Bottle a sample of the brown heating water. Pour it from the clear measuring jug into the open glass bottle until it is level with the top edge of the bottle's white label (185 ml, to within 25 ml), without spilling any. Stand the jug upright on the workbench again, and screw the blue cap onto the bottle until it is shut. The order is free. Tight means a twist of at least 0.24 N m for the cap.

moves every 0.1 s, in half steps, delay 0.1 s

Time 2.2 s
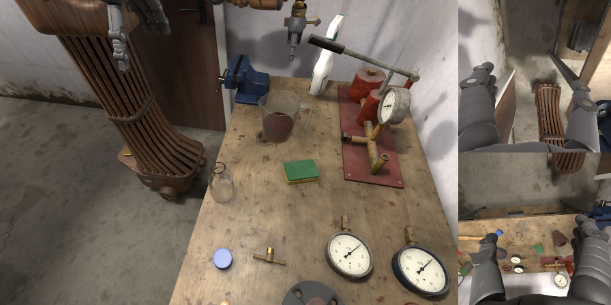C552 R454557364500600500523500597126t500425645i523574647m500574647r477574647e370492346 L565642506500600500477500403126t500576645i523426647m500426647r477426647e482585525

hold
R512510510511502497500
R533524523528504492500
R559540535546510487500
R581550544560518482500
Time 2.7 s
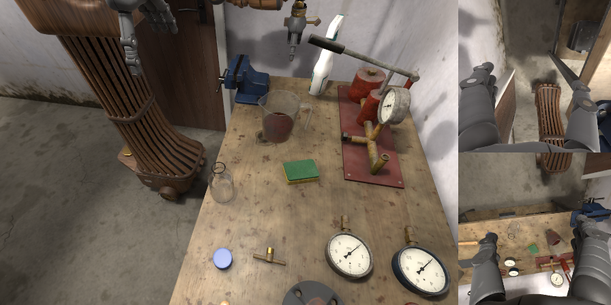C552 R459560368504599515525485596126t500425645i523574647m500574647r477574647e372493346 L565642506500600500477500403126t500576645i523426647m500426647r477426647e482585525

R591550546566526476500
R592546545564530472500
R584540539560536470500
R574532534556540472500
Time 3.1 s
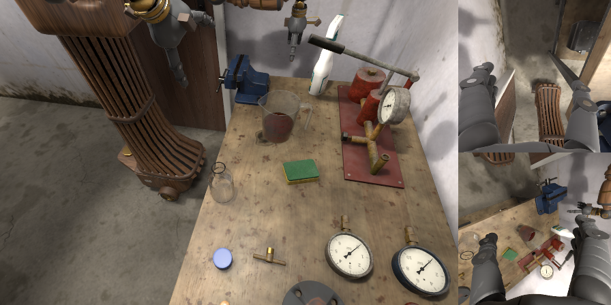C552 R478571379526579555535439571126t500425645i523574647m500574647r477574647e380498343 L566642506500600500477500403126t500576645i523426647m500426647r477426647e482585525

R562524527550540474500
R548520518542540480500
R539516515536538485500
R536514512536540488500 L499498501
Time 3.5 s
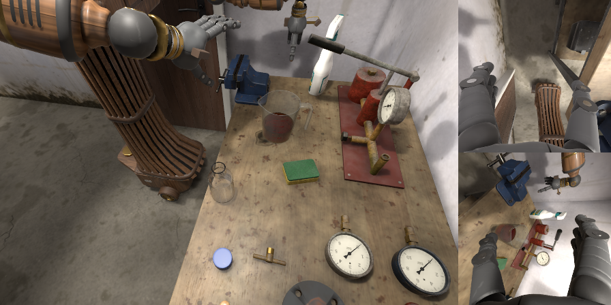C552 R491576384556551566539414534126t500425645i523574647m500574647r477574647e380512338 L566642506500600500477500403126t500576645i523426647m500426647r477426647e482585525

R534514506540550490500
R525514501537550492500e459596495
R514508498527534496500e472566502
R506504497517522500500e484542501
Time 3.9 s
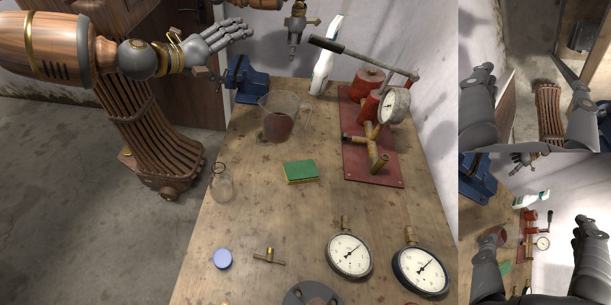C552 R498578385578531554539408496126t500425645i523574647m500574647r477574647e375527337 L565642506500600500477500403126t500576645i523426647m500426647r477426647e482585525

R507500499514516500500 L500500500
R506500500513516502500e494518500
R506502500513516502500e497508500
R501502499513516502500
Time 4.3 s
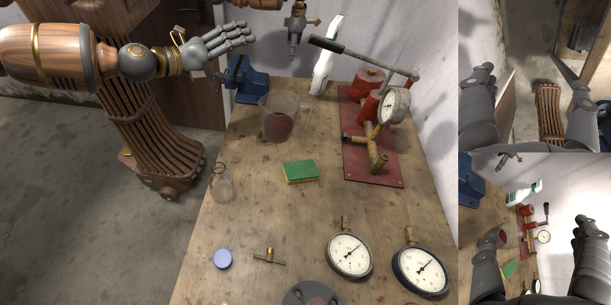C552 R500579384585526546538410481126t500425645i523574647m500574647r477574647e372534337 L565642506500600500477500403126t500576645i523426647m500426647r477426647e482585525

R503504497514516503500
R503502494521520505500
R507500493528524506500
R510500493530526508500e480586519
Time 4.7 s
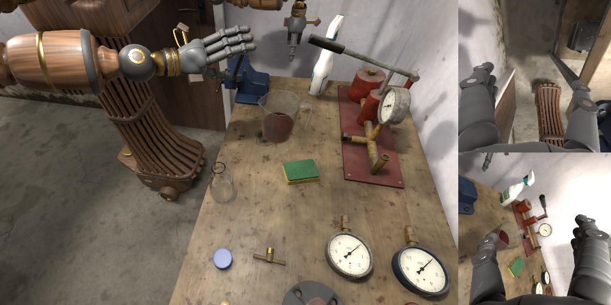C552 R501579383590523537537415463126t500425645i523574647m500574647r477574647e370541338 L565642506500600500477500403126t500576645i523426647m500426647r477426647e482585525

R513506493528520509500e482596525
R513510496528516512500
R513510496529512511500
R513508493527510508500
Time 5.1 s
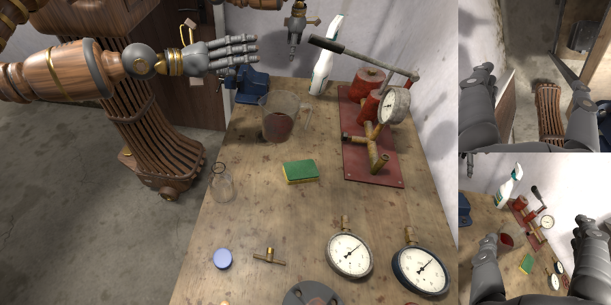C552 R504581381593523529536428442126t500425645i523574647m500574647r477574647e367558342 L565642506500600500477500403126t500576645i523426647m500426647r477426647e482585525

R516518488531508512500
R519528488538506516500
R519536488543502517500
R519544485549498517500
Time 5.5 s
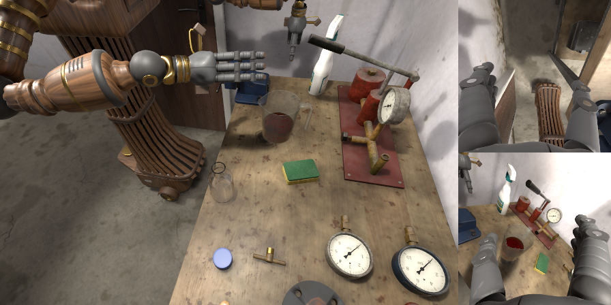C552 R507586379592525530539449424126t500425645i523574647m500574647r477574647e368573349 L565642506500600500477500403126t500576645i523426647m500426647r477426647e482585525

R516546488551494513500
R512540489549492508500
R506530489544494502500
R504520490537494498500
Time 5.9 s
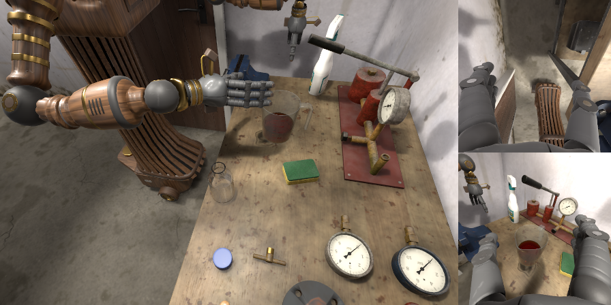C552 R511595377588519543546483413126t500425645i523574647m500574647r477574647e373587357 L565642506500600500477500403126t500576645i523426647m500426647r477426647e482585525

R503512492528496498500
R502506493520498498500
R500504497511500497500
R496500501
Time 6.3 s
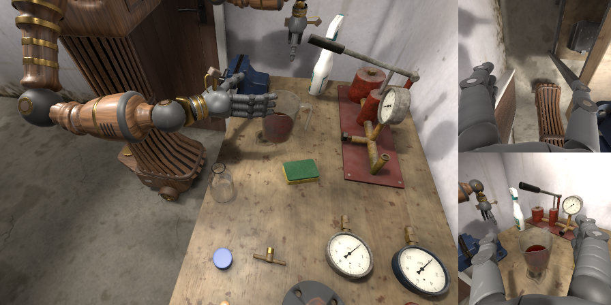C552 R512598375587509549549500413126t500425645i523574647m500574647r477574647e376592361 L566642506500600500478500403126t500576645i523426647m500426647r477426647e482585525

R493496501500500500500 L497496500
R496498498 L500498497
R502500496 L503500494
hold
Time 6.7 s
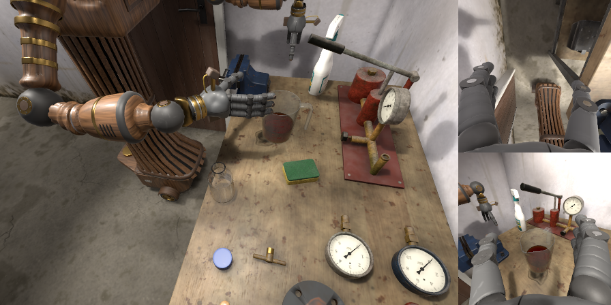C552 R511597375587509549549500413126t500425645i523574647m500574647r477574647e376592361 L565642506500600500477500403126t500576645i523426647m500426647r477426647e481585526

hold
R497498503
L498498507
R503506503e503510503 L501508501e501506501
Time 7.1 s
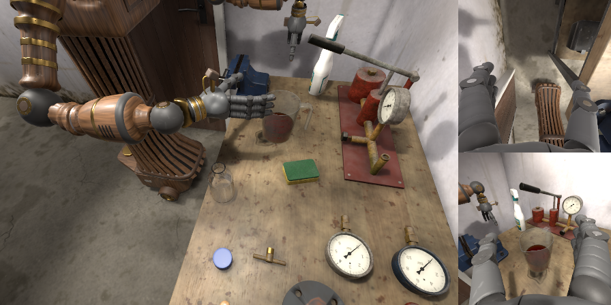C552 R511597375587509549549500413126t500425645i523574647m500574647r477574647e376592361 L565642506500600500477500403126t500576645i523426647m500426647r477426647e482585525

R504520502e501522501 L503522500e500520500
R503534500e501536501 L500534500e500536500
R500544500e500544503 L500544500e500542500
R497552500e500548506 L499552499e500542500
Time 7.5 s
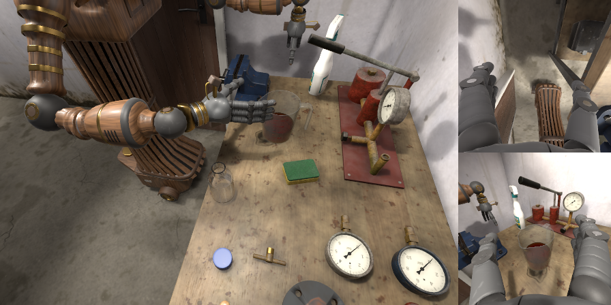C552 R511603375587509549549500413126t500425645i523574647m500574647r477574647e376597362 L565648506500600500478500403126t500576645i523426647m500426647r477426647e482589525

R497548500e500544503 L500548500e500542500
R500544500e499542501 L500544500e500542500
R500540500e500540500 L500540500e500542500
R499538499e499538499 L497538500e497542500
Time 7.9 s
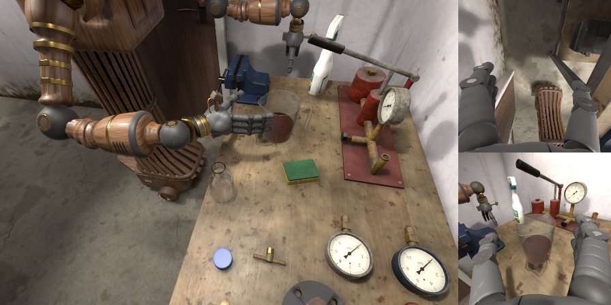C552 R511614375587509549549500413126t500425645i523574647m500574647r477574647e376607363 L565659506500600500478500403126t500576645i523426647m500426647r477426647e482598525

R497536500e497536497 L497534500e499542501
R499538501e499540499 L499538501e500540500
R499538501e500542500 L500540500e500540500
R500538500e499540499 L500538500e500540500
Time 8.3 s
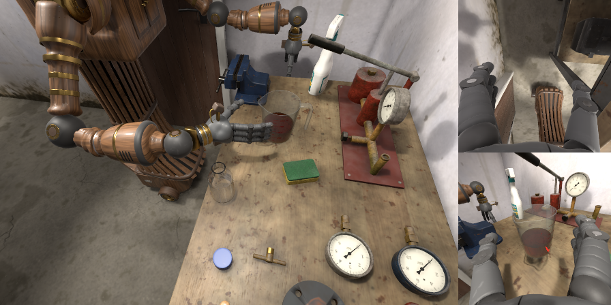C552 R511623375587509549549500413126t500425645i523574647m500574647r477574647e376616363 L565667506500600500477500403126t500576645i523426647m500426647r477426647e482608525

R500532500e499536496 L500530500e500540500
R500520500e499526493 L500520500e500534500
R497506500 L499506499
R497498500 L497498500
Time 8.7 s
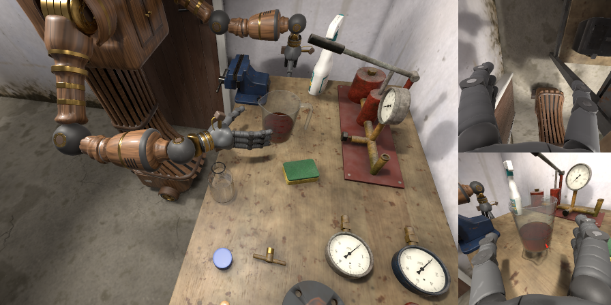C552 R512629375587509549549500413126t500425645i523574647m500574647r477574647e376624362 L566673506500600500478500403126t500576645i523426647m500426647r477426647e482616525

R496498501
hold
hold
R517512509498500504500
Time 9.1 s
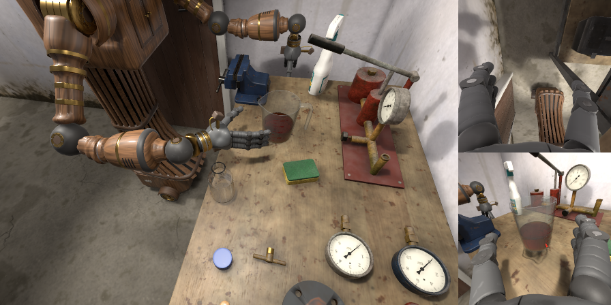C552 R510628375587509548548500412126t500425645i523574647m500574647r477574647e375623361 L565673505500600500477500403126t500576645i523426647m500426647r477426647e482617525

R538524519494500508500
R552530525493500513500
R556532530493500513500 L499500501
R556526530496500510500 L497498497
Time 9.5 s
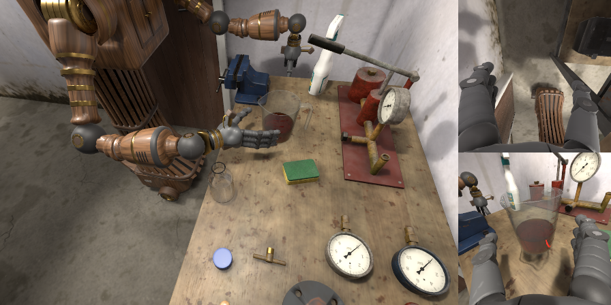C552 R519634379586516548549500413126t500425645i523574647m500574647r477574647e383630368 L565673507500600500478500402126t500576645i523426647m500426647r477426647e482617526

R553520527496500507500 L499498493
R548514524
R540508522 L500500500
R528502515 L500500500
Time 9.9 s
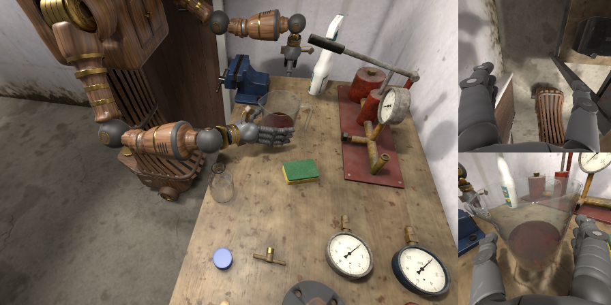C552 R531638385585521548549500413126t500425645i523574647m500574647r477574647e397637378 L565673506500600500477500403126t500576645i523426647m500426647r477426647e482616525

R515502510 L499498501
hold
hold
hold
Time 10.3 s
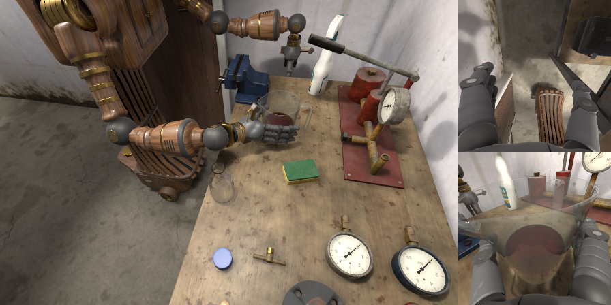C552 R534639387585521548549500413126t500425645i523574647m500574647r477574647e402638382 L565673506500600500477500403126t500576645i523426647m500426647r477426647e482616525

hold
Rt500504500i500496500m500496500r500496500
Rt500505500i500495500m500495500r500495500 L500500500
hold
Rt500503500i500496500m500496500r500496500
R500498500t500503500i500496500m500496500r500496500
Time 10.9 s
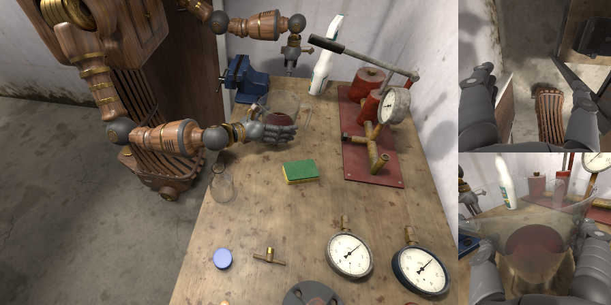C552 R534639387585521548549500413122t500429645i523569647m500569647r477569647e402638382 L565673506500600500477500403126t500576645i523426647m500426647r477426647e482616525

Rt500503500i500496500m500496500r500496500
Rt500503500i500496500m500496500r500496500
Rt500503500i500496500m500496500r500496500
Rt500503500i500496500m500496500r500496500
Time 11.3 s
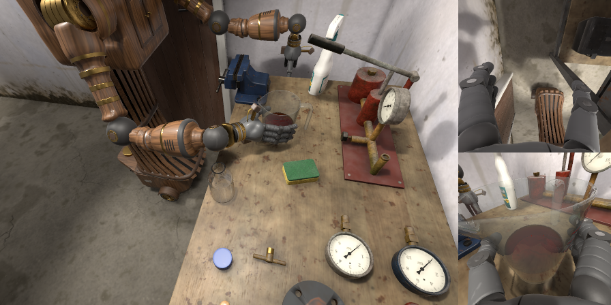C552 R534639387585521548549500413113t500433645i523564647m500564647r477564647e402638382 L565673506500600500477500403126t500576645i523426647m500426647r477426647e482616525

Rt500503500i500496500m500496500r500496500
Rt500503500i500496500m500496500r500496500
Rt500498500i500501500m500496500r500496500
Rm500496500r500496500
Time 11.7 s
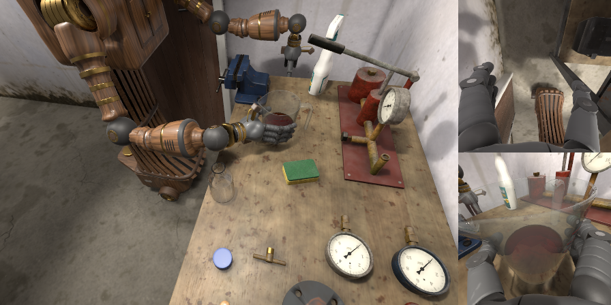C552 R534639387585521548549500413106t500435645i523560647m500559647r477559647e402638382 L566673506500600500477500403126t500576645i523426647m500426647r477426647e482616525

Rm500501500r500496500
Rr500496500
Rt500501500i500501500r500501500
R494498503t500516502i500495501m500493501r500495501 L494498503
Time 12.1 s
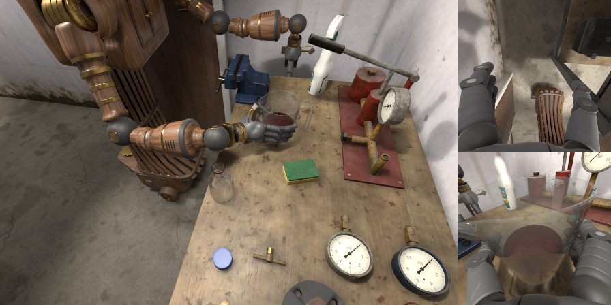C552 R534639387585521548549500413109t500432645i523561647m500559647r477556647e403638382 L566673506500600500478500403126t500576645i523426647m500426647r477426647e482616525

R497498500t500529502i500488502m500486501r500487501 L497498500
Rt500537500i500482502m500480501r500481501 L502500496
Rr500480500
Ri500482501m500479500r500479500
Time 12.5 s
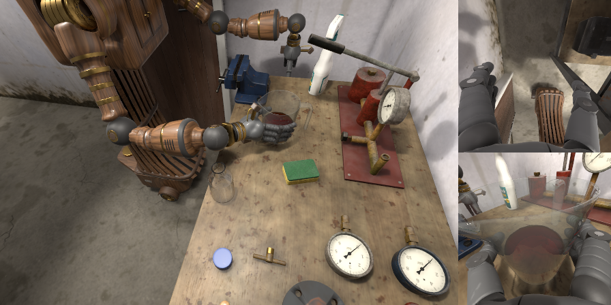C552 R534639388585521548549500413102t500439646i523560647m500558647r477557647e402638382 L565673506500600500477500403126t500576645i523426647m500426647r477426647e482616525

L499496501
R499498501
R499498501
R501494501 L500500503
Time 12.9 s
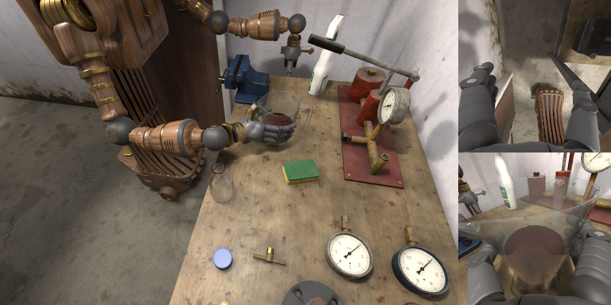C552 R534639387585521548549500413102t500439646i523559647m500558647r477557647e402638382 L565673506500600500477500403126t500576645i523426647m500426647r477426647e482616525

R501490501500502500500
R500484500500506500500
R499482501501510499500
R497484503500518500500 L499498501
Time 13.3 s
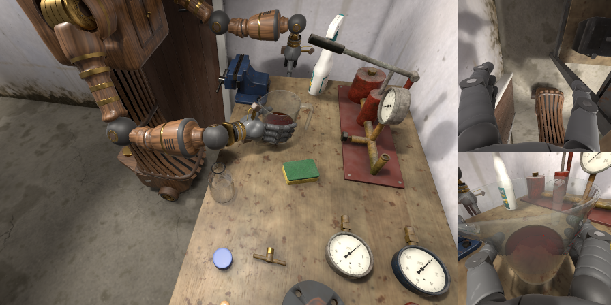C552 R534638387586521546547500412102t500439645i523559647m500558647r477556647e402638382 L566673506500600500478500403126t500576645i523426647m500426647r477426647e482616525

R496488504500526500500
R497490506500532500500
R497494506500536500500
R497494503500536497500
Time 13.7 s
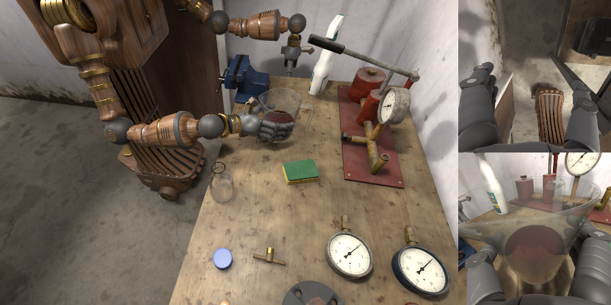C552 R534636387593522530530500405102t500439645i523559647m500558647r477556647e398642387 L566673506500600500478500403126t500576645i523426647m500426647r477426647e482616525

R498496504500536497500
R498496504500536500500
R498496504500536500500
R498496504500534500500
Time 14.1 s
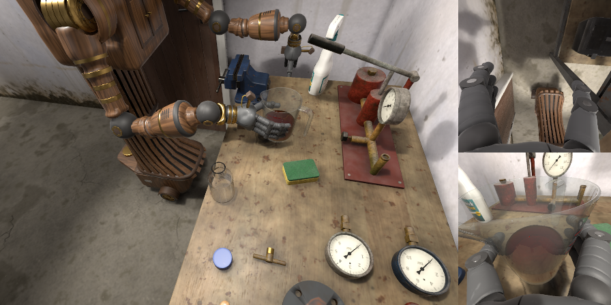C552 R534636387598521503503500400102t500439645i523559647m500558647r477556647e396647400 L566673506500600500478500403126t500576645i523426647m500426647r477426647e482616525

R497498503500532500500
R497500500500528500500
R497504500500524500500
R497506503500516500500
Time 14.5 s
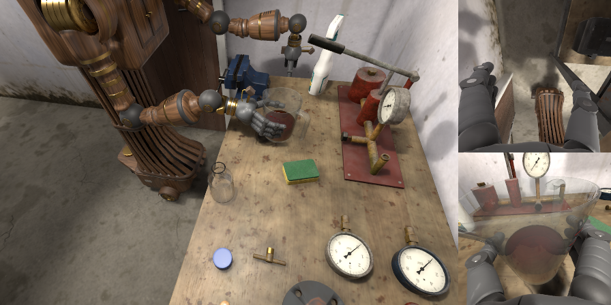C552 R535636387596521480480500402102t500439645i523559647m500558647r477556647e399650415 L566673506500600500478500403126t500576645i523426647m500426647r477426647e482616525

R493506504499510499500
R494504503
R501506504
R506504503
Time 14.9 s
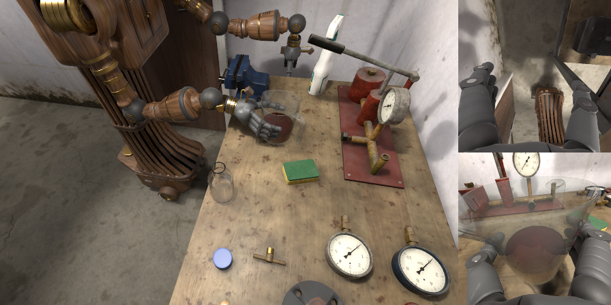C552 R533638387594520472471500404102t500439645i523559647m500558647r477556647e398651422 L565673506500600500477500403126t500576645i523426647m500426647r477426647e481617525

hold
hold
hold
R499500499t500525501i500487501m500484501r500485501
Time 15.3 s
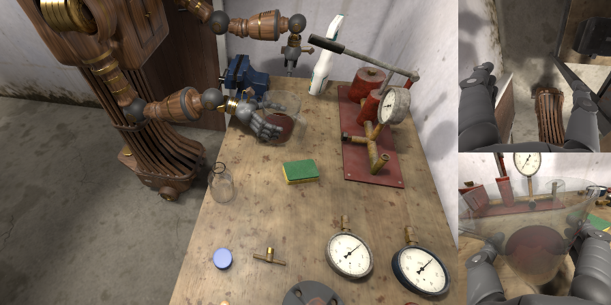C552 R534639387594520472471500404102t500439645i523559647m500558647r477556647e399651422 L566673506500600500478500403126t500576645i523426647m500426647r477426647e482616525

R497500500t500508502i500496501m500495501r500495501
R494500503501500501500t500499500i500501500m500501500r500501500 L494498503
R494500500t500498500i500502500m500502500r500502500 L500498497
R496500496t500497500i500503500m500503500r500503500 L502498493
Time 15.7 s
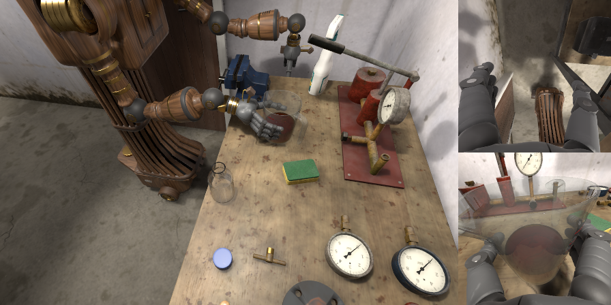C552 R534639388594521472472500404105t500437645i523561647m500560647r477558647e399651422 L565673507500600500478500402126t500576645i523426647m500426647r477426647e481617526

Rt500497500i500504500m500504500r500504500 L502500493
Rt500489500i500507501m500512500r500512500 L502500496
Rt500491500i500508500m500507501r500509501
Rt500493500i500507499m500507500r500508500
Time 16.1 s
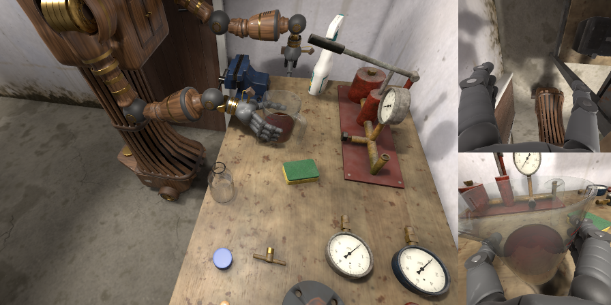C552 R534639387594521472471500404118t500430645i523566647m500566647r477564647e399651422 L566673505500600500477500403126t500576645i523426647m500426647r477426647e482616525

Rt500496499i500504499m500504500r500505500
R503500503500500500500t500499500 L500500506
R506500503i500502500m500501500
R501500501500498500500t500502501i500501500 L500498503
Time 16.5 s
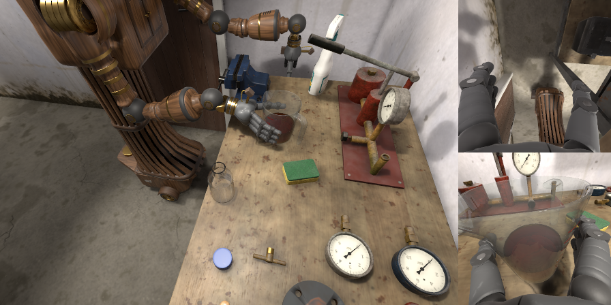C552 R534639387594521472471500404126t500423644i523573647m500574647r477574647e399651422 L565673506500600500477500403126t500576645i523426647m500426647r477426647e482616525

R500498500500492500500
R499498499500482500500t500502501
R499500499500472500500
R499500499500466500500
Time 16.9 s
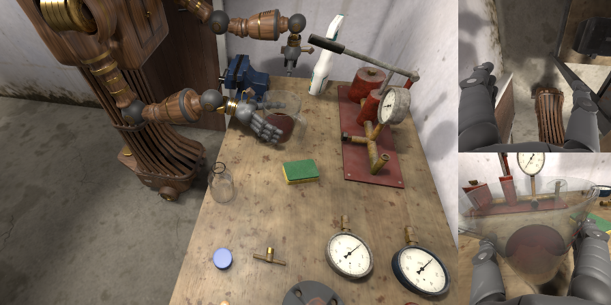C552 R534639388595521478477500403126t500424645i523574647m500574647r477574647e398650418 L565673506500600500478500403126t500576645i523426647m500426647r477426647e482616525

R499500499500464500500
R499498499500462500500
R499496499500462500500 L499500501
R500498500500462500500 L499500501
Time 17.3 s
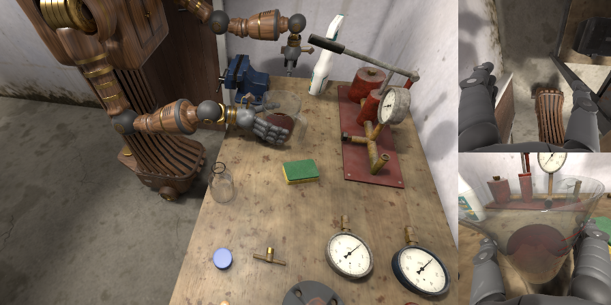C552 R534639388598521503504500400126t500425645i523574647m500574647r477574647e395648401 L566673506500600500477500403126t500576645i523426647m500426647r477426647e482616525

R500498500500462500500
R500496500501464499500
R500496500501466499500t500499500
R500498500500470500500
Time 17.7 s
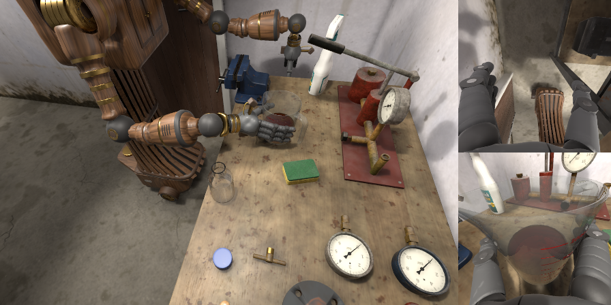C552 R534639388593521530531500405126t500425645i523574647m500574647r477574647e397643388 L565673506500600500477500403126t500576645i523426647m500426647r477426647e482616525

R500498500500476500500
R501498501500484500500
R500498503
R499498501
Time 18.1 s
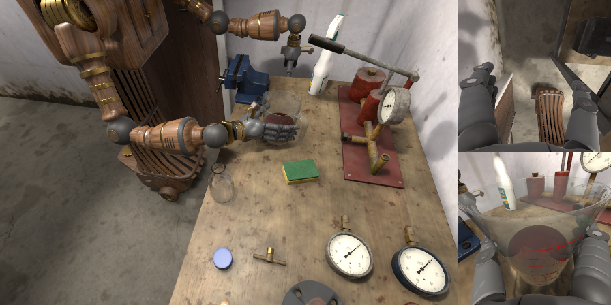C552 R534639389586521546547500412126t500424645i523574646m500574647r477574647e402639383 L565673506500600500477500403126t500576645i523426647m500426647r477426647e482616525

hold
hold
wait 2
R499498501
hold
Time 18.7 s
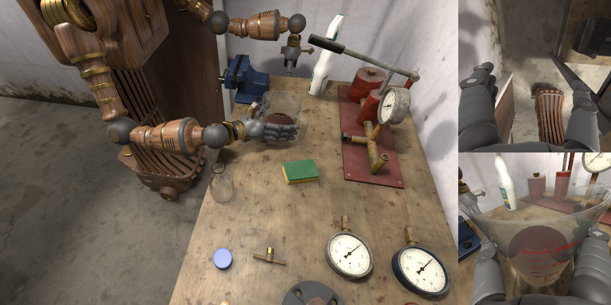C552 R534638389586521547548500412126t500424645i523575646m500574647r477574647e402639383 L565673506500600500477500403126t500576645i523426647m500426647r477426647e482616525

Ri500498501
hold
hold
R499500499t500505500i500499501m500495500r500495500
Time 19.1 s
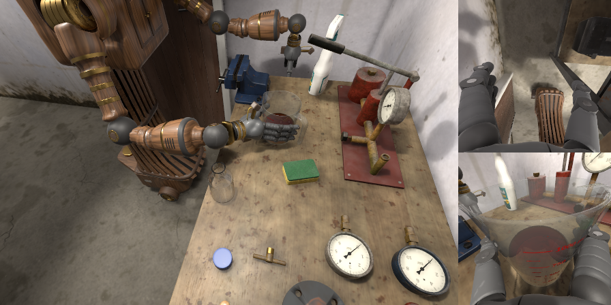C552 R534638389586521547548500412126t500424645i523575646m500574647r477574647e402639383 L565673506500600500477500403126t500576645i523426647m500426647r477426647e482616525

hold
R499500499t500504499i500499500
Rt500502499m500496499r500496499
Rt500503499m500496499
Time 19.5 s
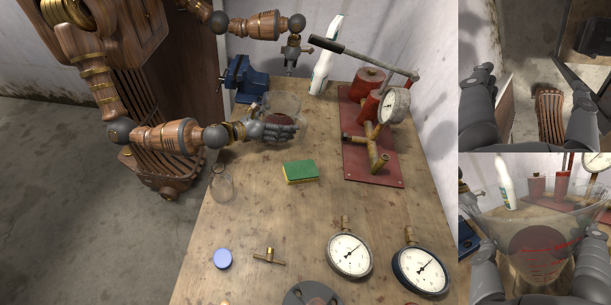C552 R534639388586521547548500412121t500429645i523574647m500569647r477569647e402639383 L565673506500600500477500403126t500576645i523426647m500426647r477426647e482616525

Rt500503500m500496500r500496500
Rt500503500m500495500r500495500
Rt500503500m500499500r500495500
Rt500503500r500495500
Rr500501500
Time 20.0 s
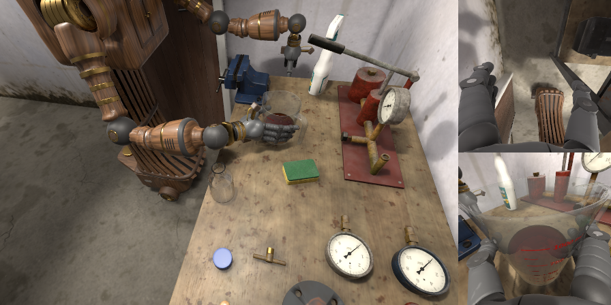C552 R534639388586521547548500412113t500433645i523574646m500564646r477563647e402639383 L565673506500600500477500403126t500576645i523426647m500426647r477426647e482616525

Rt500499500i500499500m500499500r500499500
Rt500510502i500493502m500492501r500493501
R500496500t500523503i500486504m500486502r500485502
R500488500t500533502i500482505m500481503r500481502
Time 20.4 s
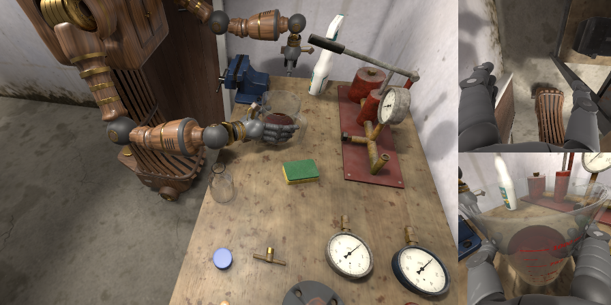C552 R534639388586521547548500412111t500435645i523572647m500563646r477562646e402639383 L565673506500600500477500403126t500576645i523426647m500426647r477426647e482616525

R500476500i500486504r500481502
R500456500t500530501i500487503m500479502r500479502
R497438497
R490422484i500486503
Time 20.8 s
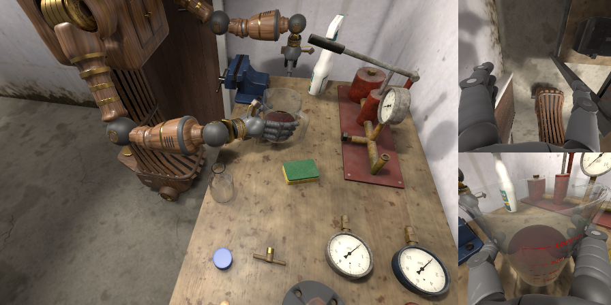C552 R534634388586521547548500412105t500439646i523567648m500563647r477561647e402638382 L566673506500600500477500403126t500576645i523426647m500426647r477426647e482616525

R484416466500498500500
R476420443
R471428429499498499500 L499498499
R468434420499498499500
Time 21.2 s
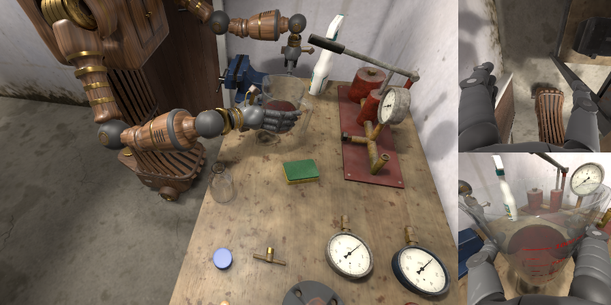C552 R531618381585521548549500413105t500440646i523567648m500563647r477561647e401630370 L566673506500600500477500403126t500576645i523426647m500426647r477426647e482616525

R467438419
R467440419500498500500
R467440416499498499500
R464448413497498497500 L499498501
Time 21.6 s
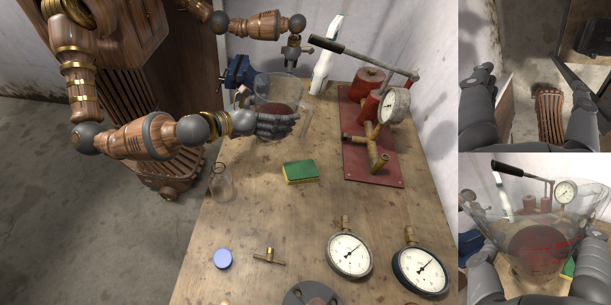C552 R524605363585521549550500413105t500440646i523567648m500563647r477561647e395616355 L566673506500600500477500403126t500576645i523426647m500426647r477426647e482616525

R461458410496496496500
R458470407493498493500
R456480407490498490500
R456492407489498488500
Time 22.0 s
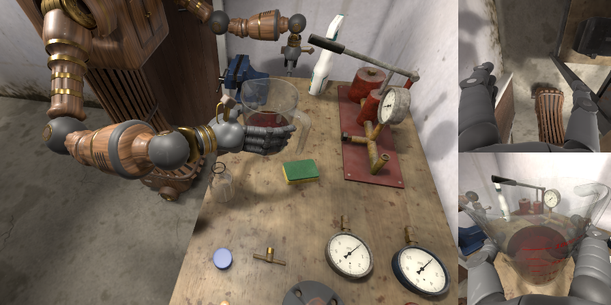C552 R516596342584520550552495414105t500440646i523567648m500563647r477561647e390603346 L566673506500600500477500403126t500576645i523426647m500426647r477426647e482616525

R456498407488498487500
R461510413482498484500
R469522421476498478500
R483534442475498477500
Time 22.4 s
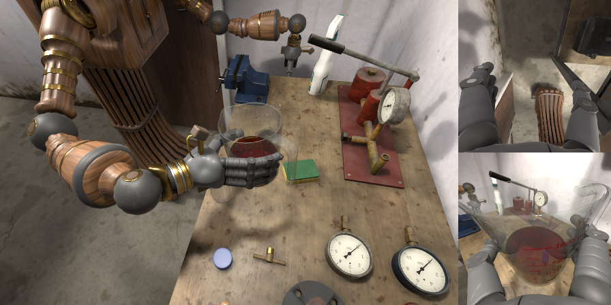C552 R507596321585516549552481417105t500440646i523567648m500563647r477561647e389597343 L565673506500600500477500403126t500576645i523426647m500426647r477426647e482616525

R497540462475500477500
R506542480475500477500
R509540489476500478500i500488503
R507536493479500481500
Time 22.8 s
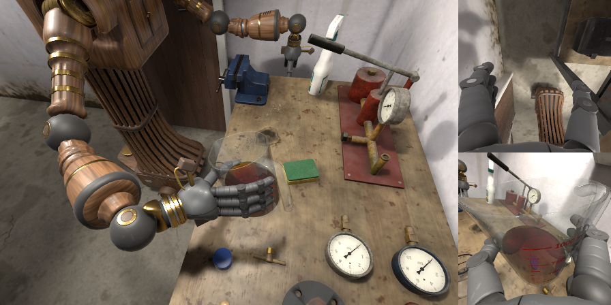C552 R506605311587509548547457423105t500439646i523566648m500563647r477561647e396601346 L566673506500600500477500403126t500576645i523426647m500426647r477426647e482616525

R507530493482500484500
R506526494483500485500
R504520496486502488500
R503516497489502491500
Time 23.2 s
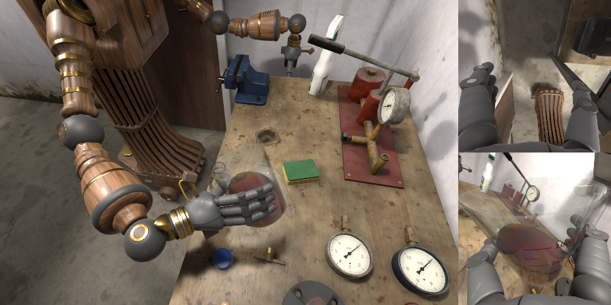C552 R508612309588504547540441430105t500439646i523566648m500562647r477561647e402604348 L566673506500600500477500403126t500576645i523426647m500426647r477426647e482616525

R501510499490500493500
R501504499
R500500500497500497500
R499498501
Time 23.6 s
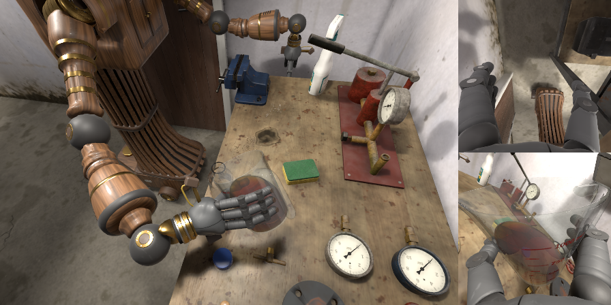C552 R508616309589503546537435433105t500439646i523566648m500562647r477561647e405605349 L566673506500600500477500403126t500576645i523426647m500426647r477426647e482616525

hold
hold
hold
hold
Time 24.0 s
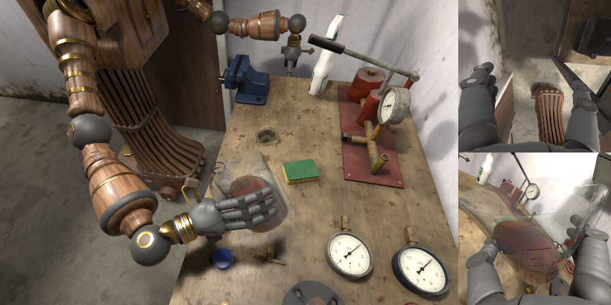C552 R509616309589502546536434434105t500439646i523566648m500562647r477561647e405605349 L566673506500600500477500403126t500576645i523426647m500426647r477426647e482616525

hold
R499494501
hold
hold
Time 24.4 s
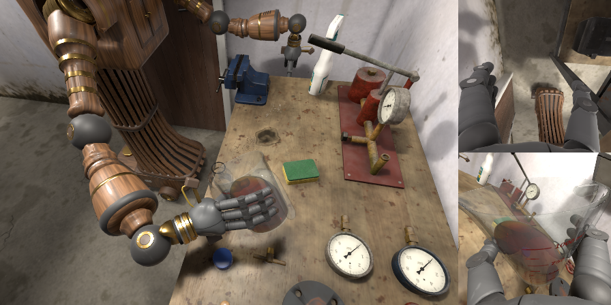C552 R509616309589502546536434434105t500439646i523566648m500562647r477561647e405605349 L566673506500600500477500403126t500576645i523426647m500426647r477426647e482616525

hold
R499494501500500497500
R497496503500502494500
R497496506499502496500
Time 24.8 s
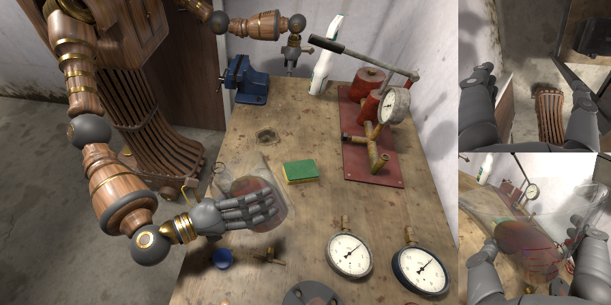C552 R509616308589501546536434434105t500439646i523566648m500562647r477561647e405605349 L566673506500600500477500403126t500576645i523426647m500426647r477426647e482616525

R497498506496500496500
R496496504494500494500
R494498506494500494500
R494498506494500494500
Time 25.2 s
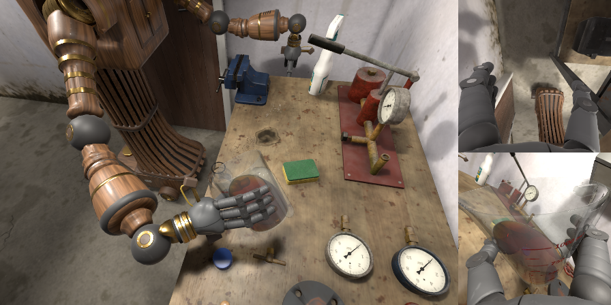C552 R508616309589499546533432435105t500439646i523566648m500562647r477561647e403606350 L566673506500600500477500403126t500576645i523426647m500426647r477426647e482616525

R496498507494500494500
R494498508492500494500
R493498507492500494500
R494496506494500494500
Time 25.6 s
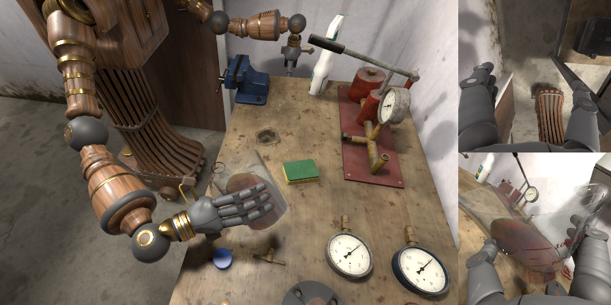C552 R507617310589497546530427438105t500439646i523566648m500562647r477561647e401607350 L566673506500600500477500403126t500576645i523426647m500426647r477426647e482616525

R496498507494500494500
R496496507494500494500i500489503
R494496506494500494500
R496496504496500496500
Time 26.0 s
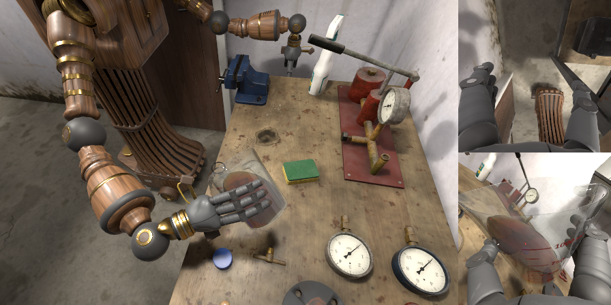C552 R506617311589495546526424441105t500439646i523566648m500562647r477561647e400608350 L566673506500600500477500403126t500576645i523426647m500426647r477426647e482616525

R497496503496500496500
R497494503
R499494501496498498500
R499494501
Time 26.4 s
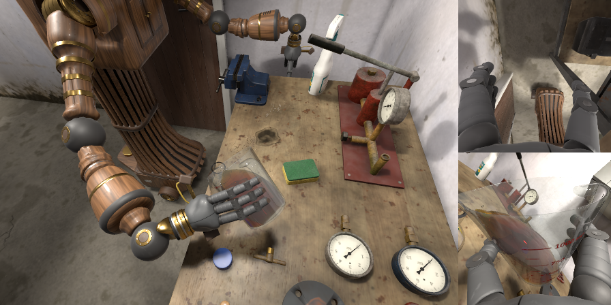C552 R506617312589494546524422443105t500439646i523566648m500562647r477561647e399608350 L566673506500600500477500403126t500576645i523426647m500426647r477426647e482616525

R499494501497500497500
R499494501
R499494501499500499500
R499494501497500497500
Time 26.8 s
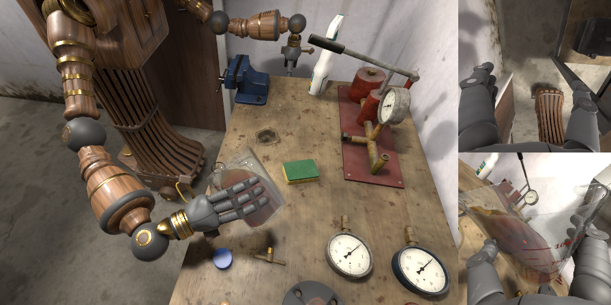C552 R506616312588494546524420445105t500439646i523566648m500562647r477561647e400608350 L566673506500600500477500403126t500576645i523426647m500426647r477426647e482616525

R499494501
R500494503497500497500
R500494503
R499494501499500499500
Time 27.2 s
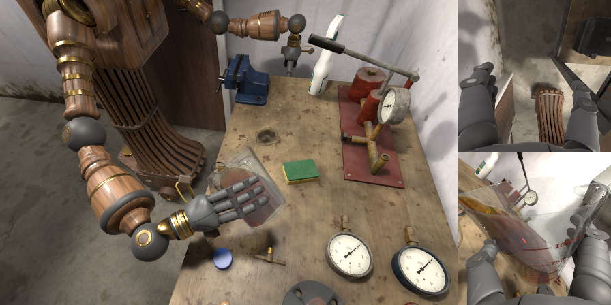C552 R506616312588493546522419446105t500439646i523566648m500562647r477561647e400608350 L566673506500600500477500403126t500576645i523426647m500426647r477426647e482616525

R499492501497500497500
hold
hold
R499496501497500500500
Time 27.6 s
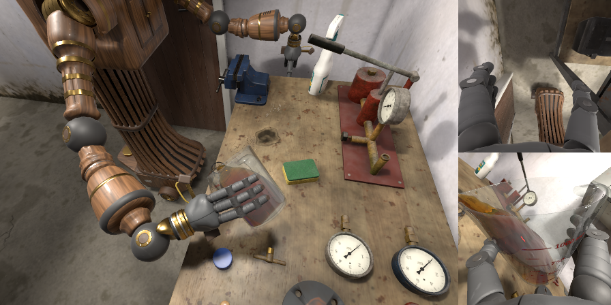C552 R506615312588492547521418447105t500439646i523566648m500562647r477561647e400608350 L566673506500600500477500403126t500576645i523426647m500426647r477426647e482616525

R499494501
R499494501499500499500
hold
R499496501499500499500
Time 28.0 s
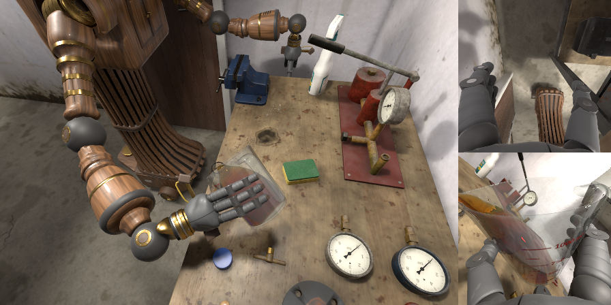C552 R506615312588493547521417448105t500439646i523566648m500562647r477561647e400608350 L566673506500600500477500403126t500576645i523426647m500426647r477426647e482616525

R499494501497500497500
hold
R499494501499500499500
Rt500530501i500490502r500478501
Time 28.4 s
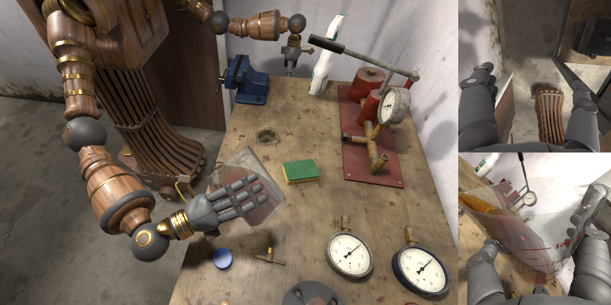C552 R506615312588492547520417448105t500439646i523566648m500562647r477561647e400608350 L566673506500600500477500403126t500576645i523426647m500426647r477426647e482616525

R500494503499500499500
hold
R497494503499500499500
R497494503497500497500
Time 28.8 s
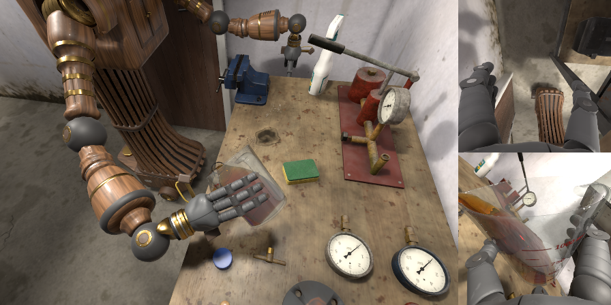C552 R506615312588492547519416449105t500439645i523566648m500562647r477561647e400608350 L566673506500600500477500403126t500576645i523426647m500426647r477426647e482616525

hold
hold
R499496501499500499500
R499494501
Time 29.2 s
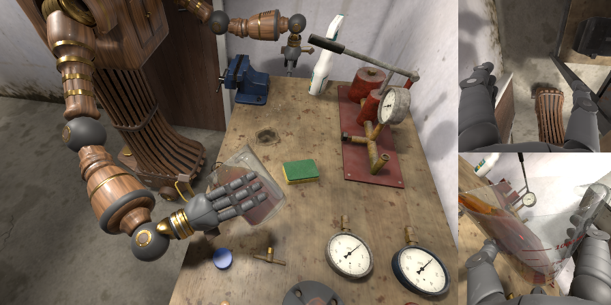C552 R506614312588491547518416450105t500439645i523566648m500562647r477561647e400608350 L566673506500600500477500403126t500576645i523426647m500426647r477426647e482616525

hold
R499494501497500500500
R499496501
hold
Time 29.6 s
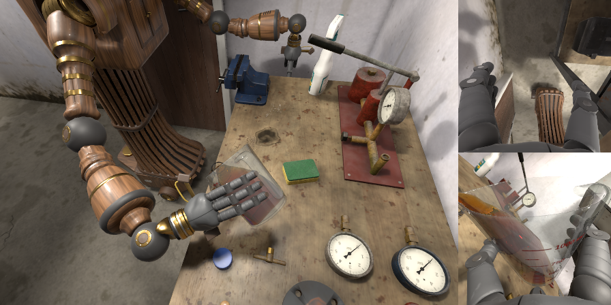C552 R506614312588491547518415451105t500439645i523566648m500562647r477561647e400608350 L566673506500600500477500403126t500576645i523426647m500426647r477426647e482616525

hold
hold
hold
hold
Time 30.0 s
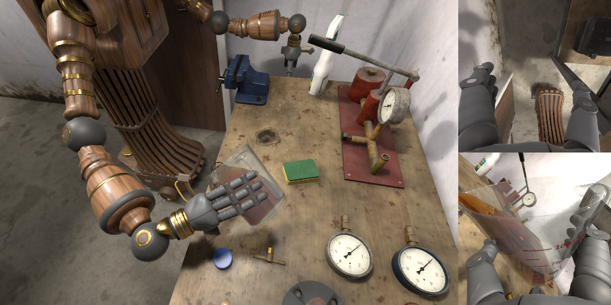C552 R506614312588491547518415451105t500439645i523566648m500562647r477561647e400608350 L566673506500600500477500403126t500576645i523426647m500426647r477426647e482616525

R499494501499500499500
hold
R499496501499500499500
R499496501
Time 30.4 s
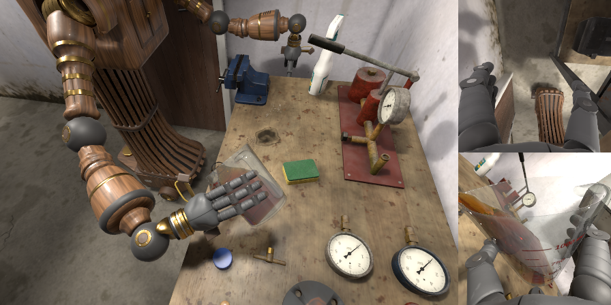C552 R506614312588491547517414451105t500439645i523566648m500562647r477561647e400607350 L566673506500600500477500403126t500576645i523426647m500426647r477426647e482616525

R499494501499500499500
hold
R497494503499500499500
hold
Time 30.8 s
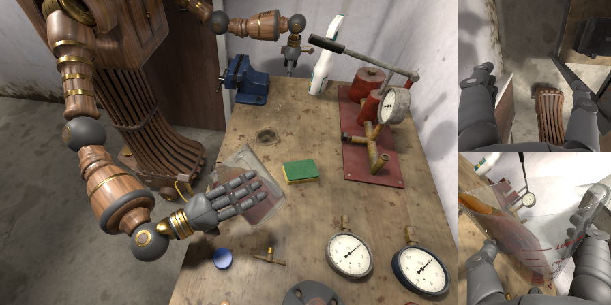C552 R506614312588491547517414452105t500439645i523566648m500562647r477561647e400607350 L566673506500600500477500403126t500576645i523426647m500426647r477426647e482616525

R499496501499500499500
R499496501497500497500
hold
R500494503
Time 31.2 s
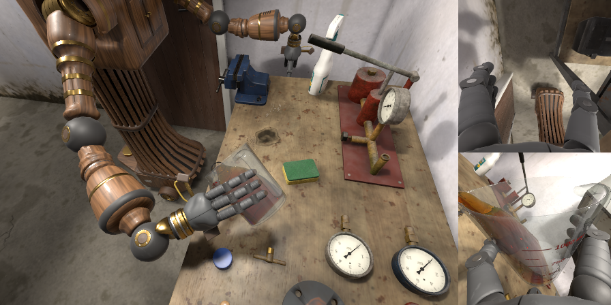C552 R505613312588490547516413453105t500439645i523566648m500562647r477561647e400608350 L566673506500600500477500403126t500576645i523426647m500426647r477426647e482616525

R500494503499500499500
hold
R499496501499500499500
hold
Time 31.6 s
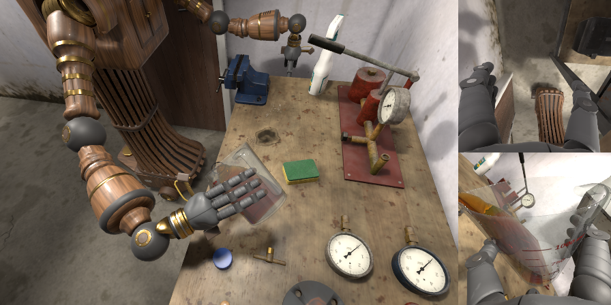C552 R506613312588490547515413453105t500439645i523566648m500562647r477561647e400608350 L566673506500600500477500403126t500576645i523426647m500426647r477426647e482616525

R499494501499500499500
hold
R497494503497500500500
hold
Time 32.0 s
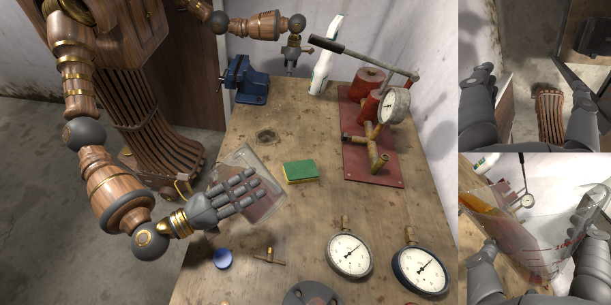C552 R506613312588489547514412454105t500439645i523566648m500562647r477561647e400608350 L566673506500600500477500403126t500576645i523426647m500426647r477426647e482616525

R499496501499500499500
R499496501497500497500
hold
R499496501499500499500
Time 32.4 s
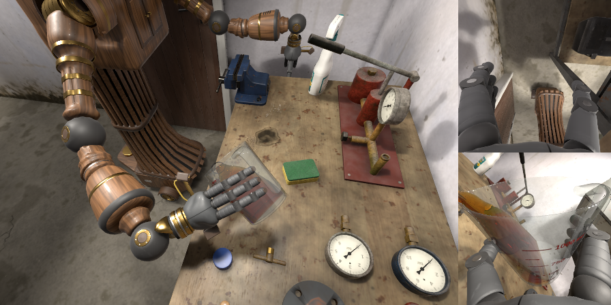C552 R505613312587489547513412455105t500439645i523566648m500562647r477561647e400607350 L565673506500600500477500403126t500576645i523426647m500426647r477426647e482616525

R499494501
R499494501499500499500
hold
hold
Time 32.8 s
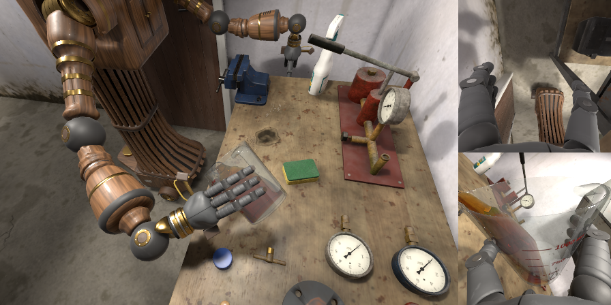C552 R505612312587489547513411456105t500439645i523566648m500562647r477561647e400607350 L566673506500600500477500403126t500576645i523426647m500426647r477426647e482616525

hold
hold
R499496501499500499500
hold
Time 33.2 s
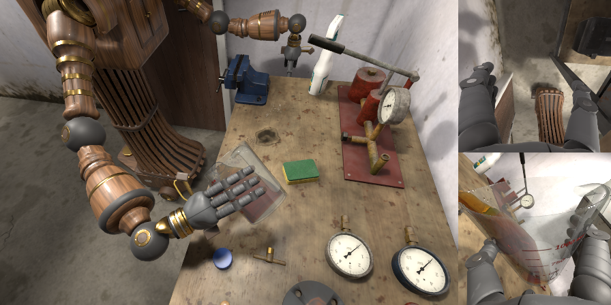C552 R505612312587489547512411456105t500439645i523566648m500562647r477561647e400607350 L566673506500600500477500403126t500576645i523426647m500426647r477426647e482616525

R499496501499500499500
R499494501
R499494501499500499500
hold
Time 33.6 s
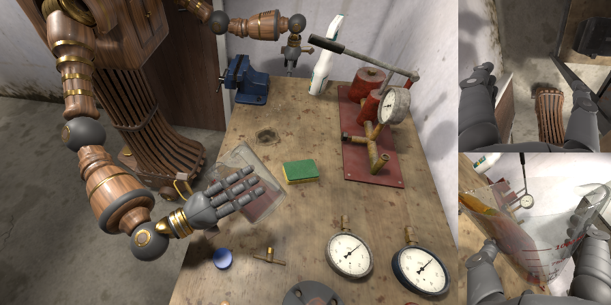C552 R505612312587488547512411457105t500439645i523566648m500562647r477561647e400607350 L566673506500600500477500403126t500576645i523426647m500426647r477426647e482616525

R497496503499500499500
hold
R499494501499500499500
R499494501497500497500
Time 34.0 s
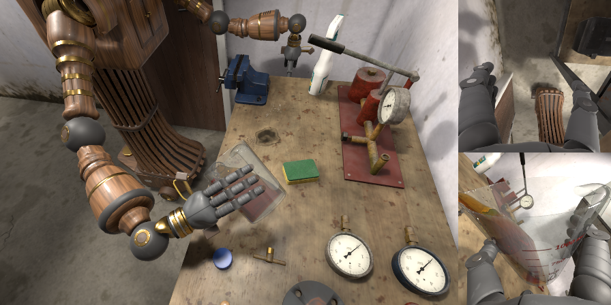C552 R505612312587488548511410457105t500439645i523566648m500562647r477561647e399607350 L566673506500600500477500403126t500576645i523426647m500426647r477426647e482616525

hold
hold
R499496501499500499500
hold
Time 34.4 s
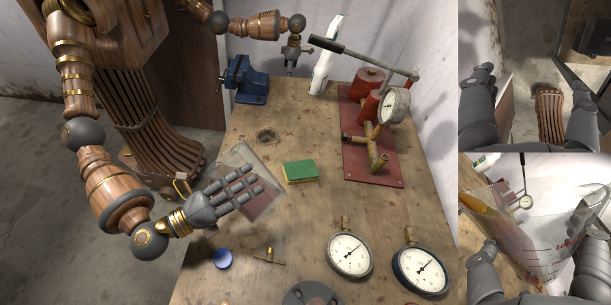C552 R505611312587487548510410458105t500439645i523566648m500562647r477561647e399607350 L566673506500600500477500403126t500576645i523426647m500426647r477426647e482616525

R500498503501500501500t500531502i500492503m500480502
R500500503504500504500
R499502501506500506500
R499504499508500509500
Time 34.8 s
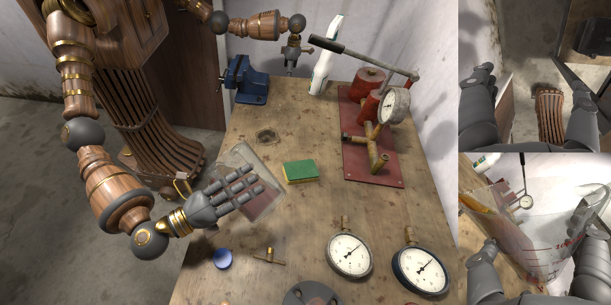C552 R505612313587488547511410457105t500439645i523567648m500562647r477561647e399608350 L566673506500600500477500403126t500576645i523426647m500426647r477426647e482616525

R500504500511500512500
R500504500511500512500
R500504500511500512500
R500504500512500513500
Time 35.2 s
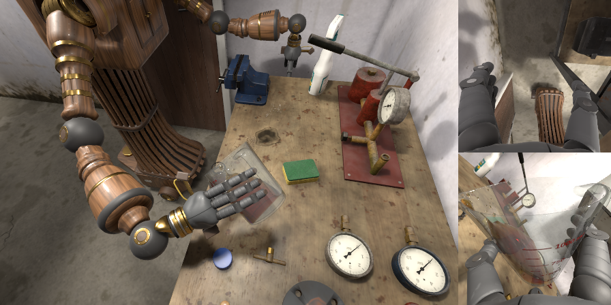C552 R505613312588491547518415450105t500439645i523567648m500562647r477561647e398608350 L566673506500600500477500403126t500576645i523426647m500426647r477426647e482616525

R500500500512500510500
R500498500511500509500
R499498501507500507500
R499498501506500506500
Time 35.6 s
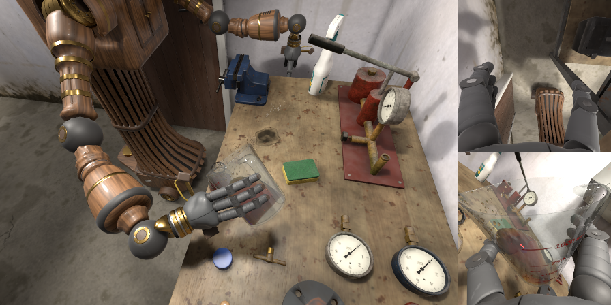C552 R506614312589494546525422443105t500439645i523567648m500562647r477561647e398607349 L566673506500600500477500403126t500576645i523426647m500426647r477426647e482616525

R499498501504500504500
hold
hold
R500498500500500500500
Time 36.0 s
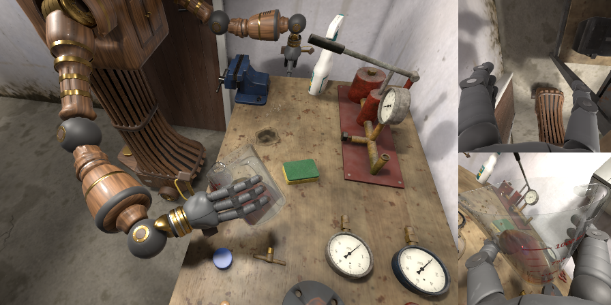C552 R505614312589496546527425440105t500439645i523567648m500562647r477561647e397607349 L565673506500600500477500403126t500576645i523426647m500426647r477426647e482616525

hold
hold
R499496501500500500500
hold
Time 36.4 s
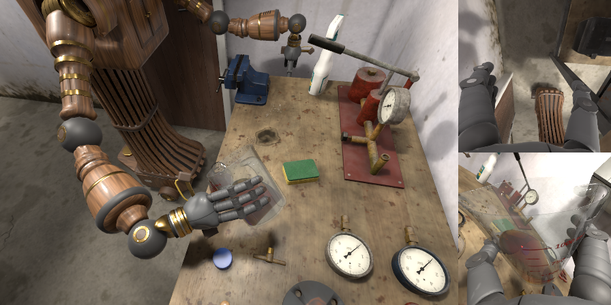C552 R506615312589496546528425440105t500439645i523567648m500562647r477561647e397607349 L566673506500600500477500403126t500576645i523426647m500426647r477426647e482616525

R500498500501500501500
R502500496506502506500
R506500489512504510500
R512502483518504516500
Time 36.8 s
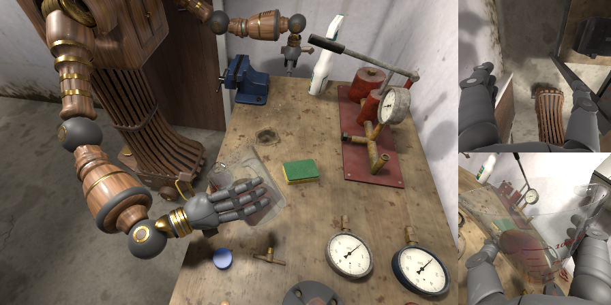C552 R506615311589497545529427438105t500439645i523567648m500562647r477561647e398607349 L565673506500600500477500403126t500576645i523426647m500426647r477426647e482616525

R519506485522506520500
R527510488525508520500
R536514494528512520500
R544514502528514520500
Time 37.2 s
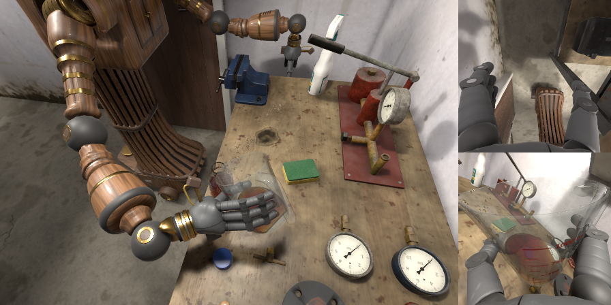C552 R510617308591503541535443426105t500439645i523567648m500562647r477561647e403606350 L566673506500600500477500403126t500576645i523426647m500426647r477426647e482616525

R548514507528514520500
R551514510526514519500
R551518510526514519500
R548518510526514519500
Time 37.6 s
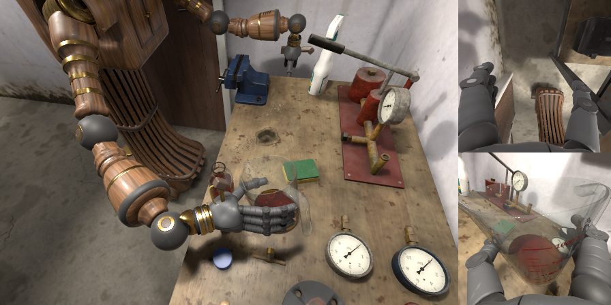C552 R521621309594509533534466412105t500439645i523567648m500562647r477561647e408608352 L565673506500600500477500403126t500576645i523426647m500426647r477426647e482616525

R539522507525512518500
R531524504522512515500
R521532499521510513500
R510540496518508510500t500531500i500484503r500479501
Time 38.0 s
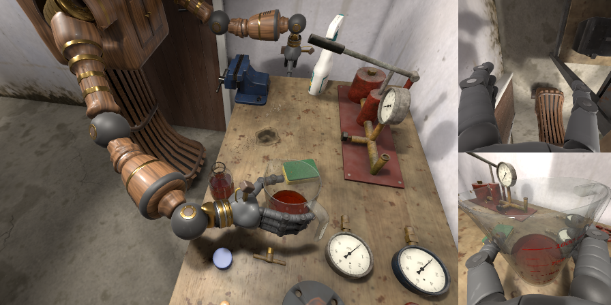C552 R530627310595516527529488405105t500439645i523568648m500562647r477561647e415610356 L566673506500600500477500403126t500576645i523426647m500426647r477426647e482616525

R503540497513506507500
R500534497507502504500
R499524499
R499514501
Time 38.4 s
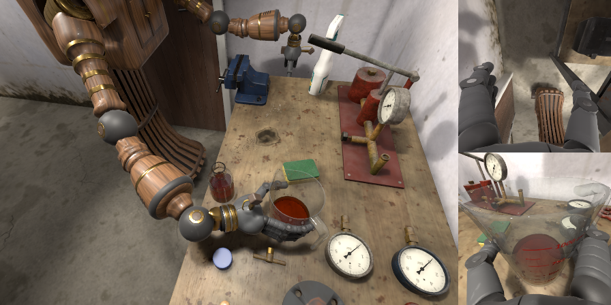C552 R532636309595520525525500403105t500440645i523566648m500563647r477561646e420609358 L566673506500600500477500403126t500576645i523426647m500426647r477426647e482616525

R499506501
hold
hold
R497498500t500522502i500490503m500485502r500485502
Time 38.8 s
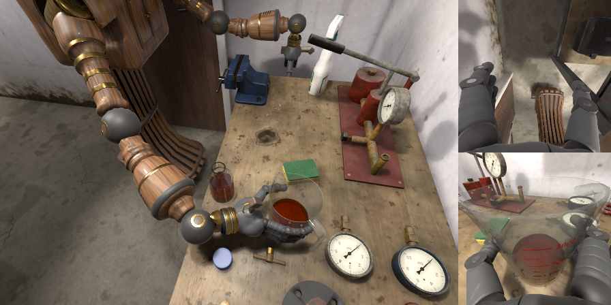C552 R532639309595520525525500403105t500440645i523566648m500563647r477561646e421609358 L566673506500600500477500403126t500576645i523426647m500426647r477426647e482616525

Rt500506501i500497501m500496501r500496501
Rt500499500i500501500m500501500r500501500
Rt500498500i500502500m500502500r500502500
R500498500t500498501i500502501m500503500r500503500
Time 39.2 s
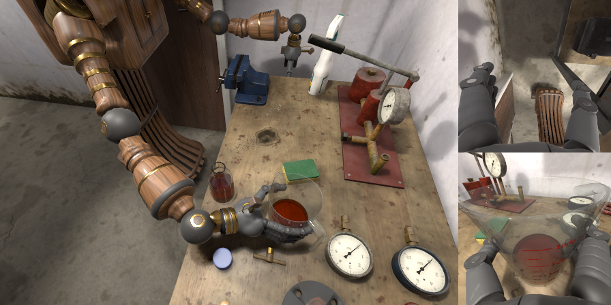C552 R532639309595520525525500403108t500438645i523568647m500564647r477562646e421609358 L566673506500600500477500403126t500576645i523426647m500426647r477426647e482616525

Rt500496501i500502501m500504500r500505500
Rt500489501i500502500m500509500r500510500
Rt500489500i500502499m500507500
Rt500492499i500502499
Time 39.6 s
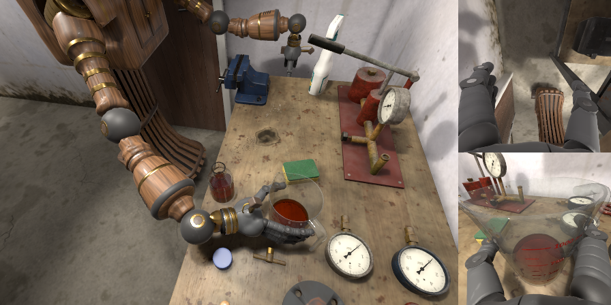C552 R532639309595520525525500403121t500431645i523572647m500570646r477569646e422608358 L565673506500600500477500403126t500576645i523426647m500426647r477426647e482616525

Rt500498499
R497498500
R486498497
R470496492
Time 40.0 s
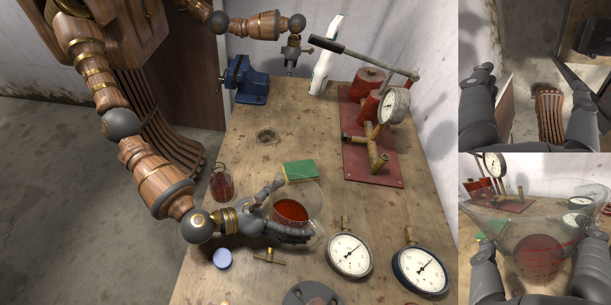C552 R532638309595520525525500403126t500425645i523574647m500574646r477574646e421608358 L565673506500600500477500403126t500576645i523426647m500426647r477426647e482616525

R449494487
R437486483
R431470477
R437456474
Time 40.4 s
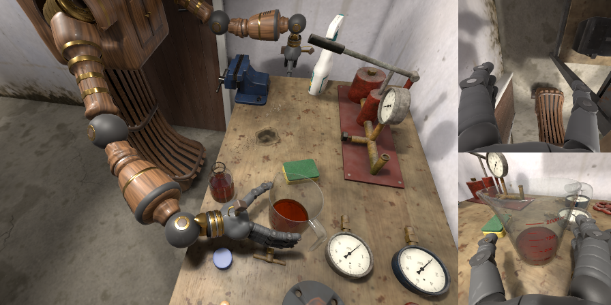C552 R522637306595520524525500403126t500425644i523574647m500574646r477574646e410611355 L565673506500600500477500403126t500576645i523426647m500426647r477426647e482616525

R451454478
R468462484
R485478490
hold
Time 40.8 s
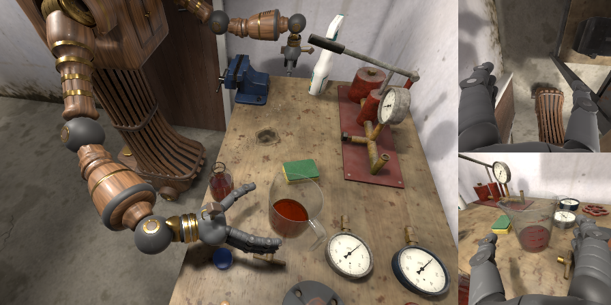C552 R511628301595520525525500403126t500425644i523574647m500574646r477574646e398608350 L565673506500600500477500403126t500576645i523426647m500426647r477426647e482616525

hold
hold
hold
hold
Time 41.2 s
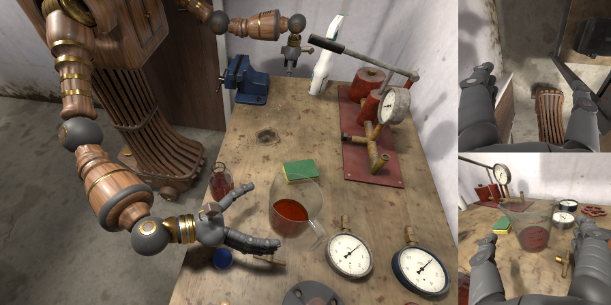C552 R511627301595520525525500403126t500425644i523574647m500574646r477574646e398607349 L566673506500600500477500403126t500576645i523426647m500426647r477426647e482616525

R500500500
R500502500
hold
hold
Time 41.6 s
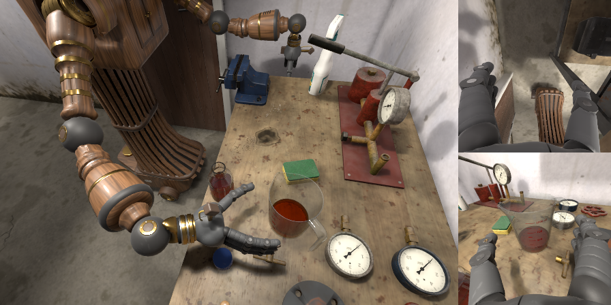C552 R511627301595520525525500403126t500425644i523574647m500574646r477574646e398607350 L565673506500600500477500403126t500576645i523426647m500426647r477426647e482616525

R496496498497500500500t500501500i500499500m500499500r500498500
R486490491484494504500t500510500i500491500m500490500r500490500
R472482485469486508500t500513500i500488500m500488500r500488500
R455472476453480512500t500512500i500489500m500488500r500488500
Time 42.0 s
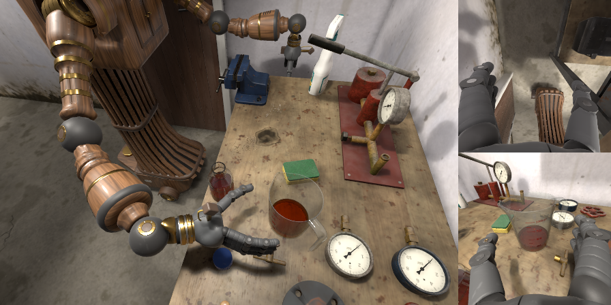C552 R509627300594522525527495404125t500427645i523571647m500571647r477570647e398606349 L565673506500600500477500403126t500576645i523426647m500426647r477426647e482616525

R440468472443474516500t500509500i500489500m500489500r500489500
R434464474442470520500t500506500i500489500m500488500r500488500
R433464479443468524500t500506500i500489500m500489500r500490500
R437466486444468531500t500506500i500496500m500495500r500495500
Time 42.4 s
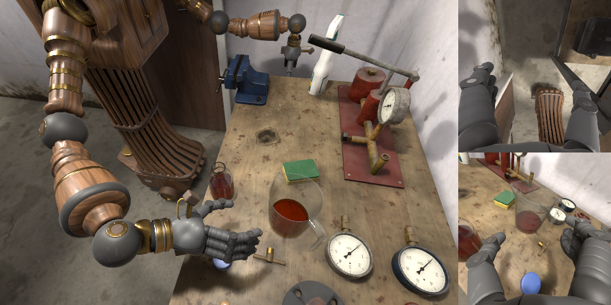C552 R498621294585543529546463419097t500440645i523556647m500555647r477555647e394597344 L565673506500600500477500403126t500576645i523426647m500426647r477426647e482616525

R445474492445472535500t500507500i500496500m500497500r500497500
R462492492445476535500t500502500i500500499m500499500r500499500
R479514487444478534500t500505501i500494500m500494500r500494500
R495534472443478530500t500502500i500498500m500499500r500499500
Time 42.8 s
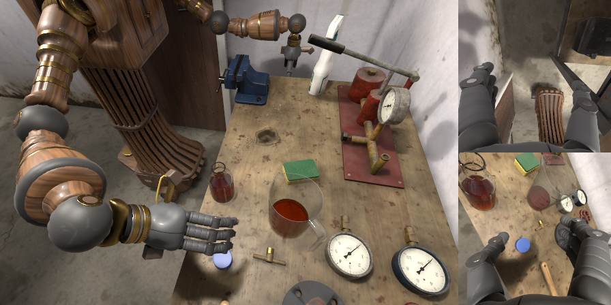C552 R485617291565573521572450451086t500446645i523550647m500549647r477549647e389589340 L565673506500600500477500403126t500576645i523426647m500426647r477426647e482616525

R504550455446474527500t500506500i500497500m500497500r500497500
R507556452450466528500t500517499i500492500m500493500r500493500
R507556458455460531500t500502499i500501500m500501500r500501500
R505552473465456533500m500503500r500503500
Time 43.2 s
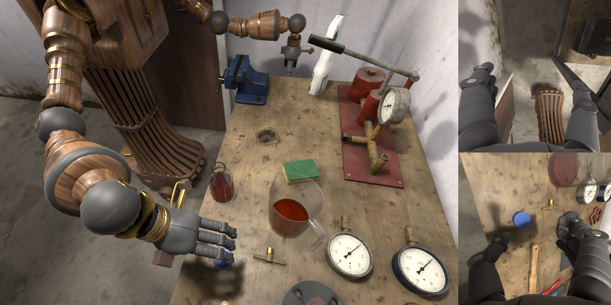C552 R485627282546589499588454489075t500452646i523545647m500545647r477545647e399593343 L565673506500600500477500403126t500576645i523426647m500426647r477426647e482616525

R506546489474452536500
R508538503481450538500
R511528514488450536500
R511518520494456531500
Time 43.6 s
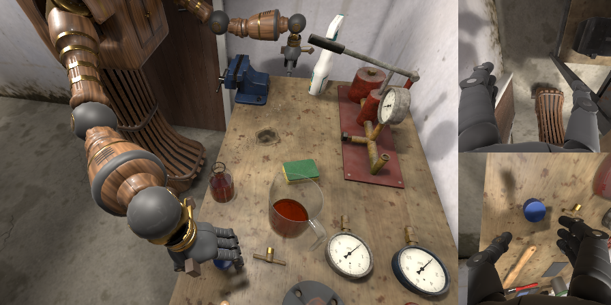C552 R486637279524597492593480530078t500451645i523547647m500547647r477547647e417594348 L565673506500600500477500403126t500576645i523426647m500426647r477426647e482616525

R509508521497464525500
R505502517498476518500
R504500510498486510500
R503500506501492504500
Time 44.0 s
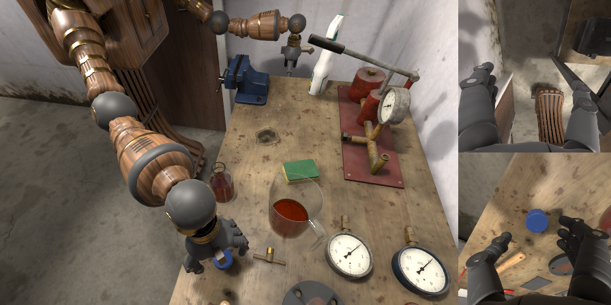C552 R487639283507599493583498555079t500451645i523548647m500547647r477547647e428590352 L566673506500600500477500403126t500576645i523426647m500426647r477426647e482616525

hold
hold
hold
R500508500t500505500i500496500m500496500r500496500
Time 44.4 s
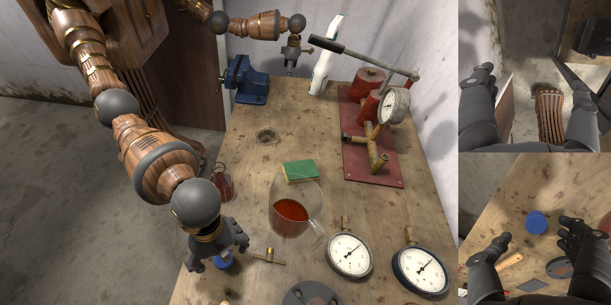C552 R488640283505600493581500558079t500451645i523548647m500547647r477547647e430589353 L565673506500600500477500403126t500576645i523426647m500426647r477426647e482616525

R501518501t500506500i500495500m500495500r500495500
R503526500i500495500r500495500
R504532502497502500500i500495500m500495500r500495500
R503532500t500505500i500495500m500495500r500495500
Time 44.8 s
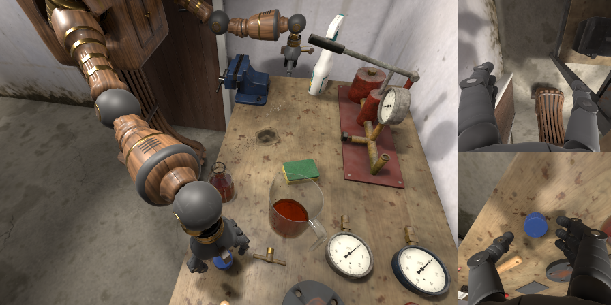C552 R488643283505600493581500558071t500455645i523544647m500543647r477543647e430589353 L565673506500600500477500403126t500576645i523426647m500426647r477426647e482616525

R500528500500500500500i500495500m500495500r500495500
R500518500t500505500i500495500m500495500r500495500
R500512500t500505500i500495500m500495500r500495500
Rt500505500i500495500m500495500r500495500
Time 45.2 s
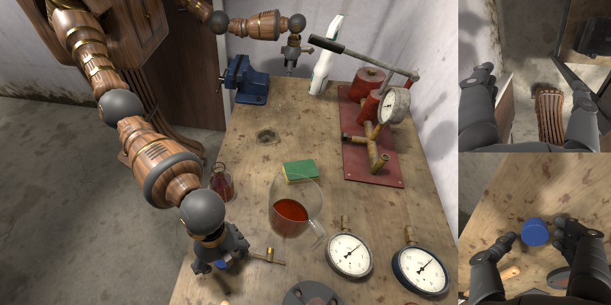C552 R489649284505600493582500558061t500459645i523538647m500538647r477538647e431590354 L565673506500600500477500403126t500576645i523426647m500426647r477426647e482616525

Rt500505500i500495500m500495500r500495500
Rt500505500i500495500m500495500r500495500
Rt500505500i500495500m500495500r500495500
Rt500505500i500495500m500495500r500495500
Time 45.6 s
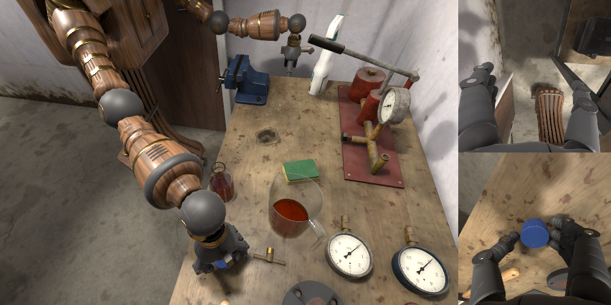C552 R489650284505600493582500558050t500464645i523533647m500532647r477532647e431590354 L565673506500600500477500403126t500576645i523426647m500426647r477426647e482616525

Rt500505500i500495500m500495500r500495500
Rt500505500i500495500m500495500r500495500
Rt500499500i500495500m500499500r500495500
R499500501i500495500r500495500
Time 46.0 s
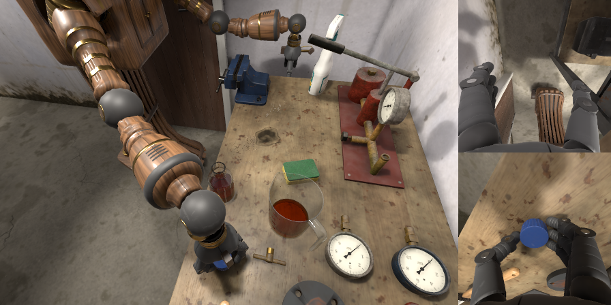C552 R489650283505600493582500558043t500469645i523527647m500529647r477527647e431590354 L565673506500600500477500403126t500576645i523426647m500426647r477426647e482616525

Ri500495500r500495500
Ri500495500r500495500
Ri500495500r500495500
Ri500495500r500495500
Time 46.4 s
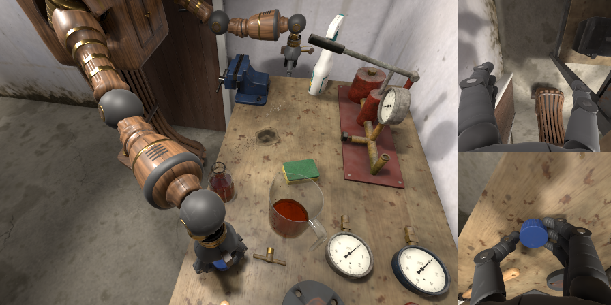C552 R489650284505600493582500558044t500467645i523521647m500529647r477521647e431591354 L565673506500600500477500403126t500576645i523426647m500426647r477426647e482616525

Ri500495500r500495500
Ri500499500r500494500
Rt500505499i500497499m500497499r500497499
Rt500517496i500492497m500491498r500493497
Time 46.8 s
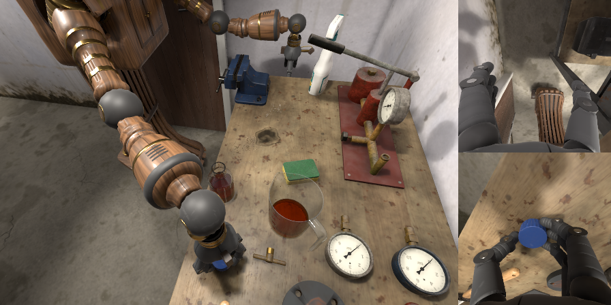C552 R488650284505600493582500558045t500466645i523517647m500528647r477516647e431591354 L565673506500600500477500403126t500576645i523426647m500426647r477426647e482616525

R500492500t500523494i500489496m500488497r500491496e500494500 L500492500e500492500
R500482500i500489496r500491496e500482500 L499482501e500482500
R500468500t500521494i500488496m500488497r500490496e500470500 L499468501e500468500
R499458501e499462499 L499458501e500462500
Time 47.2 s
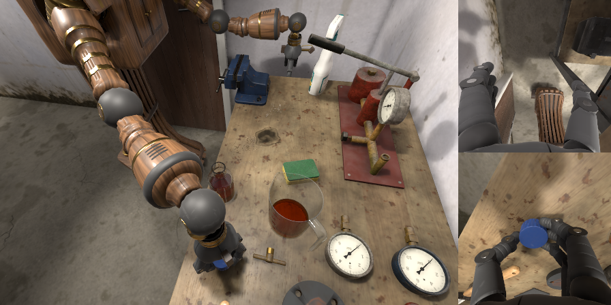C552 R489648284505600493582500558040t500469645i523517647m500527646r477515646e431589354 L566671506500600500477500403126t500576645i523426647m500426647r477426647e482615525

R499448501e497460500 L500450500e500458500
R497450500e499460499 L500452500e500460500
R499458499e499462499 L500456500e500462500
R500464500e500464500 L500462500e500464500
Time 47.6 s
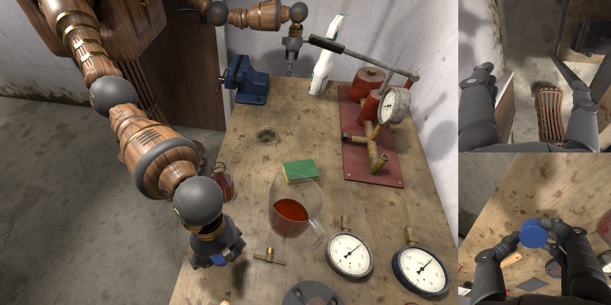C552 R488638284505600493582500558040t500469645i523516647m500527646r477515646e431580354 L565661506500600500477500403126t500576645i523426647m500426647r477426647e482606525

R500464500e500464500 L500466500e500462500
R500462500e500462500 L499464501e500462500
R500462500e500462500 L499462501e500462500
R499460501e500464500 L499460501e500462500
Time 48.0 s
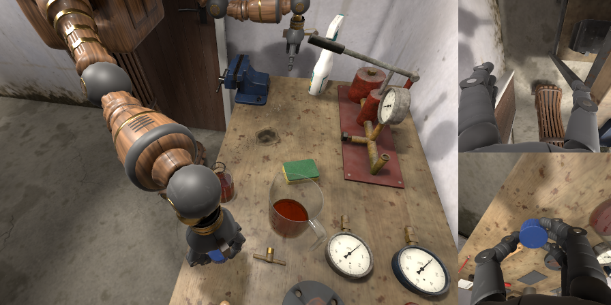C552 R488630283505600493582500558040t500469645i523516647m500527646r477515646e431572354 L566653506500600500477500403126t500576645i523426647m500426647r477426647e482598525

R499460501e499462501 L500460500e500462500
R500462500e500462500 L500462500e500462500
R500464500e500462500 L499464499e500462500
R500462500e500462500 L499462499e500462500
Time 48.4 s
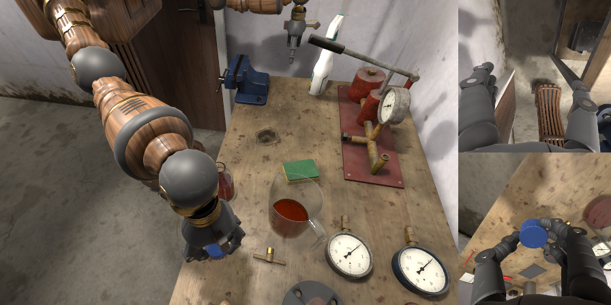C552 R488622284505600493582500558040t500469645i523516647m500527646r477515646e431564354 L566644506500600500477500403126t500576645i523426647m500426647r477426647e482589525

R500460500e500462500 L499462501e500462500
R499460501e500462500 L499462501e500462500
R499462501e499462501 L499464501e500460500
R500470500e501462501 L500470500e500460500
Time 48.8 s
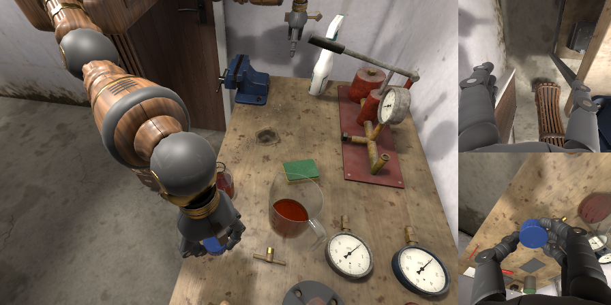C552 R489613284505600493582500558040t500469645i523516647m500527646r477515646e431555354 L565636506500600500477500403126t500576645i523426647m500426647r477426647e482581525

R500482500e501472501 L500482500e500472500
hold
hold
hold
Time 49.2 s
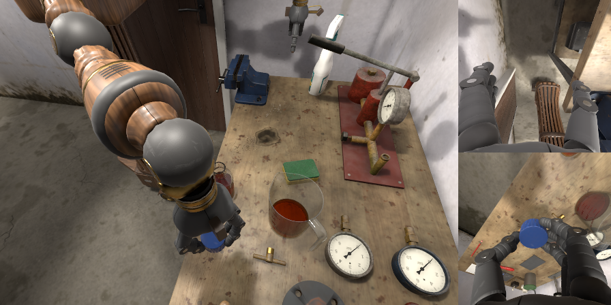C552 R488609284505600493582500558040t500469645i523516647m500527646r477515646e431550354 L565632506500600500477500403126t500576645i523426647m500426647r477426647e482575525

hold
hold
R497498508500492500500
R497498517500480500500
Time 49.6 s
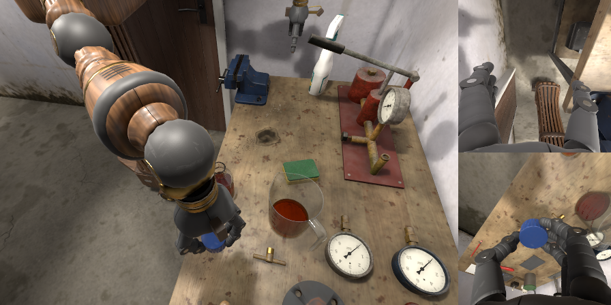C552 R489609284505600493582500558040t500469645i523516647m500527646r477515646e431550354 L566632506500600500477500403126t500576645i523426647m500426647r477426647e482575525

R498500527500466500500
R498500538500456500500
R499500548500446500500
R499500554500440500500t500522493i500488495m500486496
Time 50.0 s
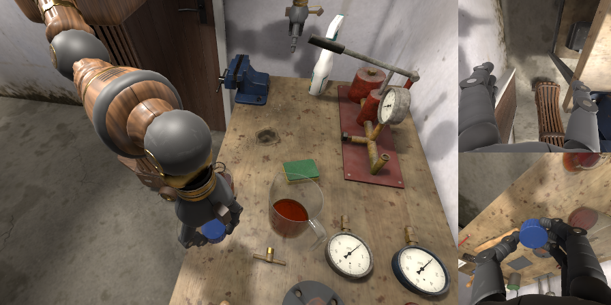C552 R488609289506600494566501575040t500469645i523516647m500527646r477515646e424558354 L566632506500600500477500403126t500576645i523426647m500426647r477426647e482575525

R497500555500438500500t500525492i500486495m500485496r500488496
R496500554500438500500t500528490i500485494m500483495r500487495
R497502552503438500500t500529489i500484494r500486495
R497504552503438500500
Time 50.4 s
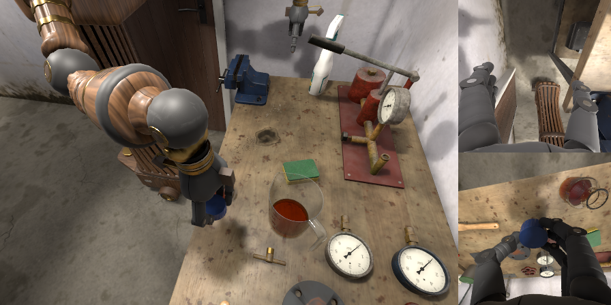C552 R488610301509600496525501597039t500469644i523516646m500526646r477515646e415566354 L565632506500600500477500403126t500576645i523426647m500426647r477426647e482575525

R499504554500438500500m500482495
R499504554500438500500
R499504554501438501500
R497504552501438501500
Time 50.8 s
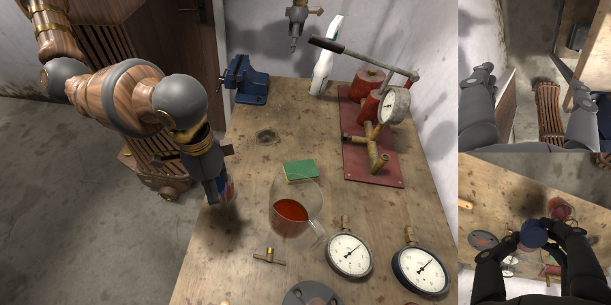C552 R487611313509600501477501597039t500470644i523516646m500527646r477515646e410571355 L566632506500600500477500403126t500576645i523426647m500426647r477426647e482575525

R497504549500442500500
R497504547501446499500
R499504540501454501500
R499502531501462501500
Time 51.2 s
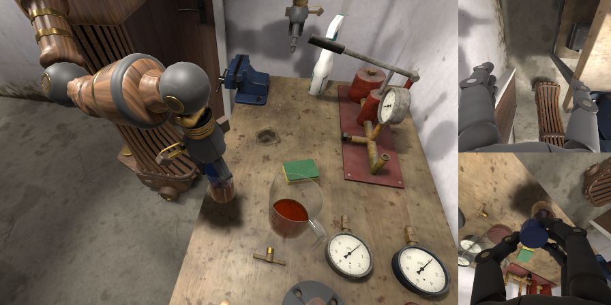C552 R487612324507600505437501578039t500470644i523516646m500527646r477515646e407574357 L566632506500600500477500403126t500576645i523426647m500426647r477426647e482575525

R499502523500474500500
R498502516500484500500
R500498508501492499500
hold
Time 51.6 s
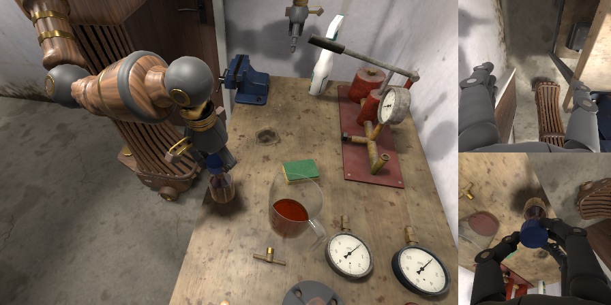C552 R486613329505600506422500563039t500470644i523516646m500527646r477515646e407576359 L566632506500600500477500403126t500576645i523426647m500426647r477426647e482575525

R499500499500500500500
R499500499
hold
R501502504
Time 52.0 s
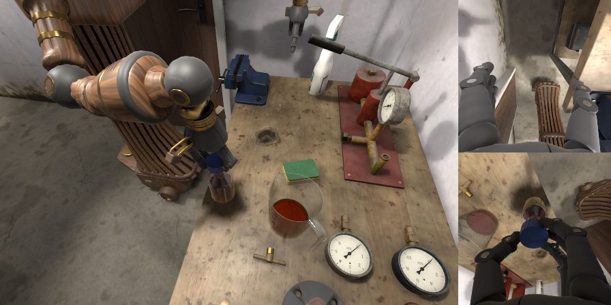C552 R486613330506600507421500562039t500470644i523516646m500527646r477515646e407576359 L565632506500600500477500403126t500576645i523426647m500426647r477426647e482575525

R504508507
R503510506
R500508503
R499508501
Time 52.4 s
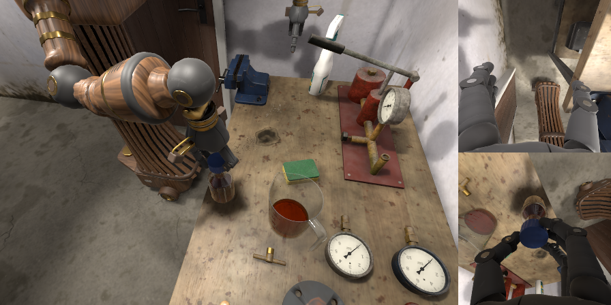C552 R487614331506600507421500562039t500470644i523516646m500527646r477515646e407577359 L565632506500600500477500403126t500576645i523426647m500426647r477426647e482575525

R499508499
R499508499
R499510501
R499514501
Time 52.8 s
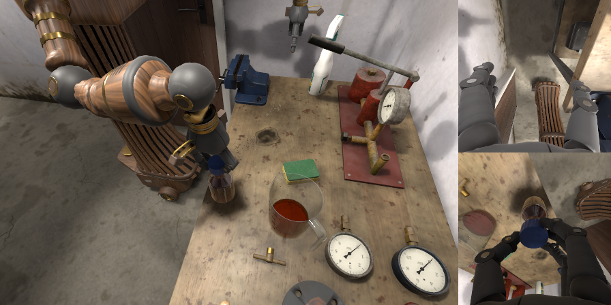C552 R487616330506600507421500562039t500470644i523516646m500527646r477515646e407578360 L565632506500600500477500403126t500576645i523426647m500426647r477426647e482575525

R500514500
R500514500
R500514500
R500512500
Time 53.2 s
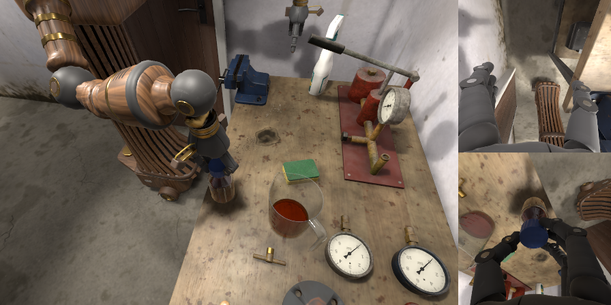C552 R487619330506600507421500562039t500470644i523516646m500527646r477515646e407579361 L566632506500600500477500403126t500576645i523426647m500426647r477426647e482575525

R500508500
hold
R500508500500500500500
hold
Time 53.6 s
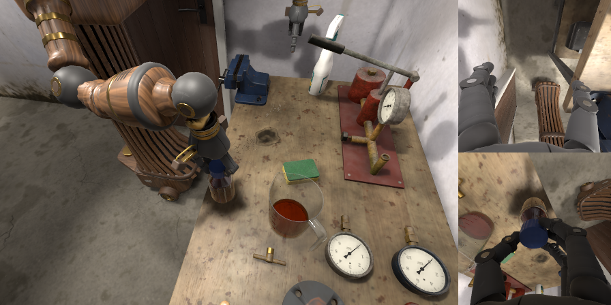C552 R487620331506600507421500562039t500470644i523515646m500526646r477514646e407579361 L565632506500600500477500403126t500576645i523426647m500426647r477426647e482575525

hold
R500516500
R500522500500504500500
R500526500500526500500m500484495r500485494
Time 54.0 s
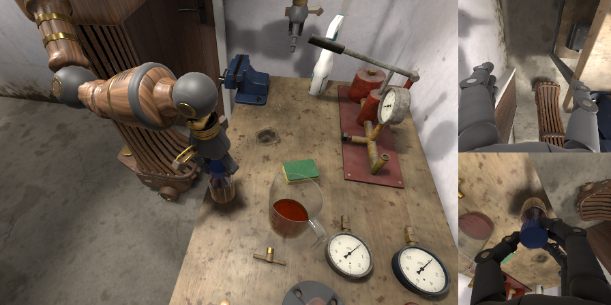C552 R487620331505600506421500562039t500470644i523515646m500526646r477514646e408579361 L565632506500600500477500403126t500576645i523426647m500426647r477426647e482575525

R501526501500552500500
R501526501501574499500
R503526500501590499500
R503526500503596500500
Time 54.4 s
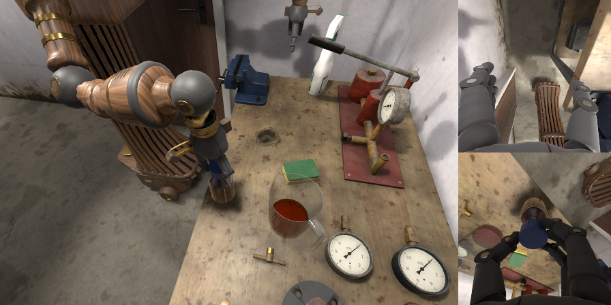C552 R487621331508600503447501585039t500469644i523515646m500526645r477514646e406580361 L565632507500600500477500403126t500576645i523426647m500426647r477426647e482575525

R503526500503598500500
R501526499501600499500
R503526497501602499500
R503526497501602501500
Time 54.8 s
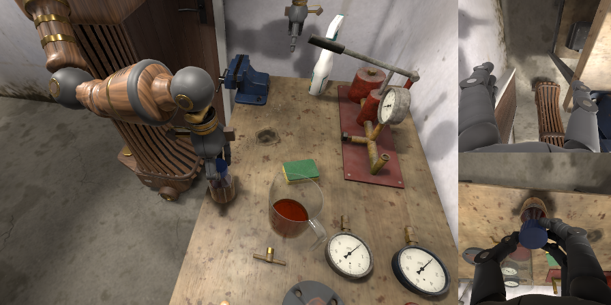C552 R487621331509600498517501599039t500469644i523515646m500526645r477514646e405581362 L565632507500600500477500403126t500576645i523426647m500426647r477426647e482575525

R503526497501602501500
R502526496500604500500
R502526496500608500500
R502526496500608500500
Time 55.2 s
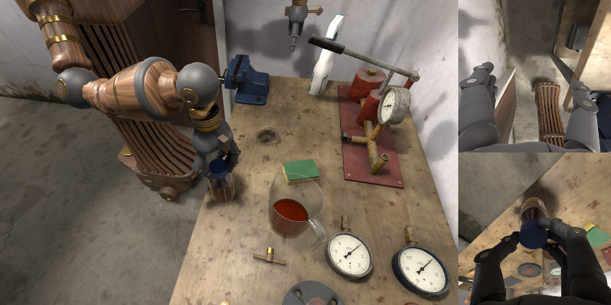C552 R488621331505600492581500559039t500469644i523515646m500526645r477514646e407583364 L565632507500600500477500403126t500576645i523426647m500426647r477426647e482575525

R500526494501608501500
R499526496503608500500
R499526496500608500500
R499526496500608500500
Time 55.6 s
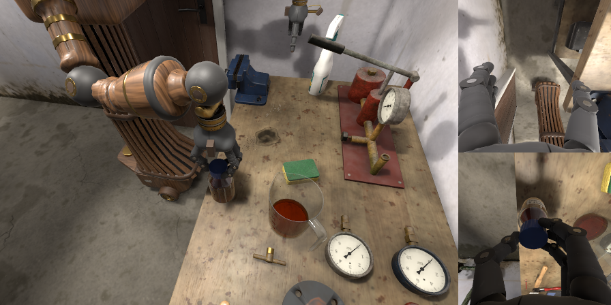C552 R488621330499600491599499483039t500469644i523515646m500526645r477514646e411583366 L565632507500600500477500403126t500576645i523426647m500426647r477426647e482575525

R497526497501608501500
R497526497501608501500
R497526497501608501500
R497526497501608501500
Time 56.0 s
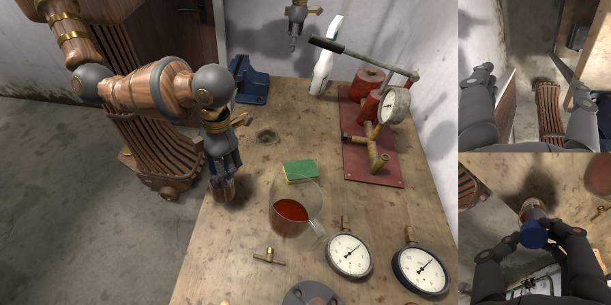C552 R488621330494600494556499417039t500469644i523515646m500526645r477514646e415582367 L565632507500600500477500403126t500576645i523426647m500426647r477426647e482575525

R496526498501606501500
R496526498501604501500
R497526500501604501500
R497526500501602501500
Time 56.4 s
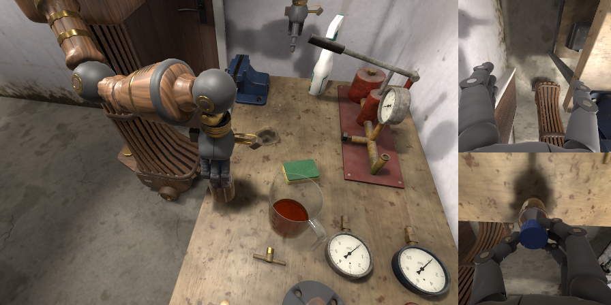C552 R487621330492600501481499402039t500469644i523515646m500526645r477514646e417580366 L565632507500600500477500403126t500576645i523426647m500426647r477426647e482575525

R497526500501600501500
R497526500503600500500
R499526501503598500500
R499526501504598502500
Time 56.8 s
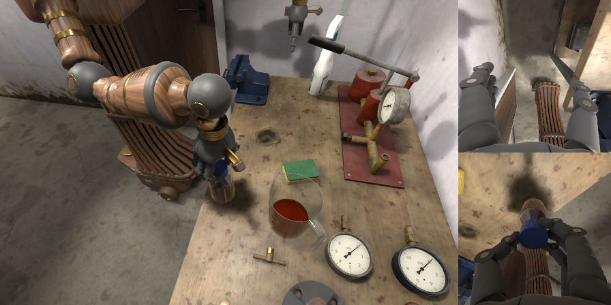C552 R487621330496600506419500442039t500469644i523515646m500526645r477514646e415579364 L565632507500600500477500403126t500576645i523426647m500426647r477426647e482575525

R499526501504586502500
R499526501501570501500
R499526501501544501500
hold
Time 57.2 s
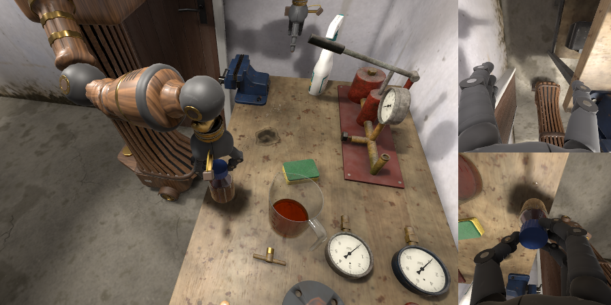C552 R487622330500600507400500501039t500469644i523515646m500526645r477514646e411579363 L565632506500600500477500403126t500576645i523426647m500426647r477426647e482575525

R500526500
hold
hold
R500526500503502500500
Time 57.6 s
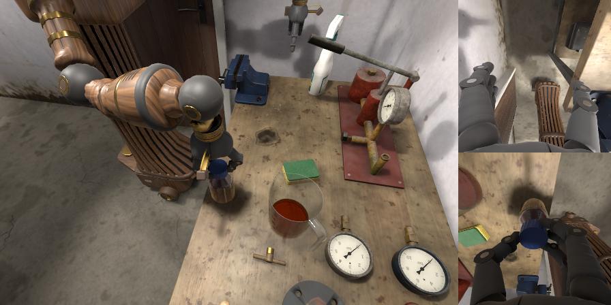C552 R487622330501600507400500508039t500469644i523515646m500526645r477514646e411579363 L565632507500600500477500403126t500576645i523426647m500426647r477426647e482575525

hold
hold
hold
hold
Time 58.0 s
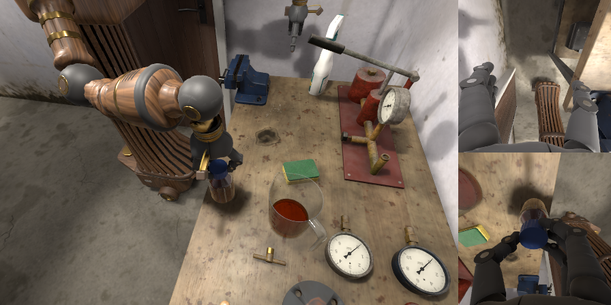C552 R487622330501600507400501509039t500469644i523515646m500526645r477514646e411579363 L565632507500600500477500403126t500576645i523426647m500426647r477426647e482575525

hold
hold
hold
R500514500t500521494i500489497m500489498r500490497
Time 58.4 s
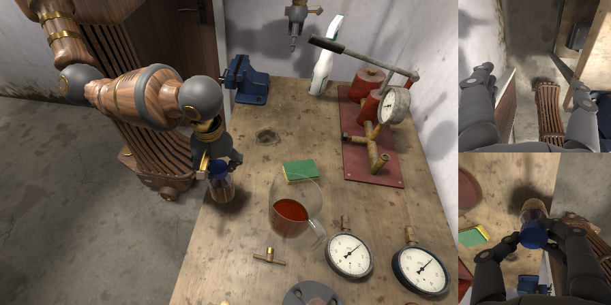C552 R487622330501600507400501509039t500469644i523515646m500526645r477514646e411579363 L565632507500600500477500403126t500576645i523426647m500426647r477426647e482575525

R500504500t500506499i500497499m500497500r500497499
R500502500t500499500i500501500m500501500r500501500
Rt500498500i500502500m500502500r500502500
Rt500497500i500503500m500503500r500503500
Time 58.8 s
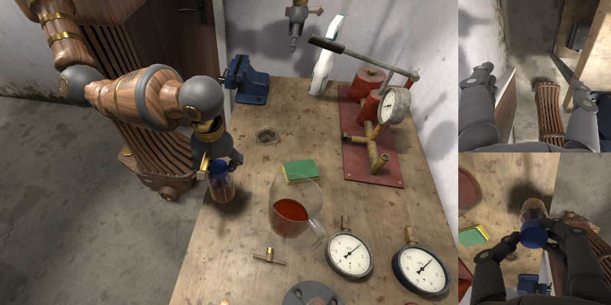C552 R487621330501600508400500509042t500468644i523516646m500528646r477515646e411579362 L566632506500600500477500403126t500576645i523426647m500426647r477426647e482575525

R497504500500496500500t500496500i500505500m500504500r500505500
R500502500500474500500t500489500i500522500m500510500r500521500
R500500500497450500500t500490501i500522501m500507501r500525500
R503498500496426498500t500494501i500515500r500516500
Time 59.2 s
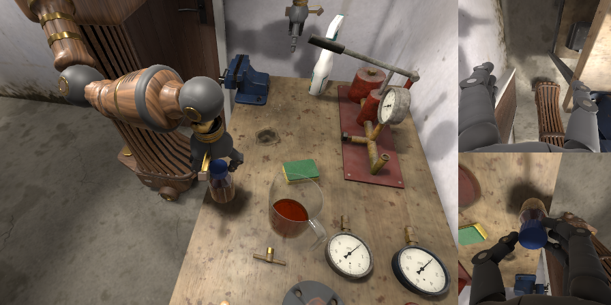C552 R487622330500600508400500500051t500463644i523524646m500532646r477522646e411579363 L565632506500600500477500403126t500576645i523426647m500426647r477426647e482575525

R501496501496408498500t500500501i500505500r500505500
R501494501496402498500t500504500
R503496500496400498500i500499500
R501498501497398497500
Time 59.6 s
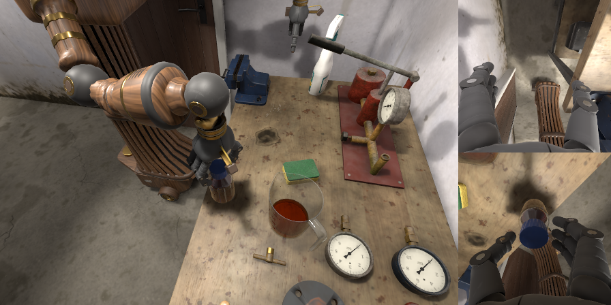C552 R487621330497600504420500440061t500459645i523538646m500537647r477537646e413580364 L566632506500600500477500403126t500576645i523426647m500426647r477426647e482575525

R500500500499396496500
R499500499497396494500
R497498500499396496500
R496500501500398497500
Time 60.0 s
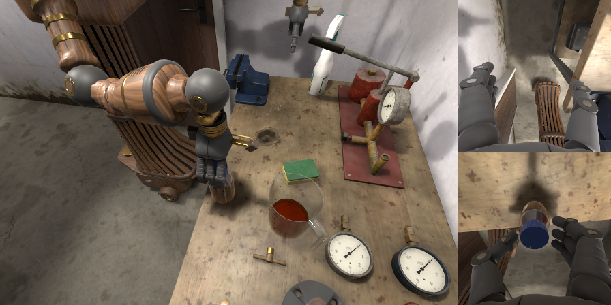C552 R488621330498600500485500401058t500461645i523537646m500537647r477537646e412581364 L566632506500600500477500403126t500576645i523426647m500426647r477426647e482575525

R499500501500400497500
R501500501501400499500
R500500500500400500500
R500500500500400500500
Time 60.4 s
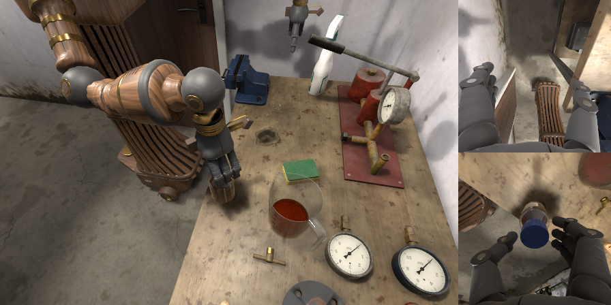C552 R487621330500600500558500419058t500461645i523537646m500537647r477537646e410581364 L565632506500600500477500403126t500576645i523426647m500426647r477426647e482575525

R500498500500400500500
R500498500500400500500
R500500500499402501500
R500500500499420501500
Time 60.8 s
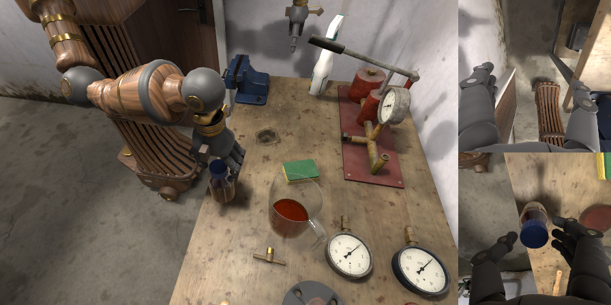C552 R488621330500600500598500481058t500461645i523537646m500537647r477537646e410581364 L566632506500600500477500403126t500576645i523426647m500426647r477426647e482575525

R499500501500458500500
hold
hold
hold
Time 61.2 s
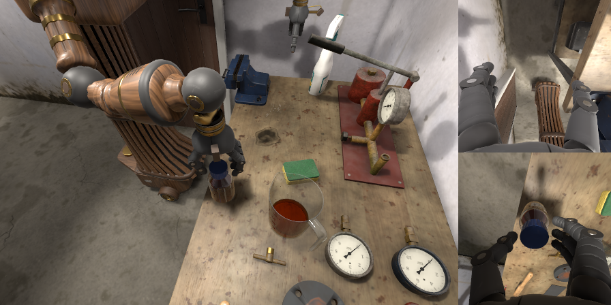C552 R487621330500600500598500518058t500461645i523537646m500537647r477537646e410581364 L566632506500600500477500403126t500576645i523426647m500426647r477426647e482575525

hold
hold
hold
Rt500505500i500495500m500495500r500495500
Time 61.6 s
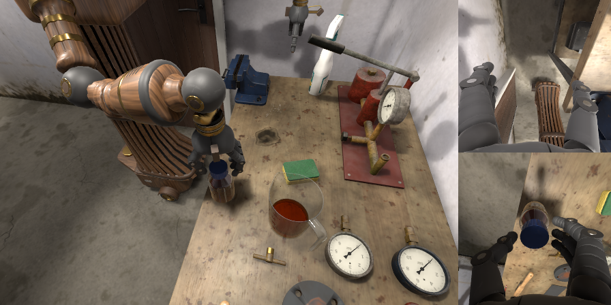C552 R487621330500600500598500518058t500461645i523537646m500537647r477537646e410581364 L566632506500600500477500403126t500576645i523426647m500426647r477426647e482575525

hold
Rt500505500i500495500m500495500r500495500
Rt500505500i500495500m500495500r500495500
Rt500505500i500495500m500495500r500495500
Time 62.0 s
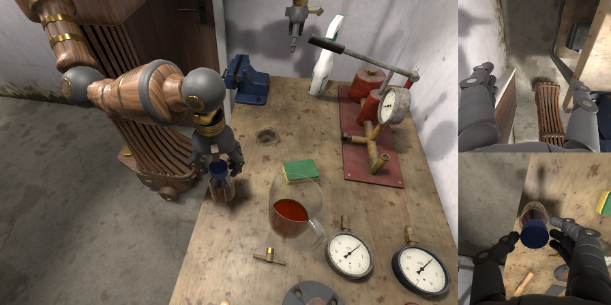C552 R487621330500600500598500517050t500465645i523533647m500533647r477533647e410581364 L565632506500600500477500403126t500576645i523426647m500426647r477426647e482575525

Rt500505500i500495500m500494500r500495500
Rt500501500i500495500m500499500r500495500
Ri500495500r500495500
Ri500495500r500495500
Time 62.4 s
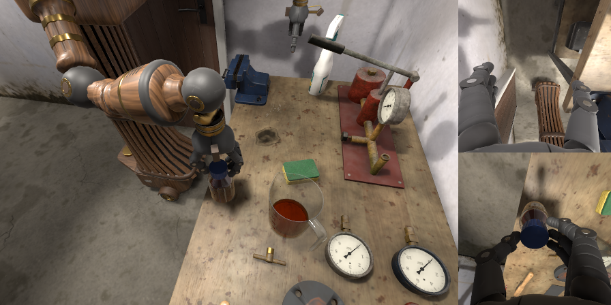C552 R487621330500600500598500517044t500468645i523527647m500530647r477527647e410581364 L566632506500600500477500403126t500576645i523426647m500426647r477426647e482575525

Ri500495500r500495500
Ri500495500r500495500
Ri500495500r500495500
Ri500495500r500495500
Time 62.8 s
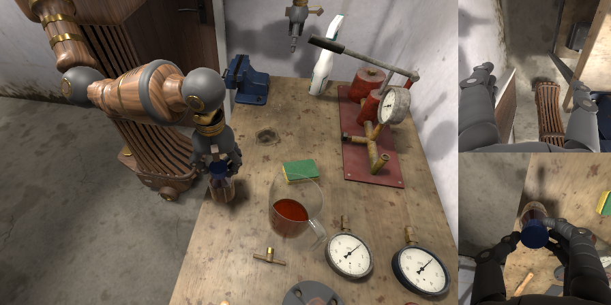C552 R487621330500600500598500517045t500468645i523522647m500530647r477521647e410581364 L566632506500600500477500403126t500576645i523426647m500426647r477426647e482575525

Ri500495500r500495500
Rt500501500i500499500r500499500
Rt500514497i500495498m500492498r500495498
Rt500525492i500489496m500486497r500489496
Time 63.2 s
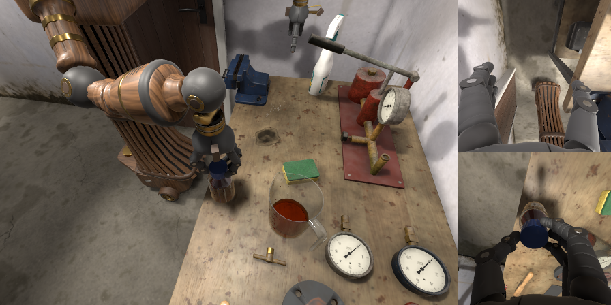C552 R488621330500600500598500517045t500467645i523518647m500530647r477518647e410581364 L566632506500600500477500403126t500576645i523426647m500426647r477426647e482575525

Rt500531488i500485494m500483495r500485494
R500498500
Ri500484494m500482495r500485494
R500500500
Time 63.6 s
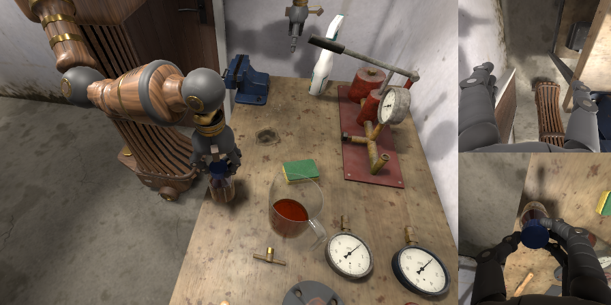C552 R487621330500600500598500517040t500471644i523518646m500529647r477517646e410581364 L565632506500600500477500403126t500576645i523426647m500426647r477426647e482575525

R500508500
R500516500500506500500
R500522500500524500500
R500528500501548501500
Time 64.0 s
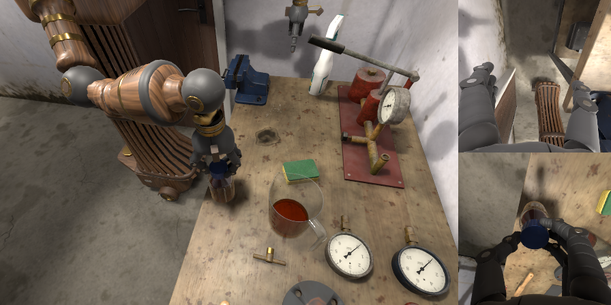C552 R487621330501600499599499516040t500471644i523517646m500529646r477516646e410581364 L565632506500600500477500403126t500576645i523426647m500426647r477426647e482575525

R500530500501570501500
R500530500501586501500
R500532500503594500500
R500534500503594500500
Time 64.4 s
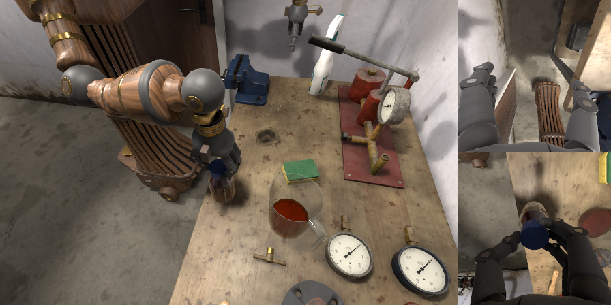C552 R487622330501600499595499468040t500471644i523517646m500528646r477516645e411581364 L565632507500600500477500403126t500576645i523426647m500426647r477426647e482575525

R500536500503594500500
R500538500504594502500
R500538500504594502500
R501540499503596503500
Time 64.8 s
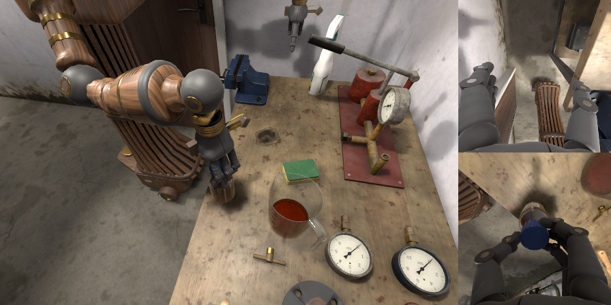C552 R487622330502600499552498415040t500471644i523517646m500528646r477516645e410581364 L565632507500600500477500403126t500576645i523426647m500426647r477426647e482575525

R501542499503596503500
R500542500503594500500
R501542499503594500500
R500540497503594503500
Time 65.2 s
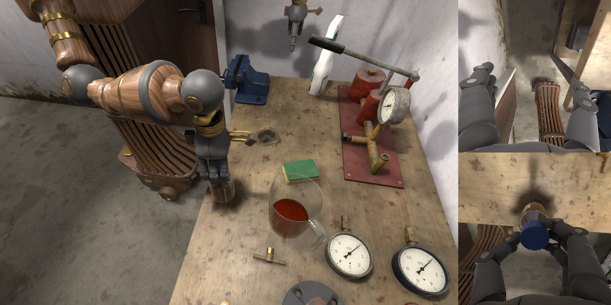C552 R487622331502600499485499401040t500471643i523517645m500529646r477516645e410581364 L565632507500600500477500403126t500576645i523426647m500426647r477426647e482575525

R499540496504588504500
R497540497504578502500
R497540497503560503500
R496540498503540503500
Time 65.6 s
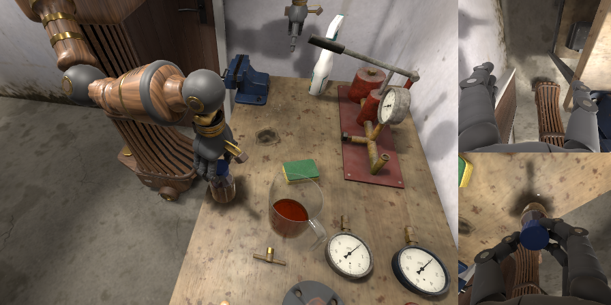C552 R488622331502600498430500428040t500470643i523516645m500529646r477516645e411581364 L565632507500600500477500403126t500576645i523426647m500426647r477426647e482575525

R496540498503522503500
hold
hold
R496526498t500521494i500490497m500488498r500490497
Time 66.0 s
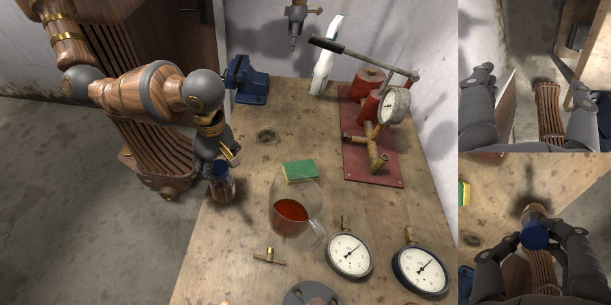C552 R488622331502600498419500441040t500470643i523516645m500528645r477516645e411581365 L565632507500600500477500403126t500576645i523426647m500426647r477426647e482575525

R496514498t500506499i500497500m500496500r500497500
R499508499t500499500i500501500m500501500r500501500
R497502500t500498500i500502500m500502500r500502500
Rt500498500i500503500m500503500r500504500
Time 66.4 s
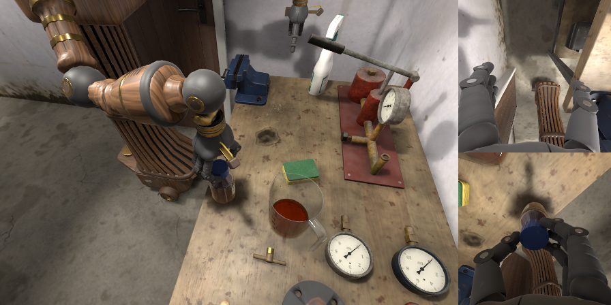C552 R488622330501600499419500442043t500469644i523517646m500529646r477516646e410581364 L565632506500600500477500403126t500576645i523426647m500426647r477426647e482575525

Rt500497500i500505500m500504500r500506500
Rt500486501i500523501m500513501r500523501
R500498500t500476501i500527501m500519501r500526502
R500488500t500483500i500523500m500514500r500523500
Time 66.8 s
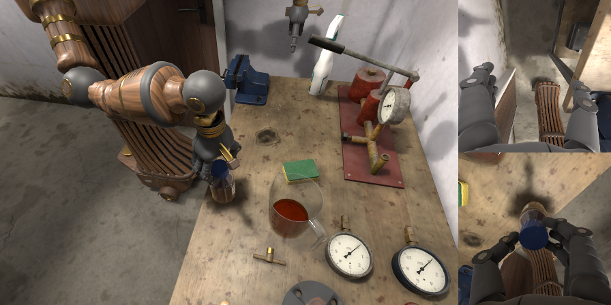C552 R487622330500600499418500442053t500464644i523525646m500535646r477525646e410581364 L566632506500600500477500403126t500576645i523426647m500426647r477426647e482575525

R499476501t500493500m500506500r500512500
R499460501t500501500
R500446500i500502500r500502500
R500432500499500496500
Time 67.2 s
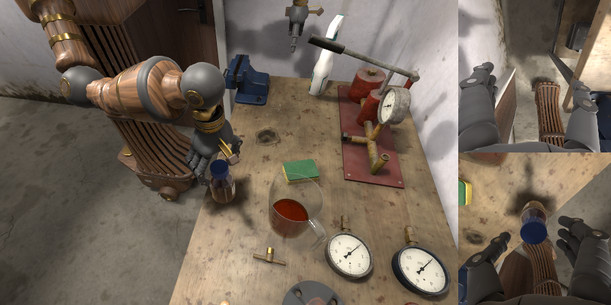C552 R487617331500600499418500442081t500449645i523547646m500548647r477547647e410580363 L566632506500600500477500403126t500576645i523426647m500426647r477426647e482575525

R497430500499500493500
R496438501497500491500
R497452500497500491500
R499474501497500494500
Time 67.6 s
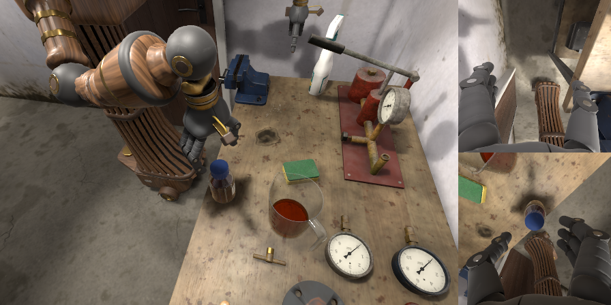C552 R487603331505600498418503442079t500450645i523548646m500548647r477548647e409575359 L566632506500600500477500403126t500576645i523426647m500426647r477426647e482575525

hold
hold
hold
hold
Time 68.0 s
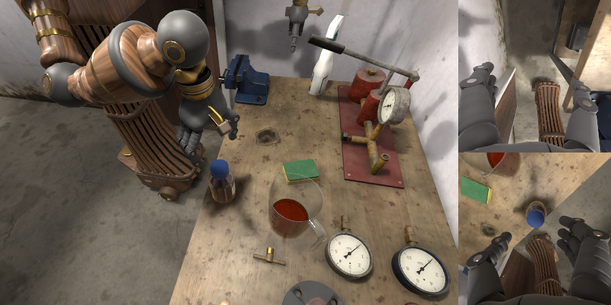C552 R487600331507600497418504442079t500450645i523548646m500548647r477548647e408574357 L566632506500600500477500403126t500576645i523426647m500426647r477426647e482575525

R499500499
hold
hold
hold
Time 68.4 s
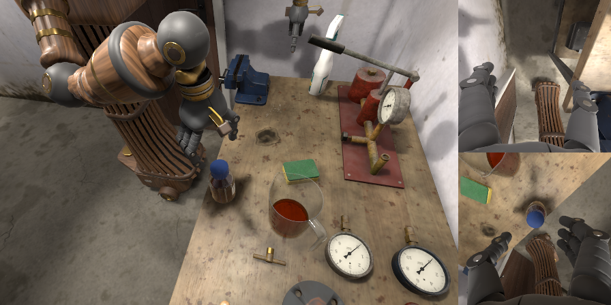C552 R487600330507600497418504442079t500450645i523548646m500548647r477548647e408574357 L565632506500600500477500403126t500576645i523426647m500426647r477426647e482575525

hold
hold
hold
hold
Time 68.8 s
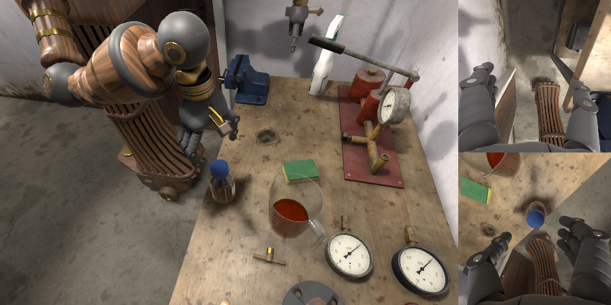C552 R487600330507600497418504442079t500450645i523548646m500548647r477548647e408574357 L566632506500600500477500403126t500576645i523426647m500426647r477426647e482575525

hold
hold
hold
hold
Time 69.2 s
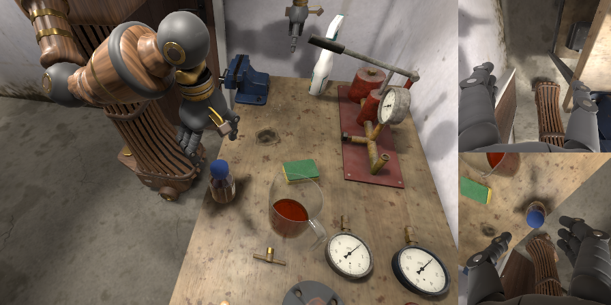C552 R487600330507600497418504442079t500450645i523548646m500548647r477548647e408574357 L565632506500600500477500403126t500576645i523426647m500426647r477426647e482575525

hold
hold
hold
hold
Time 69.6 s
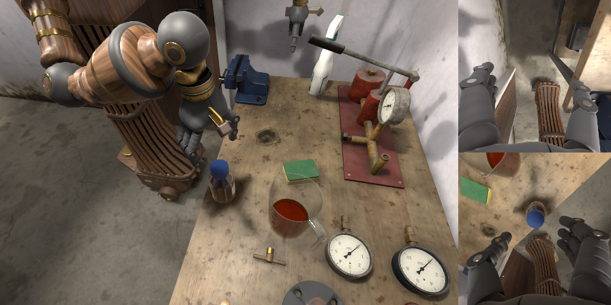C552 R487600330507600497418504442079t500450645i523548646m500548647r477548647e408574357 L566632506500600500477500403126t500576645i523426647m500426647r477426647e482575525

done
